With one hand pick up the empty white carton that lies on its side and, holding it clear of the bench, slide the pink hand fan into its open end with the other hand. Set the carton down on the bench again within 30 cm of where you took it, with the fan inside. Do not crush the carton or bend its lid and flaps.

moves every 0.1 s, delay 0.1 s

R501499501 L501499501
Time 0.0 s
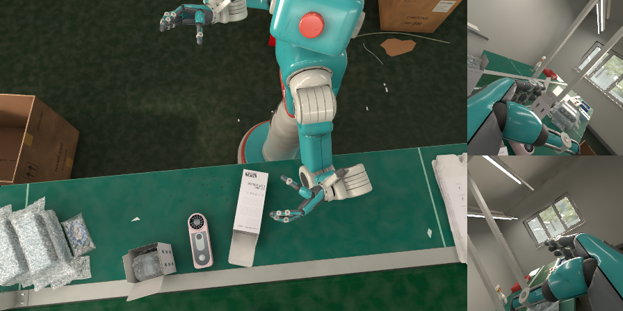C573 R475643363475488404410466528064t510492581i514569582m503570583r492570580l481569568e491687431 L525667284404495529529498596063t510508581i514431582m503430583r492430580l481431568e559719307

L498501500498501499500
L493505498494502497500
L487509495490503494500
L483512493487503491500
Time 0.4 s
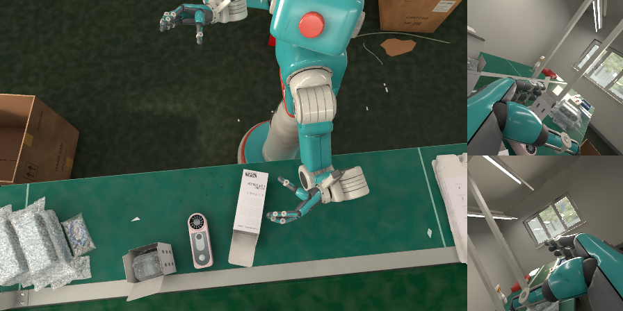C573 R475643363475488404410466528064t510492581i514569582m503570583r492570580l481569568e490687431 L522669283405502531531504595063t510508581i514431582m503430583r492430580l481431568e558719307

L481514492485504490500
L480515492484504489500
R502500502 L481516493484504489500
L482516493485504488500
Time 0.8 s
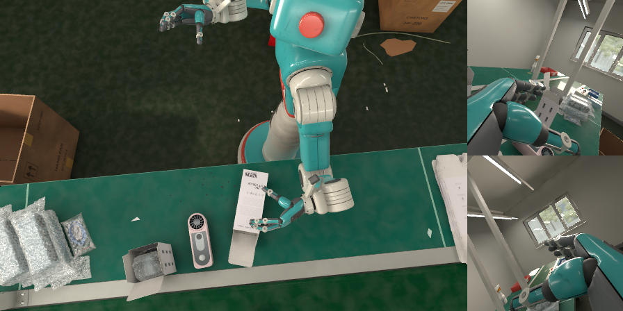C573 R475643363475488404410466528064t510492581i514569582m503570583r492570580l481569568e490687431 L514675279408521534537517591063t510508581i514431582m503430583r492430580l481431568e557719307

L482516494485504488500
R501499501 L482516494485504488500
L483517494485504488500
L484517494485504488500
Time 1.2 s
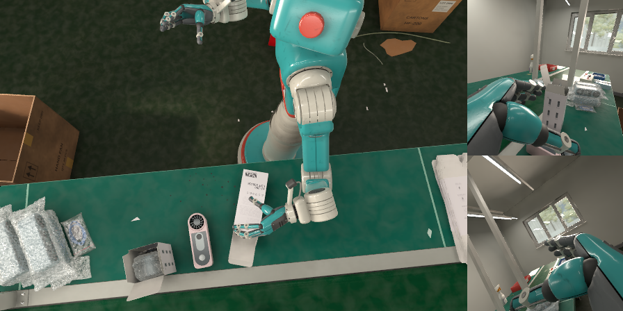C573 R475643363475488404410466528064t510492581i514569582m503570583r492570580l481569568e491687432 L506684276417546532548529583063t510508581i514431582m503430583r492430580l481431568e558718305

L485516495485505488500
L485516495485505488500
L485517495485505488500
L485517496485505488500
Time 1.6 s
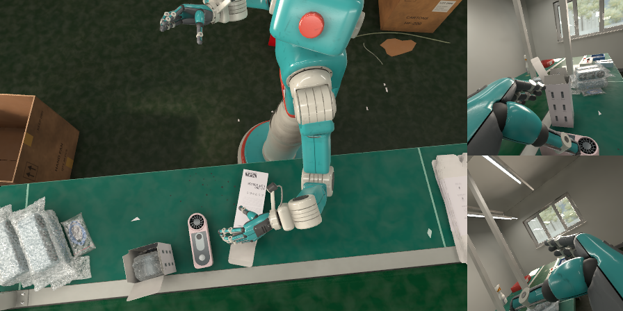C573 R475643363475488404410466528064t510492581i514569582m503570583r492570580l481569568e491687432 L499692273429566525559537572063t510508581i514431582m503430583r492430580l481431568e558716303

L486517496486505488500
L486517496486506488500
L486517496486506489500
L487518496485506488500
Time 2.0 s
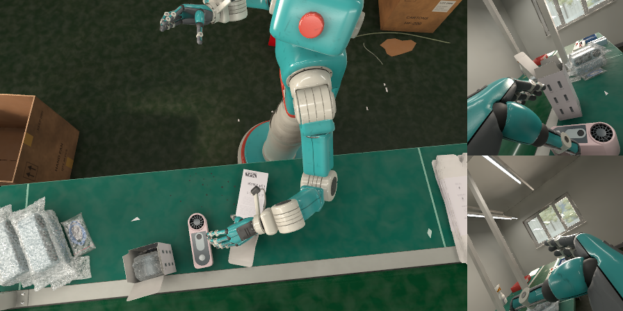C573 R475643363475488404410466528064t510492581i514569582m503570583r492570580l481569568e491687432 L494699271442579517570538560063t510508581i514431582m503430583r492430580l481431568e558714301

L487517496485506488500
L487517497486507488500
L487518497486507489500
L488518497486507489500
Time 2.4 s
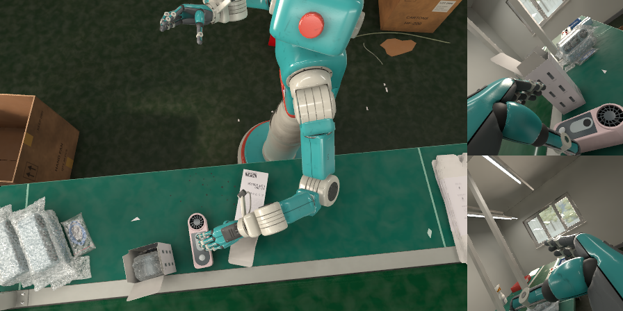C573 R475643363475488404410466528064t510492581i514569582m503570583r492570580l481569568e491687432 L488707269457590504581536545063t510508581i514431582m503430583r492430580l481431568e557711297

L488518497486507488500
L488518497486507488500
L489518497487507489500
L489517498488507490500
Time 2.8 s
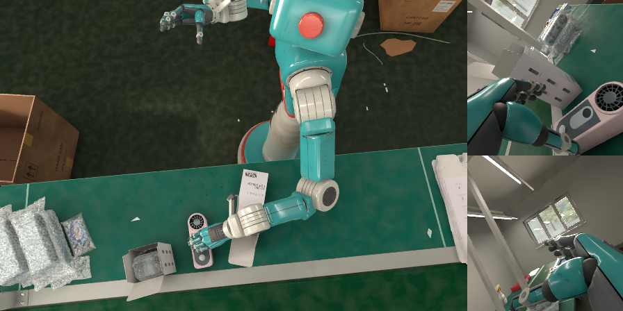C573 R475643363475488404410466528064t510492581i514569582m503570583r492570580l481569568e491687432 L483716266475596487592528528063t510508581i514431582m503430583r492430580l481431568e554706293

L491514499490506491500
L494510499492505493500
L498505500495503496500
L500501500
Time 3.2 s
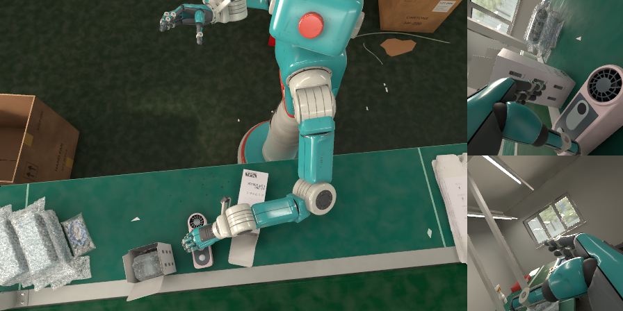C573 R475643363475488404410466528064t510492581i514569582m503570583r492570580l481569568e491687432 L480721265483596478596521519063t510508581i514431582m503430583r492430580l481431568e552704292

hold
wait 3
L501499502
L502498503
L502498503
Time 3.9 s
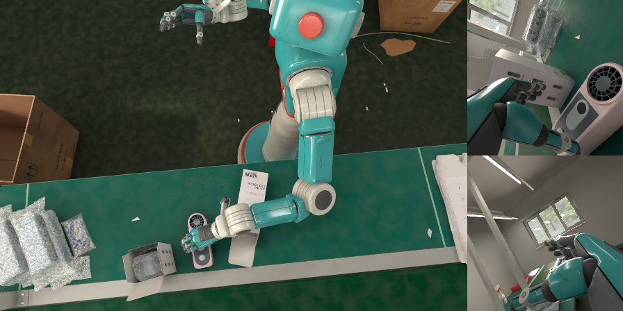C573 R475643363475488404410466528064t510492581i514569582m503570583r492570580l481569568e491687432 L480721265484596477596521518063t510508581i514431582m503430583r492430580l481431568e552704292

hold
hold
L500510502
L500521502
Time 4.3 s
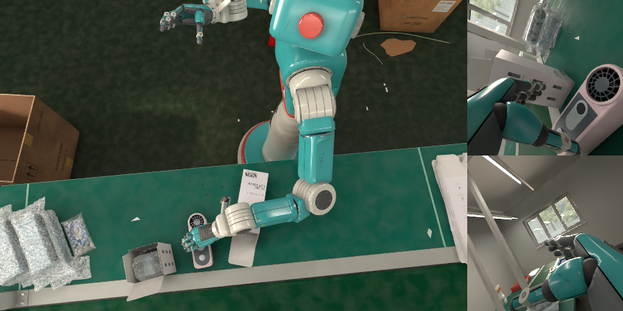C573 R475643363475488404410466528064t510492581i514569582m503570583r492570580l481569568e491687432 L480721266484596477596521518063t510508581i514431582m503430583r492430580l481431568e552704292

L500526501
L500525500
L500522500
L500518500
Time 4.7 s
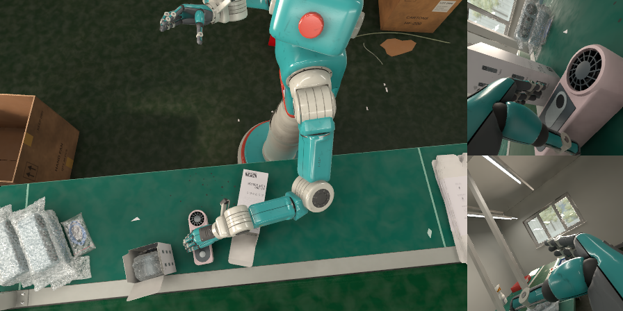C573 R475643363475488404410466528064t510492581i514569582m503570583r492570580l481569568e491687432 L479731266484596478596521519063t510508581i514431582m503430583r492430580l481431568e552707294

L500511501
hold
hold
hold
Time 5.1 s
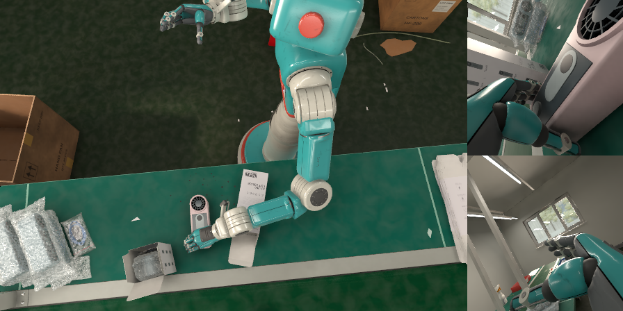C573 R475643364475488404410466528064t510492581i514569582m503570583r492570580l481569568e491687432 L479736265484596478596521519063t510508581i514431582m503430583r492430580l481431568e552709295

hold
L501497510500502500500
L501496521500504500500
L501498529500505500500
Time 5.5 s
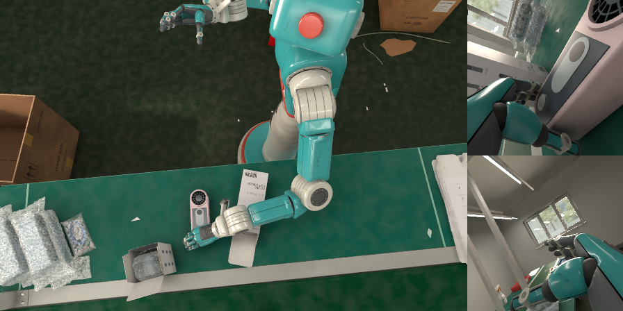C573 R475643363475488404410466528064t510492581i514569582m503570583r492570580l481569568e491687432 L479735268483596478596521517063t510508581i514431582m503430583r492430580l481431568e552709295

L500499533499505500500
L500501529499505500500
L501501521500504500500
L501501511
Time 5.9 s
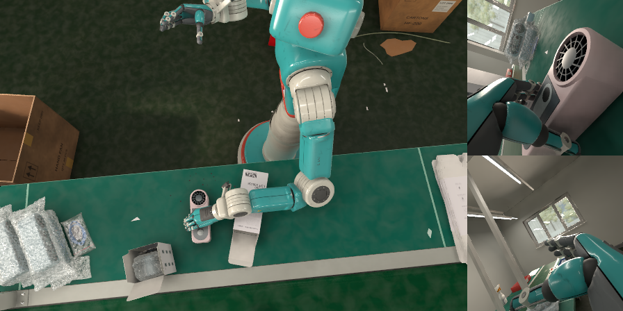C573 R475643364475488404410466528064t510492581i514569582m503570583r492570580l481569568e491687432 L478735279482596478597521510063t510508581i514431582m503430583r492430580l481431568e554712298

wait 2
L501499501
hold
Lt500495501m500505500r500505500l500504502
hold
Lt500494500m500505500r500505500
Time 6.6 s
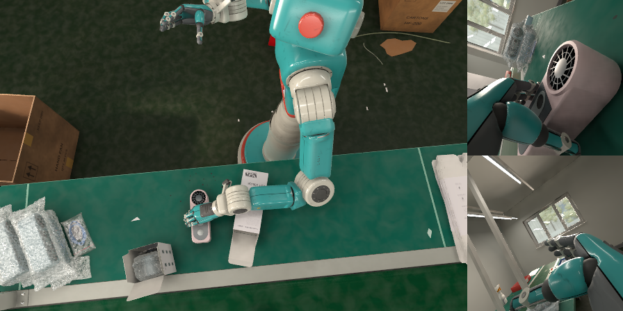C573 R475643363475488404410466528064t510492581i514569582m503570583r492570580l481569568e491687432 L478736281482596479597521509063t510505582i514430582m503433583r492433580l481434569e554713299

Lt500495500m500505500r500505500
Lt500495500m500505500r500505500l500504502
Lt500495500m500505500r500505500l500512503
Lt500495500m500505500r500505500l500509502
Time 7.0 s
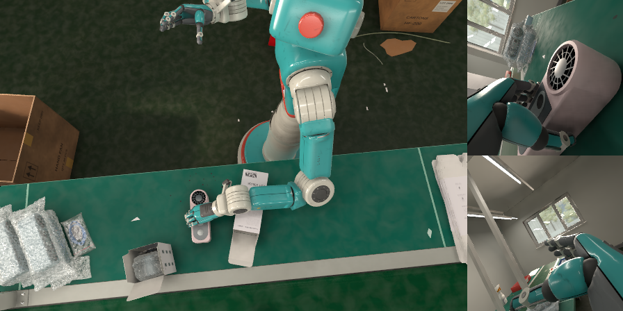C573 R475643363475488404410466528064t510492581i514569582m503570583r492570580l481569568e491687432 L478736281482596479597521509055t510500582i514430582m503438583r492438580l481436570e554713299

Lt500499500m500501500r500501500l501501500
Lt500487500i500506502m500502500r500502500l501497499
Lt500485500i500507502m500503500
Lt500484500i500507502m500504500l500500501
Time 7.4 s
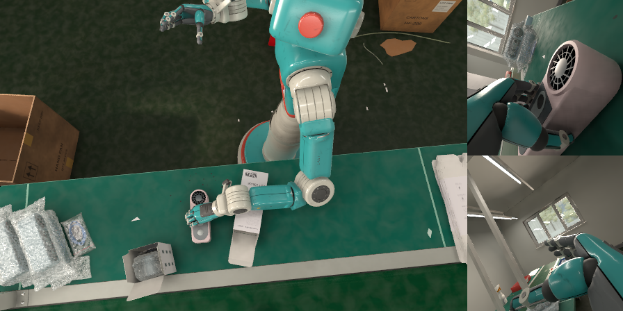C573 R475643363475488404410466528064t510492581i514569582m503570583r492570580l481569568e490687432 L478736281482596479597521509052t510498582i514432583m503440583r492439580l482439571e554713299

Lt501484499i500507502m500505500r500503500l500502501
Lt501482499i500507502m500506500
Lt501480498i500508502m500506499r500504500
Lt501479497i500509502m500506499
Lt502477497l500501500
Lt502475496i500510502m500507499r500504500
hold
Lt502473495i500511502m500508499r500505500
Lt502471495
L501494503t502470494i500511502m500509499
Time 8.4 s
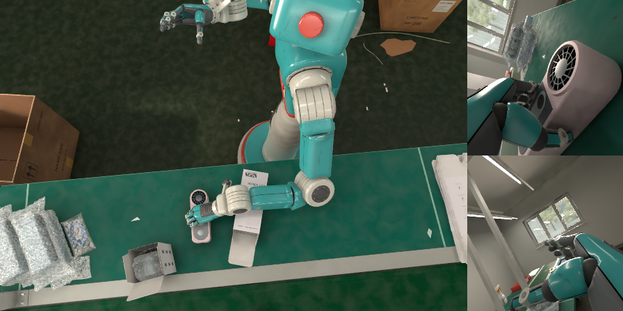C573 R475643364475488404410466528064t510492581i514569582m503570583r492570580l481569568e490687431 L478735281482596479598520509050t510497582i514434583m503441583r492440580l481439571e554712298

L502485506500498501500t502469493i500512502
L502482515500496501500t502467492r501506500
L503486528500492500500t502466491i499513502m500510499
L504493537500489500500t502465491i499514502l501501501
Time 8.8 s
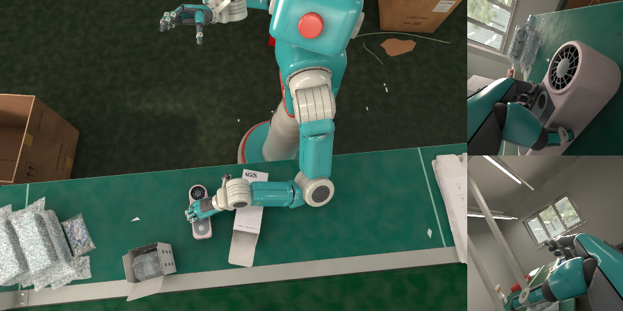C573 R475643363475488404410466528064t510492581i514569582m503570583r492570580l481569568e491687432 L479731285482596478597521513049t511497582i514434583m502441583r492440580l481439571e554713299

L504498541500487500500t501464490i500515502r500506500
L504503535500489501500
L503507524500492501500i500514502l500502501
L502510514500496500500
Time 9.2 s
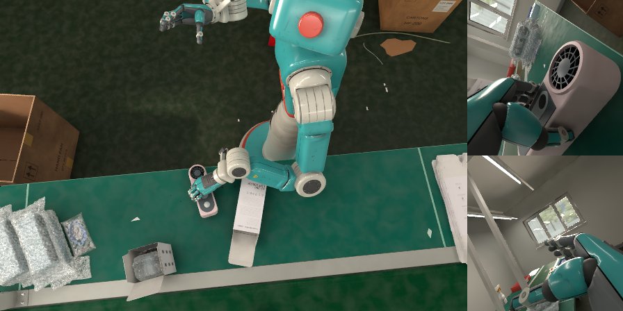C573 R475643364475488404410466528064t510492581i514569582m503570583r492570580l481569568e490687431 L480732301486596476593521529048t511497582i514435584m502441583r492441580l482440572e552720308

L501511508500498500500
L501509504
hold
hold
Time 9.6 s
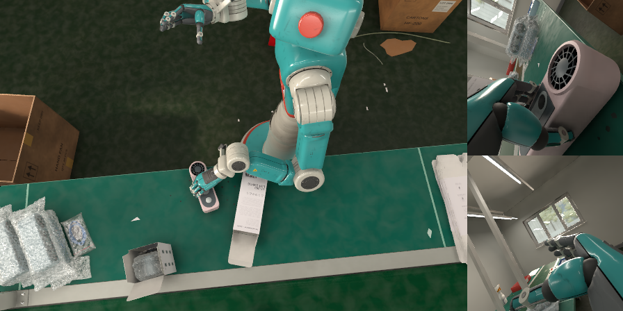C573 R475643364475488404410466528064t510492581i514569582m503570583r492570580l481569568e490687431 L480735303486596475593521531049t511497582i513435583m502442583r491441580l482440572e552722310

Lt500464490
hold
L501501501t500466491i501512502m501508499r501505500
Lt499473495i501507501m501507499
Lt498489501i501494497m501497498r501499500l500499500
Lt498511498i500486493m500485495r500490498l499494497
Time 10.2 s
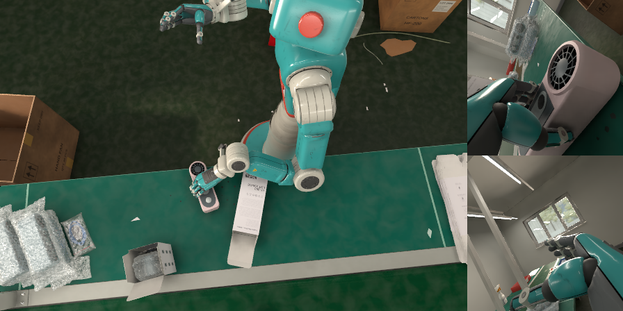C573 R475643364475488404410466528064t510492581i514569582m503570583r492570580l481569568e490687432 L480735303486596476593521531049t511497582i513434583m502441583r492441580l482440572e552722310

Lt500526490i500481490m500477492r500481494l497485491
L501499500499500500500t502527488i500484490m500477491r500479491l498481486
Lt500518489i500491493m500486493r500482490l499485487
Lt499508493m500493495
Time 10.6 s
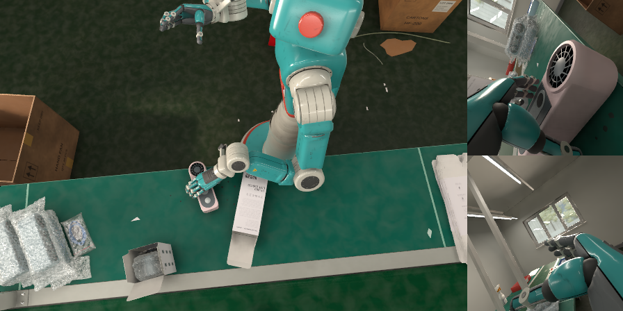C573 R475643364475488404410466528064t510492581i514569582m503570583r492570580l481569568e490687432 L480735303487596475593521531063t511517577i514417574m503419576r492422575l480426564e552722310

hold
R501501500 Lt500498501i500502502m500502501r500501501
R501507495504499500500 L501493500t500495503i500503502
R501516489508498499500 L501485500t500498502m500502502
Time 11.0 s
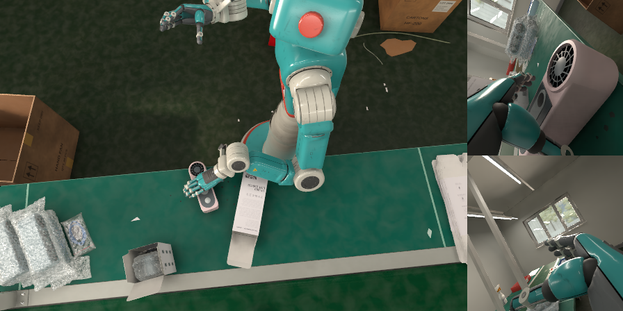C573 R475644363475489404410466528064t510492581i514569582m503570583r492570580l481569568e490687431 L480735303487596475593521531063t510524571i514414571m503414572r492414569l480420558e552722310

R501524482512497499500 L501478501t500493505i500505503m500502501
R501531478515496499500 L502473501t500501500i501500500m500499500
R501535475517495499500e499503493 L506469499501502500500i500499499m500499500l500499499
R501538474518495498500e498502491 L511468496502505499500t500504497m500499500
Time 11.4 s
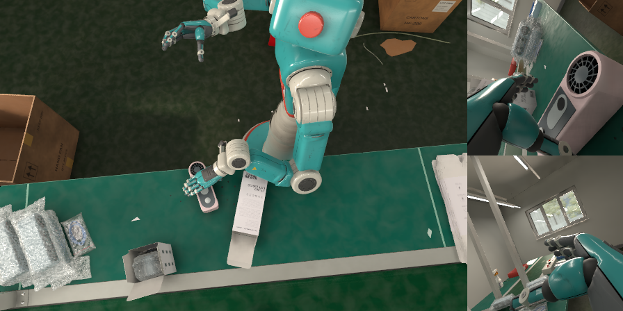C573 R475653356478504402409464519064t510492581i514569582m503570583r492570580l481569568e490689429 L480727303487596475593521531063t510519575i514418574m503416573r492415570l480419558e549721308

R501539473518496498500e497503488 L518474493503508499500
R501540473518496499500e498505485 L524482491504510498500m500501500
R502541473518495499500e498504484 L527489490504511498500e521495496
R501542473519495498500e498503483 L528493489504512498500e522497500
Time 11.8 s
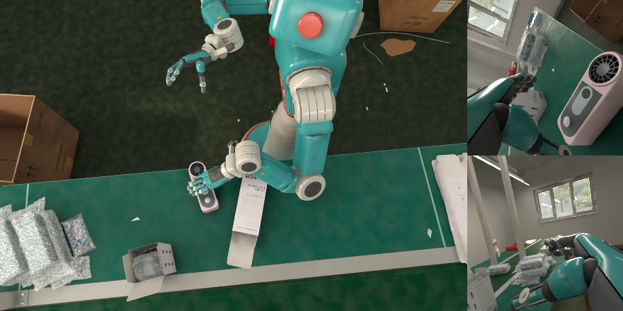C573 R475670345485529405407463503064t510492581i514569582m503570583r492570580l481569568e489690424 L487717300486597480596518522063t510523572i514416572m503415573r492415570l480419557e552717303

R500543474518495498500e498503481 L528496490505512498500
R501544474518495499500e499503479 L528497490505512498500
R501545474518496499500e500503477 L527499490504512498500
R501544474517496498500e501503474 L527499489504512498500
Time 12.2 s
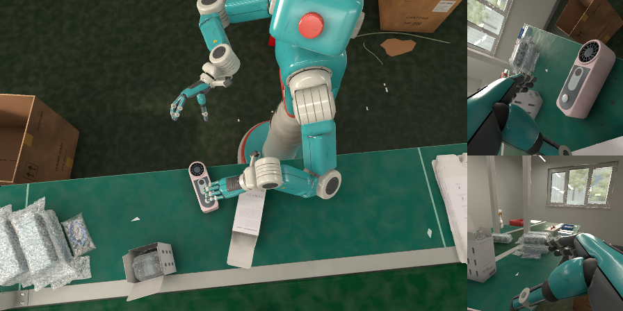C573 R475689334492553415407466487064t510492581i514569582m503570583r492570580l481569568e489692417 L498715296486598489599514507063t510523572i514416572m503415573r492415570l480419557e561716304

R501544474517496498500e502503473 L527499490504512498500
R501545475517496499500e504504471 L526498491504511498500
R501542477515496499500e505502471 L522498492504510498500
R501538480513496499500 L519499494503508499500
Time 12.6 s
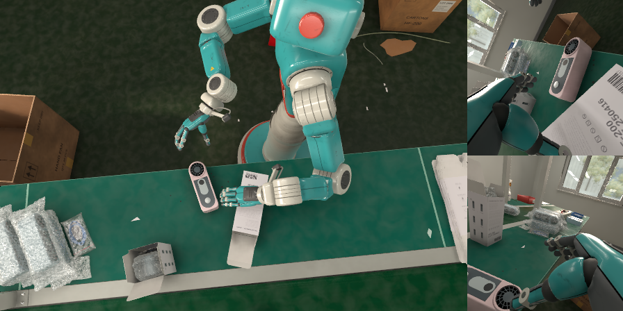C573 R476709323498572431407473474064t510492581i514569582m503570583r492570580l481569568e490693405 L509715291488599497599512491063t510523572i514416572m503415573r492415570l480419557e568715306

R500529485511497499500 L514499496502506499500
R501520490508498499500 L510499497502504499500
R501510495 L506499499
hold
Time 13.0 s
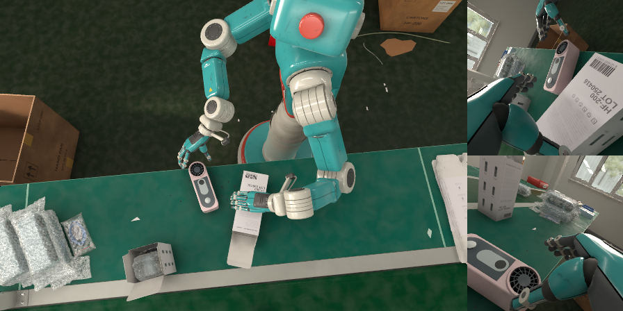C573 R476722316502582443408479466064t510492581i514569582m503570583r492570580l481569568e492694396 L515715289489599502598511482063t510523572i514416572m503415573r492415570l480419557e570714306

hold
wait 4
R502499502
L501500500
hold
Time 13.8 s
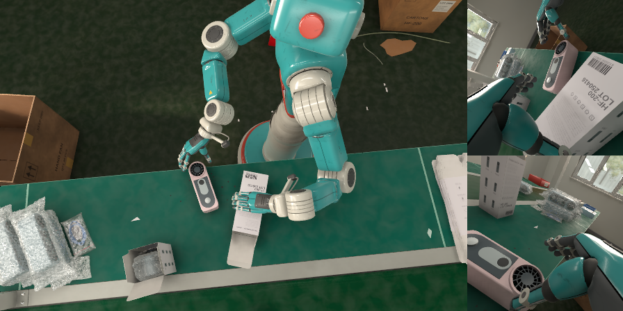C573 R476723315503583444408479465064t510492581i514569582m503570583r492570580l481569568e493694395 L515715289489599503598511481063t510523572i514416572m503415573r492415570l480419557e570714306

hold
hold
R501508499501500501500 L500508502499500500500
R500517497 L500517503
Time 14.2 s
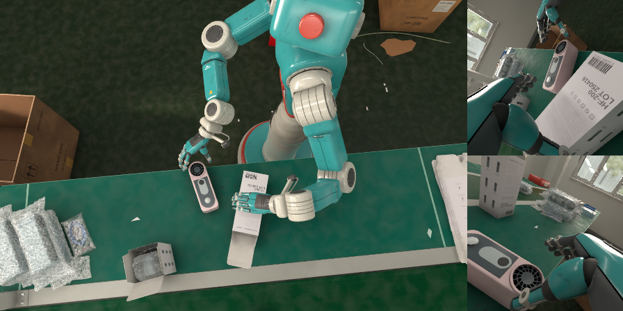C573 R476723316502583444408479466064t510492581i514569582m503570583r492570580l481569568e493694395 L515715289489599502598511482063t510523572i514416572m503415573r492415570l480419557e570714306

R500521496e511516492 L500522503499500499500
R501521496 L500521502
R501519497 L500519502
R501516498 L500516501
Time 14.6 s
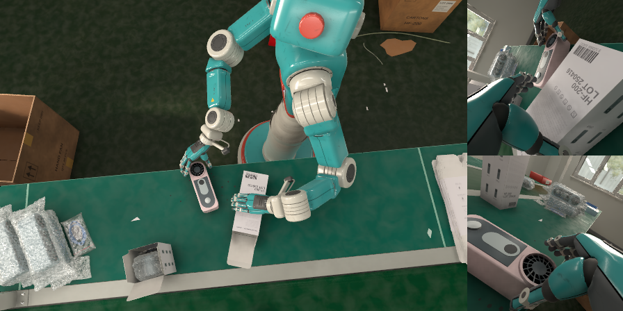C573 R476732313502583445409479465064t510492581i514569582m503570583r492570580l481569568e496700393 L515724289490600502598510481063t510523572i514416572m503415573r492415570l480419557e571716310

R501509499 L500509501
L501503501
hold
hold
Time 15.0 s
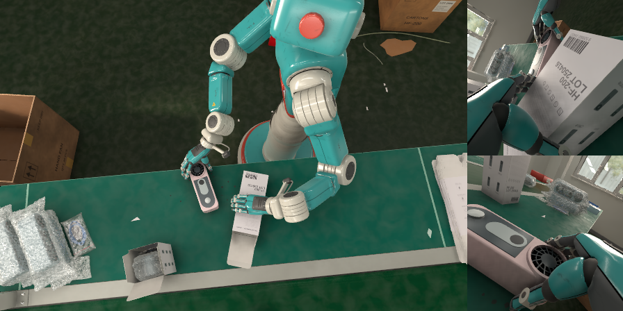C573 R476735313502583445409479465064t510492581i514569582m503570583r492570580l481569568e498702391 L515728289490600502598510481063t510523572i514416572m503415573r492415570l480419557e572717312

hold
Lt500496504i500504504m500505504r500505504l501504504
hold
Lt500496503i500504503m500505503r500505504l501504504
Lt500497501i500507504m500505503r500505503l500504504
Lt500498501i500505503m500505503r500505503l500504504
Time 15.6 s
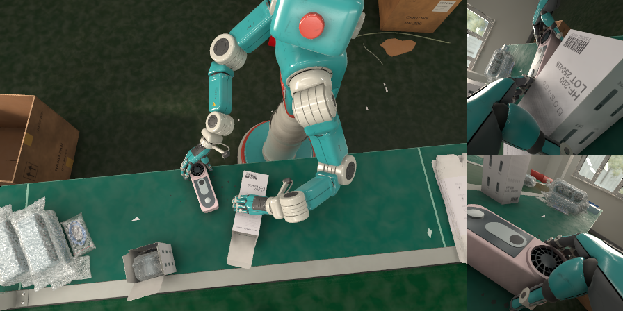C573 R476735313502583445409479465064t510492581i514569582m503570583r492570580l481569568e498702391 L515728289490600502598510481063t510519575i514419575m503420577r492420574l481423561e572717312

Lt500498501i500501500m500504503r500506503l500504503
Lt500498502i500499499m500505503r500505503l500504503
Lt500497502m500505503r500505503l500507505
Lt500496502m500505502r500504502l500504503
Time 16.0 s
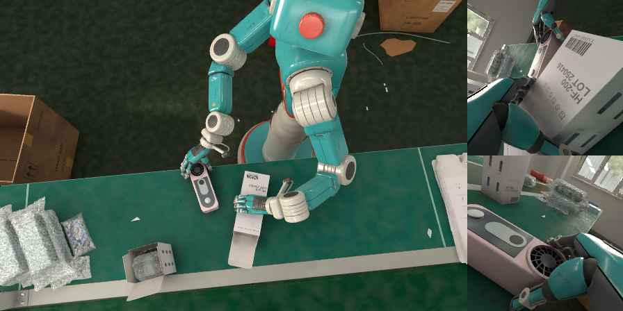C573 R476735313502583445409479465064t510492581i514569582m503570583r492570580l481569568e498702391 L515728289490600501598510481063t510516577i514422577m503427581r492426578l481428565e572717312

Lt500495502i500499500m500505501r499500500l500499499
Lt500501499m500505500r500499499
Lt500499500m499500500r500501500l500502501
Lt500489503i500505502m500502501l500504502
Lt500478505i500509503m500504501
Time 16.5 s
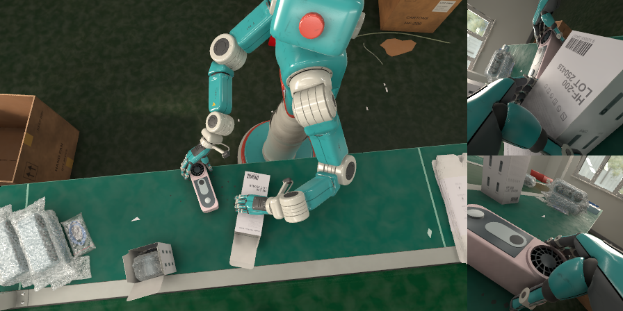C573 R476735313502583445409479465064t510492581i514569582m503570583r492570580l481569568e498702391 L515728289490600501598510481063t510514578i514421576m503430582r492428579l481429566e572717312

Lt500489503i500504501m500503500l500502501
Lt501495501m500503500l500503502
Lt500496501i500498499m500504500
Lt500496501i500499500
Lt500495502i500500501m500504501
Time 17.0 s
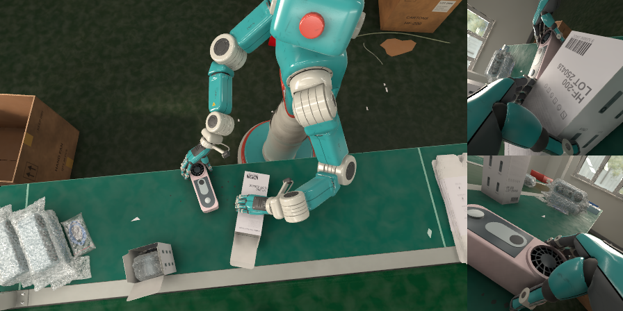C573 R476735313502583445409479465064t510492581i514569582m503570583r492570580l481569568e498702391 L515727289490600501598510481063t510508580i514425578m502430582r492429579l482430567e572717312

Lt500493502i500502501m500505501
Lt500490502i500504502m500506501
Rt500505501i500496501m500495500r500495500l500496502 L501498501t500487503i500505502m500507501
Ri500495501 L501491501t500487503m500508501r500502501
Rt500506500i500494500m500495500r500495500 L500482501t499486502i500505502m500509501l500504502
Rt500504500i500496500m500495500r500495500 L501474501t499484502i500506502m501510501
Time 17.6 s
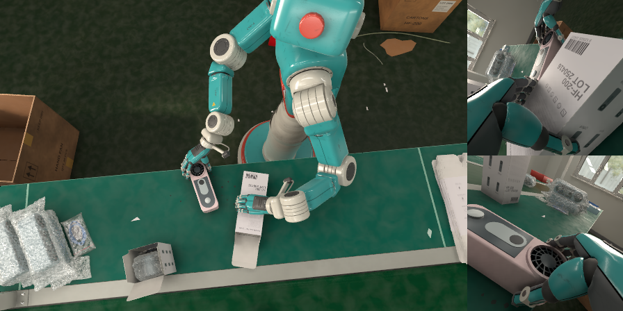C573 R476735313502583445409479465059t510497582i514565583m503565583r492566580l481565569e498702391 L515725289490600501598510481063t510506581i514427579m502430583r492429580l482431568e572717312

Rt500504500i500496500m500495500r500495500l500496502 L501468501t498483501i500507502m501511500r500503501l500501501
Rt500505500i500495500m500495500r500495500l500488503 L501466501t498482501i500508502m501512500l500499500
Rt500505500m500495500r500495500l500492502 L500465501499501500500
Rt500499500i500502500m500495500r500495500 L498465502497503501500t498482501r500504501l500502501e497478477
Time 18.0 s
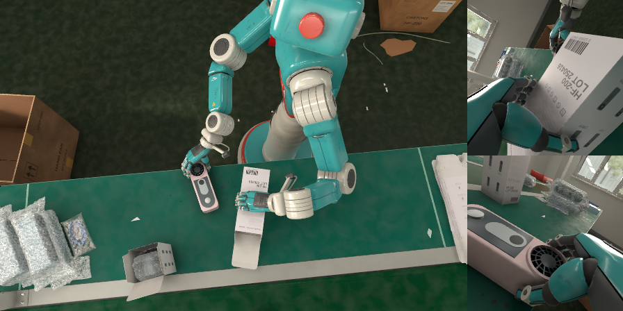C573 R476735313502583445409479465048t510501582i514559583m503559583r492559580l481555572e498702391 L514711289490600501598510481063t510504582i513428579m503430583r492429580l482431568e569712303

Rt500499500m500495500r500495500l500496500 L496466503494505501500
Rt500508500i500496500m500499500r500496500l500499500 L494473505492508501500m500513500l499503502
Rt501524498i500487500m500497500 L492482505490509502500
Rt502535492i500481498m500494499r500496500 L491492505489510502500
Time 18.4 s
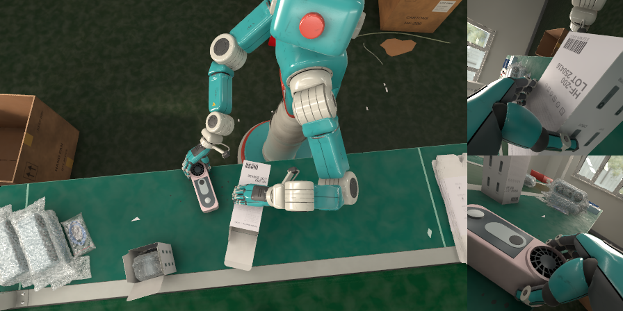C573 R476735313502583445409479465047t510501582i514559583m503557583r492555580l481554572e498702391 L512700290489599493596509472063t510504582i513427579m502430583r491429580l481433569e568705296

R501498501t502536490i499483498m500491498r500495499 L491499505488510502500
R501491501t502536490i499483498m500489498r500494499l500498500 L491502505488511502500t496483501i501508503r501505501l500501500
R501483503t502536489m500489498 L492503505488511502500
R498476509 L492503505488510502500
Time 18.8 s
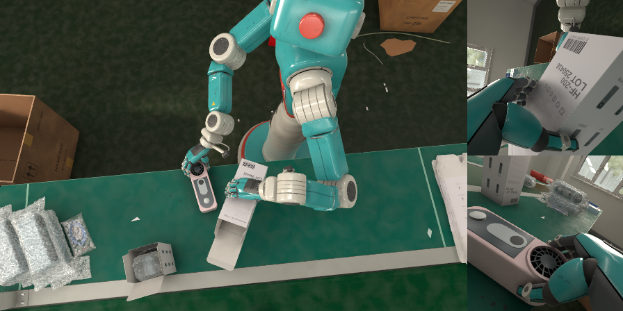C573 R476733313502583445409479465042t511504582i514555583m502557583r491555580l481553572e498701391 L508700291484596479590505457063t510505582i513427579m502430583r491429580l481433569e566703294

R494474515500500500500r501494500 L492503505488510502500
R489476523501500500500 L491503504488510502500t496483501r501506502l500499500
R486481529e486487525 L491503504489511502500
R484485533501500501500e487487529 L492503505489511502500m501513500r501505501l500501500
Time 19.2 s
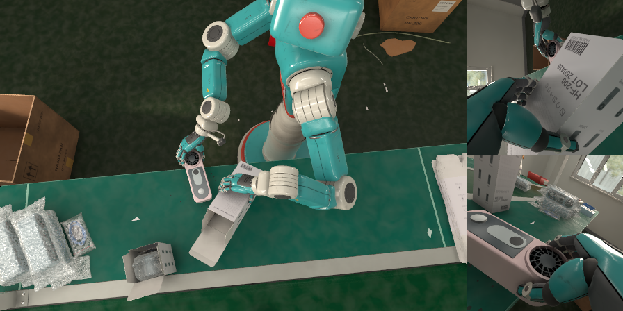C573 R472724320502584446409479465042t511504582i514556583m502556583r491555580l481552572e493697398 L504701292478591465583499444063t509505582i514427579m502430583r492429580l482432568e565702293

R483487535501500501500e490488530 L492503505488510502500
R482489537501500501500e493489531 L492503504488510502500l499500500
R482490537501500500500t501536489m501489498e495488531 L492503504488510502500t498484501r500505501l499498499
R482490537502500501500 L492504504488510502500
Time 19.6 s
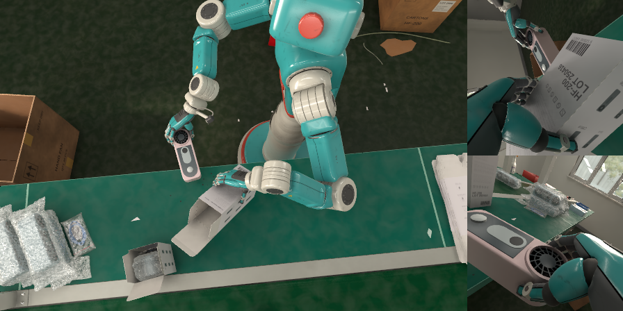C573 R464719334501585447409479465042t511504582i514556583m502556583r491555580l481552572e489692411 L499703293469584455574491433063t509505582i514427580m503430583r492429580l482432568e564701293

R481489538 L492504504488510502500
R481487538502500501500 L492503504489510501500l500501501
R482485537502500501500 L492503505489511501500
R484480533503500501500 L492503504488511502500
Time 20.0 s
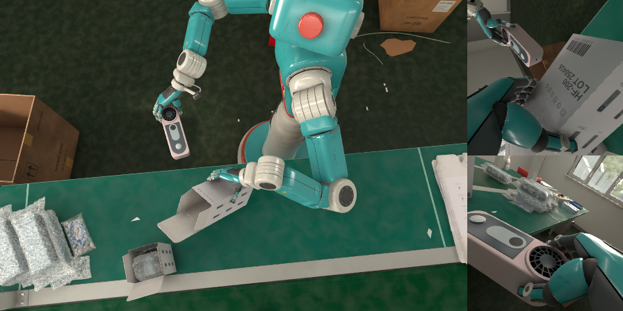C573 R456715349500586450409479464042t510504582i514556583m502557583r491555580l481552572e488687424 L495705294461575447563480425063t509505582i514427580m503430583r492429580l481430567e563700292

R486474530504500501500 L492503504488510502500
R488468525506500502500e501471511 L492503504489510502500
R490464521506500503500e502471509 L492503504489510502500
R491462520506500503500e503474507 L492503503488510502500t499484501i500509502m500514500l500501501
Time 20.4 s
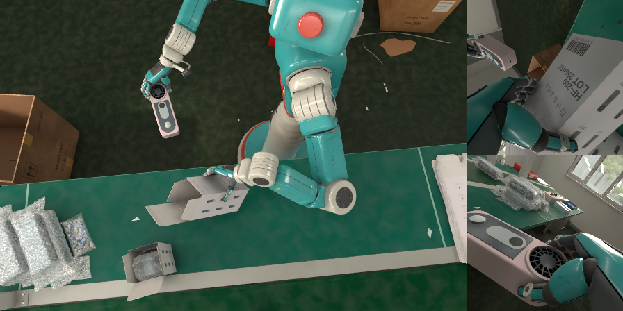C573 R450704361498590456410479463042t510504582i514555583m502557583r491555580l481552572e489678432 L491706295450564442552469421063t509505582i514427580m503430583r492429580l481431567e562699290

R491462520507500502500e503477505 L492503503488510502500
R492462519507500502500e503477501 L492503504488511502500
R492463518506500502500 L492503504488511502500
R492465516506500503500 L492503503488510502500
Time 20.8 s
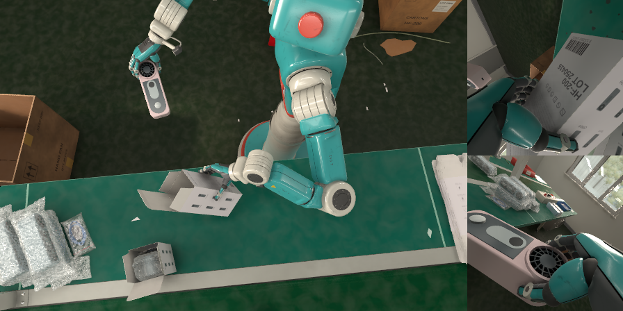C573 R446689368495593465410480461042t510504582i514555583m502557583r491555580l481552572e491667434 L487707297440553440541456420063t509505582i514428579m502430583r492429580l481431568e561697289

R494469511506500502500 L492503503489510502500
R498482498504500502500 L492504503489510501500
R503496486502500501500 L493504503488510501500
R505504481 L493504503488510502500
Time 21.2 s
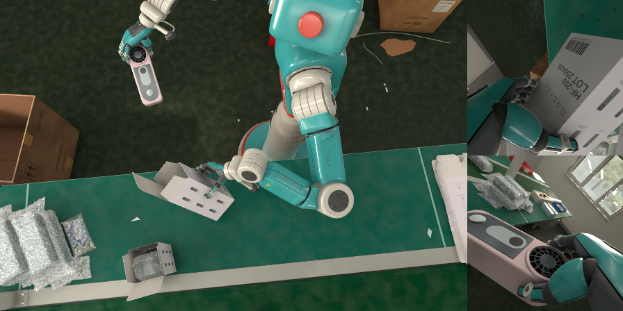C573 R443679370492595471411480459042t510504582i514555583m502557583r491555580l481552572e491661433 L483709297430542442531444423063t510505582i514428579m502430583r492429580l481431568e560694288

R505506482 L492503503488511502500
R505507484 L492503504489511502500
R505507486 L492503504489511502500
R505506487 L492504503488510502500t499484501i499508502r500506502
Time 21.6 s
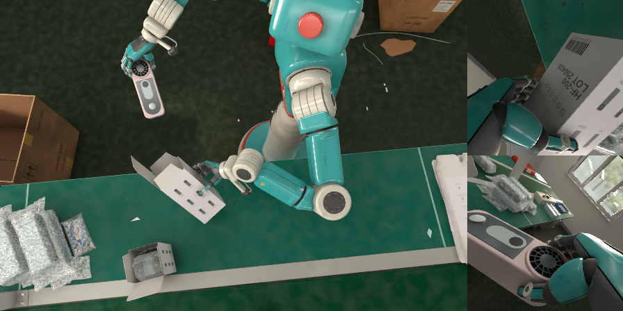C573 R445682362492596472411481459042t510504582i514555583m502557583r491555580l481552572e490661427 L479710299421530447521432429063t510505582i514428579m502430583r492429580l481431568e557691286

R505505489 L492504503488510502500
R503503494 L492503503488510502500
R502501499 L493503502488510502500m501515500r500507502l500501501
L493504503489510502500
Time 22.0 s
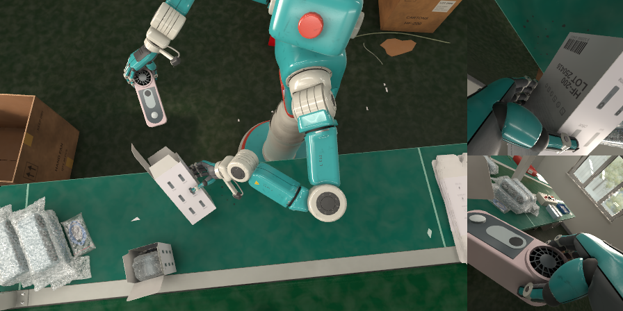C573 R446684358492596472411481459042t510504582i514555583m502557583r491555580l481552572e489662424 L474712300413520455514421440063t511505582i513428579m502430583r491430580l481432568e554687285

L492504503489510502500
L493503502490509501500
L495502501491508501500e484470498
L497501501493506501500t496484501i501508503e486477499
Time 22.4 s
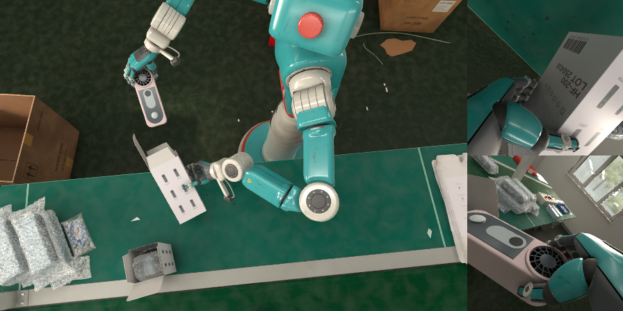C573 R446684358492596472411481459042t510504582i514555583m502557583r491555580l481552572e489662424 L470714301407512464508413451063t511505582i513428579m502431583r491430580l481432568e549679283

Re500498498 L499500501495505501500
L501499501
hold
hold
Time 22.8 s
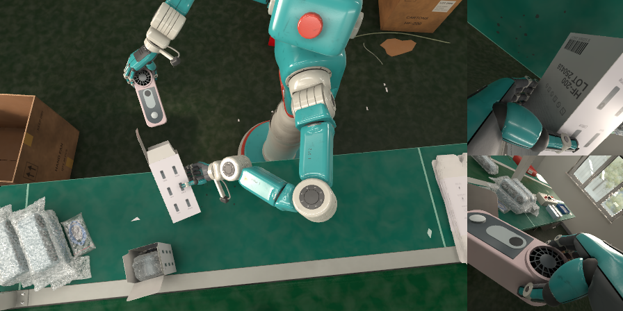C573 R446684358492596472411480459042t510504582i514555583m502557583r491555580l481552572e489661424 L469714301405509469506411456063t510505582i513428580m502431583r491430580l481432568e545673283

hold
hold
R502500495501500500500 L502497500499500499500t495484501m501514501r501507502l501501501
R502501490502500499500 L503496499498501498500
R502501487502500499500 L503496499497501497500
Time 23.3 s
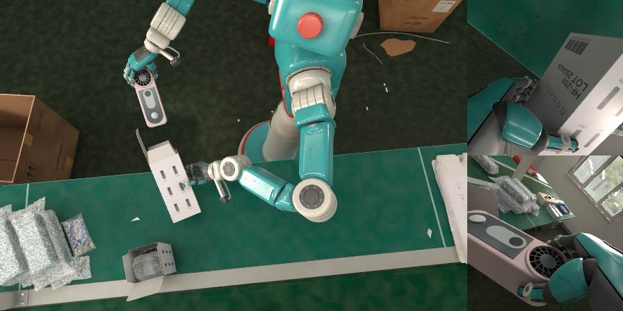C573 R446684358492596472411481459042t510504582i514555583m502557583r491555580l481552572e489661423 L469714301405509469505410456063t510505582i513428580m502431583r491430580l481432568e545673283

R503501486502499499500 L503496499497501497500l500499500e498495500
R503502485502499499500 L503496499e498497501
R504504483502500499500 L503497499499500499500t497483501l500501500e499497500
R506507480
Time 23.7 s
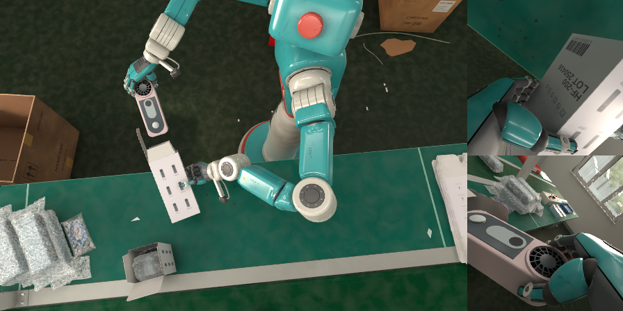C573 R446685351494597476411484458042t510504582i514555583m502557583r491555580l481552572e488660417 L469713301405512470501409459063t509505581i514428580m503431584r492430581l482432568e545671283

R509511477
R510513475500501501500
R510514474 Lt498483501m501515500l499499499
R511515474
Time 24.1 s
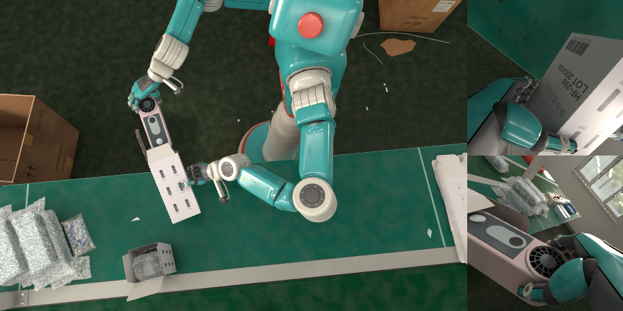C573 R449690342494597477411484458042t510504582i514555583m502557583r491555580l481552572e488662408 L469713300405512470501409459063t509505581i514428580m503431584r492430581l482433569e545671283

R511516475
R511516475499501500500
R511516476
R510514479
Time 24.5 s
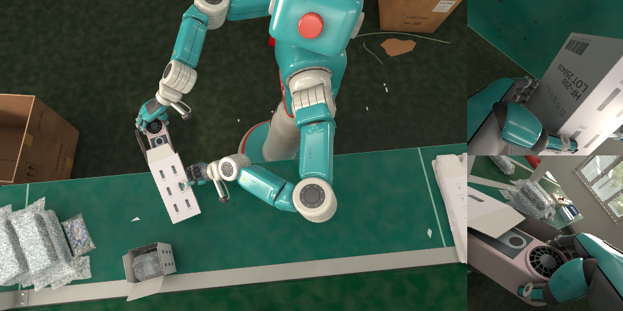C573 R453697330493597477410484459042t510504582i514556583m502557583r491555580l481552572e489666398 L469713300405512470501409459063t509505581i514428580m503431584r492430581l482433569e545671283

R509511483
R506505491 Lt499483501
hold
L502498501
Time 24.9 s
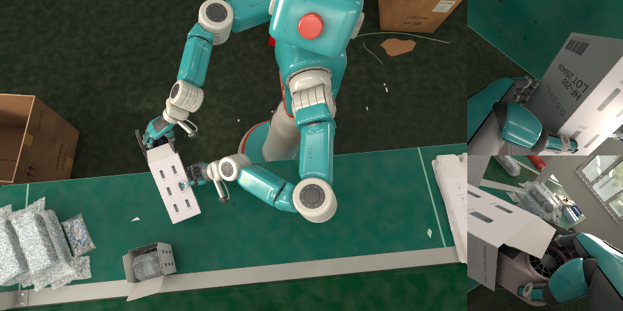C573 R456702322493597477410484459042t510504582i514555583m502557583r491555580l481552572e491669390 L469713300405512470501409459063t510505582i514428580m503431584r492430581l481433569e545671283

hold
hold
hold
hold
R502499502 L504498500
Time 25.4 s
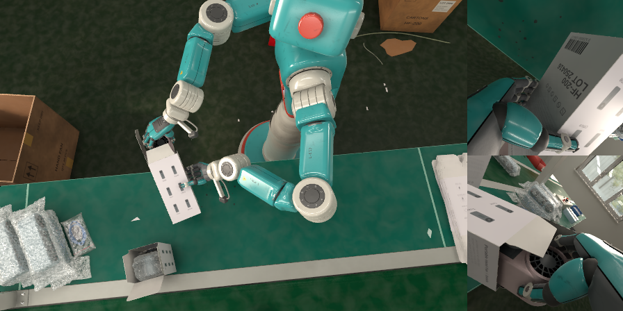C573 R456701323493597477410484459042t510504582i514555583m502557583r491555580l481552572e491669390 L469713300405512470501409459063t511505582i514428580m503431584r492430581l481433568e545671283

hold
hold
hold
R502500502t500528494i499488499m501492499r501495499
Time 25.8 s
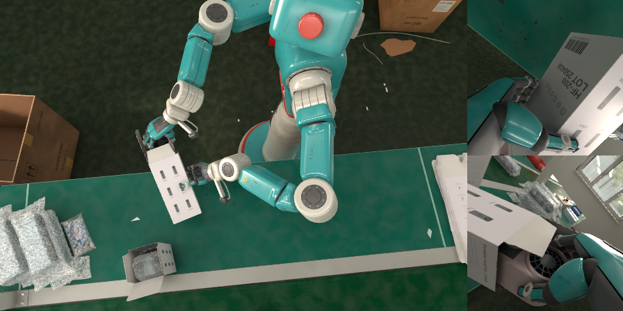C573 R456702323493597477410484459042t510504582i514555583m502557583r491555580l481552572e491669390 L470713300405512470501409459063t511505582i514428580m503431584r492430581l481433568e546672283

Rt500510500i499496500m501497500r501498500
R502499502500500501500t500499500i500501500m500501500r500501500l500501500 Lt496483501i501509502r501507501
Rt500497500i500503500m500503500r500503500l500503500
Rt500496499i500505500m499506500r500506500l500505500
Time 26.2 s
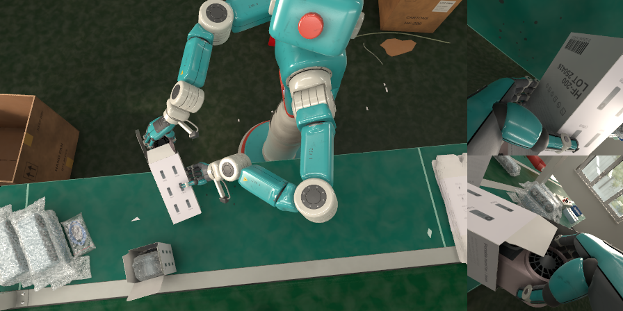C573 R456702323493597477410484459046t510501582i514556583m502557583r492556580l481553572e491669390 L470713300405512470501409459063t510505582i514428580m503431584r492430580l481433568e546672283

Rt501490499i500512500m500511500r500511500l500511498
Rt500494500i500508500m500507500r500508500
Rt500498500i500503500m501503500
Rl500503499 Lt499483501i500508502m499515500r500508502l499500500
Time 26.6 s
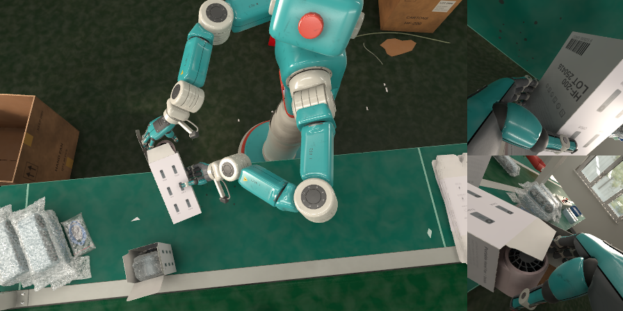C573 R456702323492597477410483459064t510493582i514567583m502567583r491566580l481564570e491669390 L470713300405512470501409459063t509505581i515428580m504431583r493429580l481432568e546672283

R503499502t500502501m500499500
hold
R503499503
R504498504 Ll501500500
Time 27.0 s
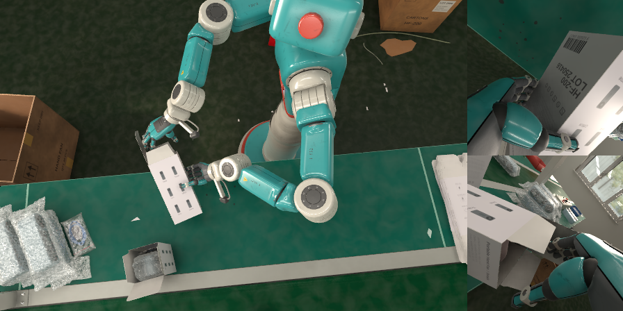C573 R456702323492597477410483459060t510495582i514563584m502566583r491566580l481566569e491669391 L470713300405512470501409459063t510505582i514428579m502431584r492430580l481433569e546672283

R504491507
R504483510
R505475513
R505472515
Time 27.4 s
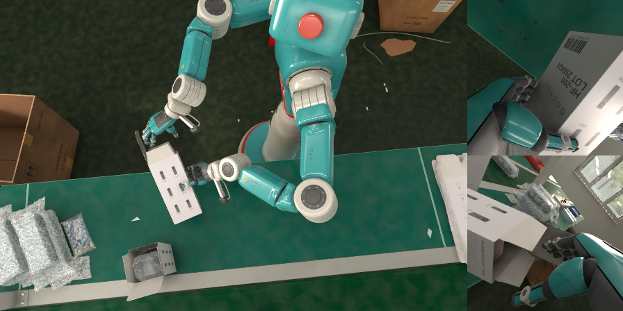C573 R457696326492597477410483459060t510496582i514564584m502566583r491566580l481566569e490665395 L470713300405512470501409459063t510505582i514428579m502431584r492430580l481433568e546672283

R504475514i500502499
R503481510
R503490506
hold
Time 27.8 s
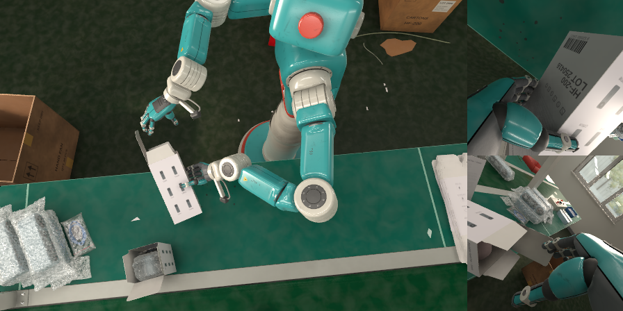C573 R458688330492597477410483459059t510496582i514563584m502566583r491566580l481566569e490662398 L470713300405512470501409459063t510505582i514428579m502431584r492430580l481433568e546672283

Lm501514500r500507502l500501501
hold
hold
L504497501502499498500
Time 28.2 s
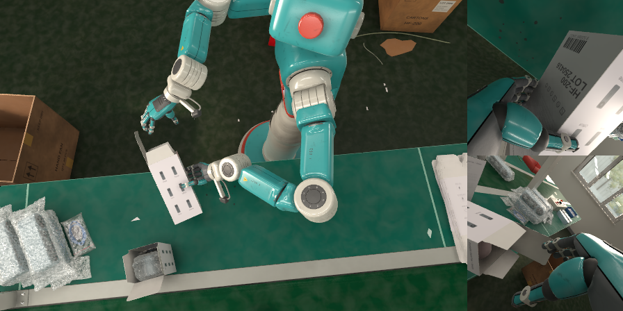C573 R458688330492597477410483459059t510496582i514563584m502566583r491566580l481566569e490661398 L470713300405512470501409459063t511505582i514428579m503431583r492430581l481433569e546672283

L506496501504497496500
L507494501507496494500
L508494502509495492500
L509493502511494490500
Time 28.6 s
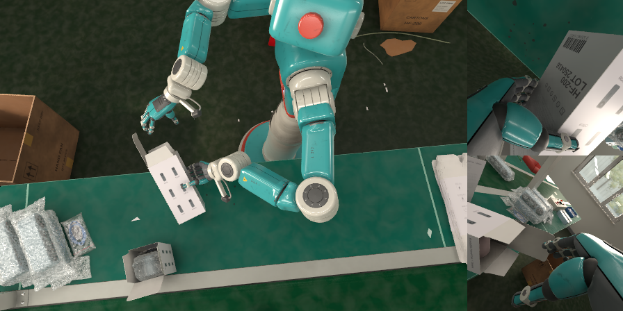C573 R458688330492597477410483459060t510496582i514564584m502566583r491566580l481566569e490661398 L471712301409523467496413451063t511505582i514428579m503431583r492430581l481433569e546668283

L510493502512493488500
L510492502513492488500
L510492502513492488500
L510493502513492488500t496483501i500508502m500514500r501507501l501502501
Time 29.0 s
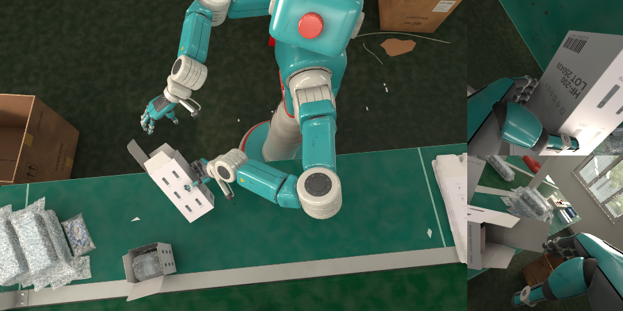C573 R458688330492597477410483459060t510496582i514564584m502566583r491566580l481566569e490661398 L474710301417542464489423437063t511505582i514428579m503431583r492430581l481433569e545660285

L510494502513492488500
L510494502513492488500
L509495502514493488500l501500500
L509496501514493488500
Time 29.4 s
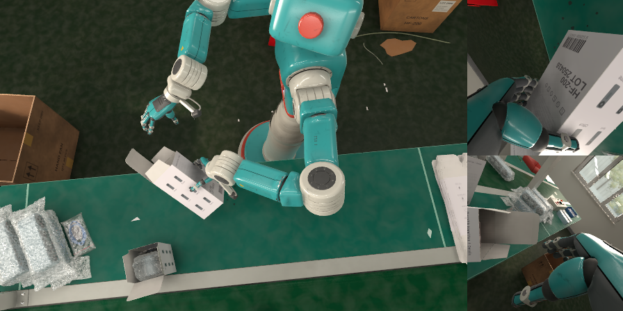C573 R458688330492597477410483459060t510496582i514565584m502566583r491566580l481566569e490661398 L478709301430562465485439422063t511505582i514428579m503431583r492430580l482434569e545656286

L509497501513492488500
R501499502 L509498501513492488500l499501500
L509500500513492488500
L509501500513492488500
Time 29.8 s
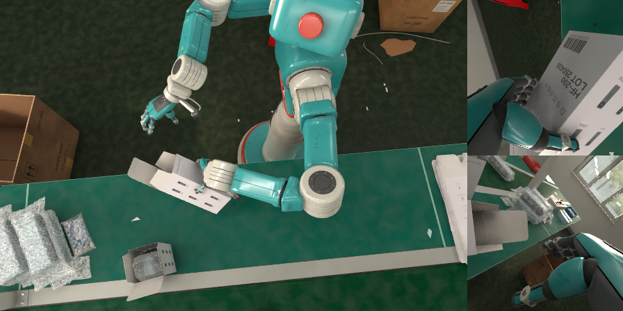C573 R458688330492597477410483459060t510496582i514565584m502566583r491566580l481566569e490661398 L481708301445579472485458410063t511505582i514428579m503431584r492430580l482434569e545659285

L509502499513493488500l500497499
L509504499513493488500
L508506499513492488500
L508508499513492488500
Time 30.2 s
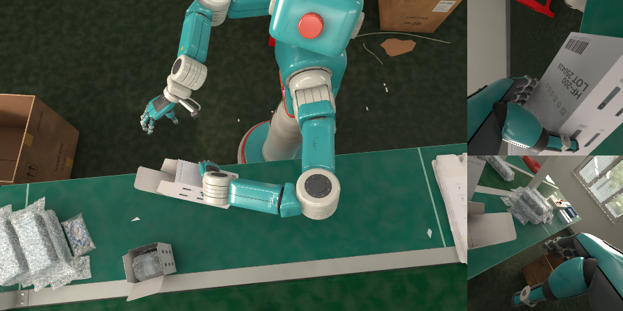C573 R458688330492597477410483459060t510496582i514565584m502566583r491566580l481566569e490661398 L484711301463591484489478403063t510505582i514428579m503431583r492430580l482431567e544661285

L509509499513492488500
L509511499513493488500i500508503l500501501
L509513499512493488500
L508514499511493489500
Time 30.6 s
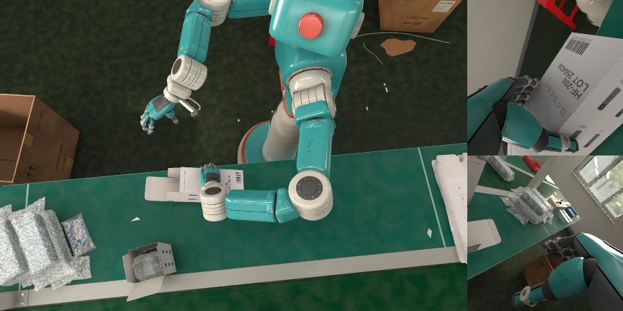C573 R458688330492597477410483459060t510496582i514565584m502566583r491566580l481566569e490661398 L487716300480598499498499400063t510505582i514428580m503431584r492430580l482431568e541664285

L507514499510494490500
L506515499508495493500
L505515500506496495500
L504513501503498497500
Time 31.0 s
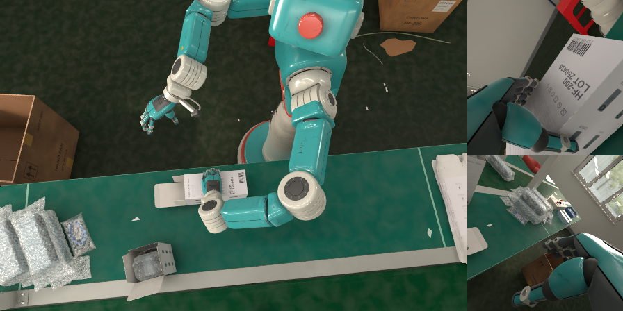C573 R458688330492597477410483459060t510496582i514565584m502566583r491566580l481566569e490661399 L490723300493599512508513401063t509505581i514428580m503431584r492430580l482432568e537667285

L503510501
L503506501
L502501501t499483501r500507502l500501501
hold
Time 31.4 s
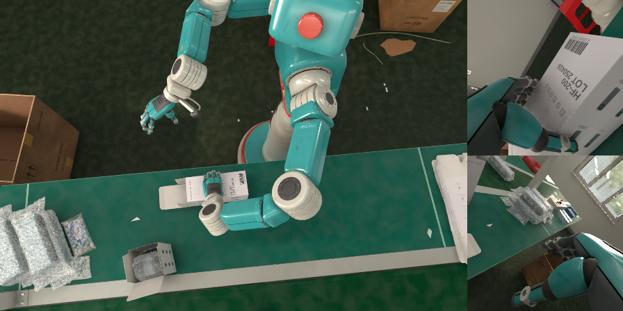C573 R458688330492597477410483459060t510496582i514565584m502566583r491566580l481566569e490661399 L490727300495599513508513401063t510505582i514428580m503431584r492430580l482432568e535668285

hold
L502499502t499492501i500504501m500507500r500503501
Lt499500500i500500501m500500501r500500499
Lt500502500i500498499m500498499r500498499l500498499
Lt500504499i500497498m500496498r500496498l500496497
Lt500507497i500490493m500490493r501493496l500492494
Lt503513492i500487490m500489492r500490493l499490492
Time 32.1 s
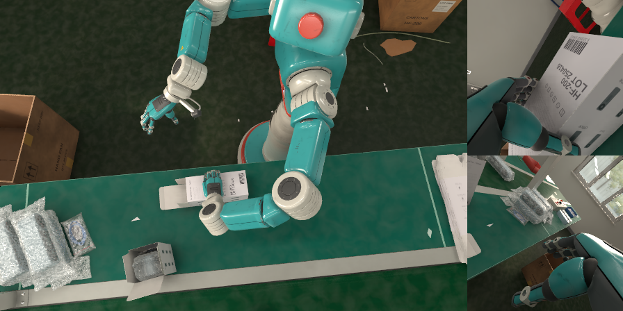C573 R458688330492597477410483459060t510496582i514565584m502566583r491566580l481566569e490661399 L490727300494599513508513401063t510510580i514425578m502428583r492427579l482431567e535668285

Lt500513490i500492494m500493494
Lt499507494i500500501m500497498r500496497
L502498501t498500499i500505504
Lt500497502
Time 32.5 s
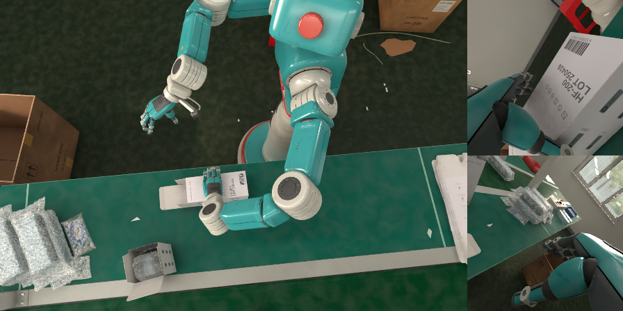C573 R458688330492597477410483459060t510496582i514565584m502566583r491566580l481566569e490661398 L490727300494599513508513401063t510523572i514415572m502418575r492418573l481421560e535668285

Lt500497502
hold
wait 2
L502494501e501504499
L502488502e505504498
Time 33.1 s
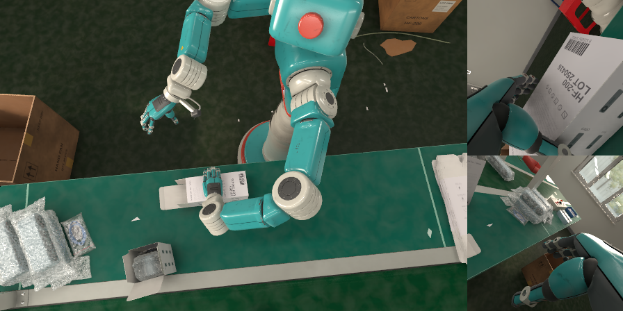C573 R458688330492597477410483459060t510496582i514565584m502566583r491566580l481566569e490661398 L490727300494599513508513401063t510520574i514419574m502418576r492418573l481421559e535668285

L504479503e510501498
L507468505e516501497
L512461508
L517457510
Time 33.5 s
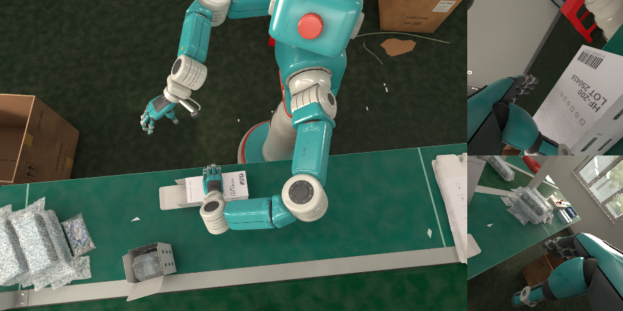C573 R458688330492597477410483459060t510496582i514565584m502566583r491566580l481566569e490661398 L491719300494599513508513401063t510520574i514419574m502418576r492418573l481421559e541669284

L518461511
L514470509
L510481506
hold
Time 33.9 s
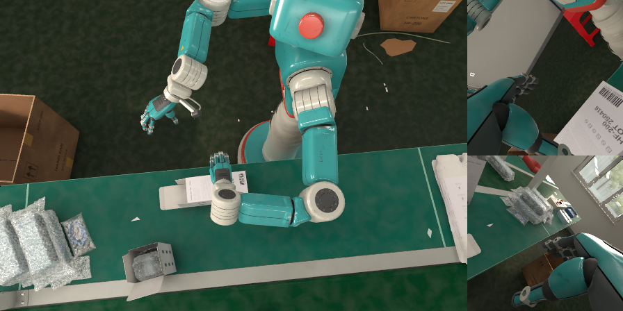C573 R458688330492597477410483459060t510496582i514565584m502566583r491566580l481566569e490661398 L496704304494599513508513401063t510520574i514419574m502418576r492418573l481421559e549677283

hold
hold
L502499502
hold
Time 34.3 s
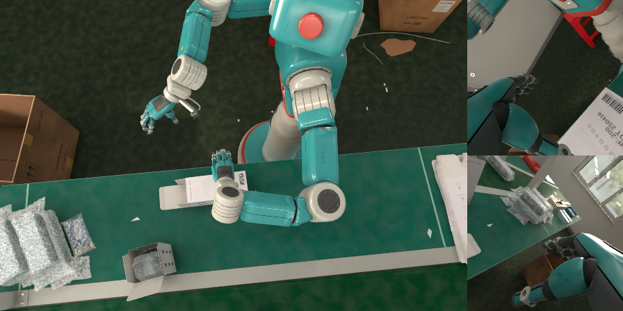C573 R458688330492597477410483459060t510496582i514565584m502566583r491566580l481566569e490661398 L497702304494599513508513401063t510520574i514419574m502418576r492418573l481421559e549678283

hold
hold
hold
hold
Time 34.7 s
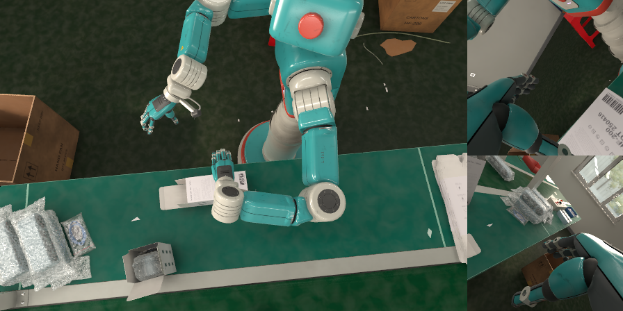C573 R458688330492597477410483459060t510496582i514565584m502566583r491566580l481566569e490661398 L497702305494599513508513401063t510520574i514419574m502418576r492418573l481421559e549678283

hold
hold
hold
hold
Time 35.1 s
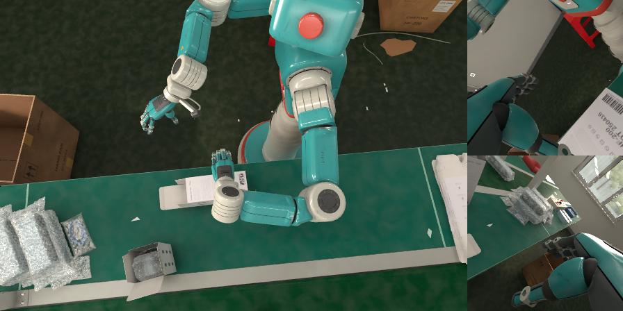C573 R458688330492597477410483459060t510496582i514565584m502566583r491566580l481566569e490661398 L497702305494599513508513401063t510520574i514419574m502418576r492418573l481421559e549678283

done
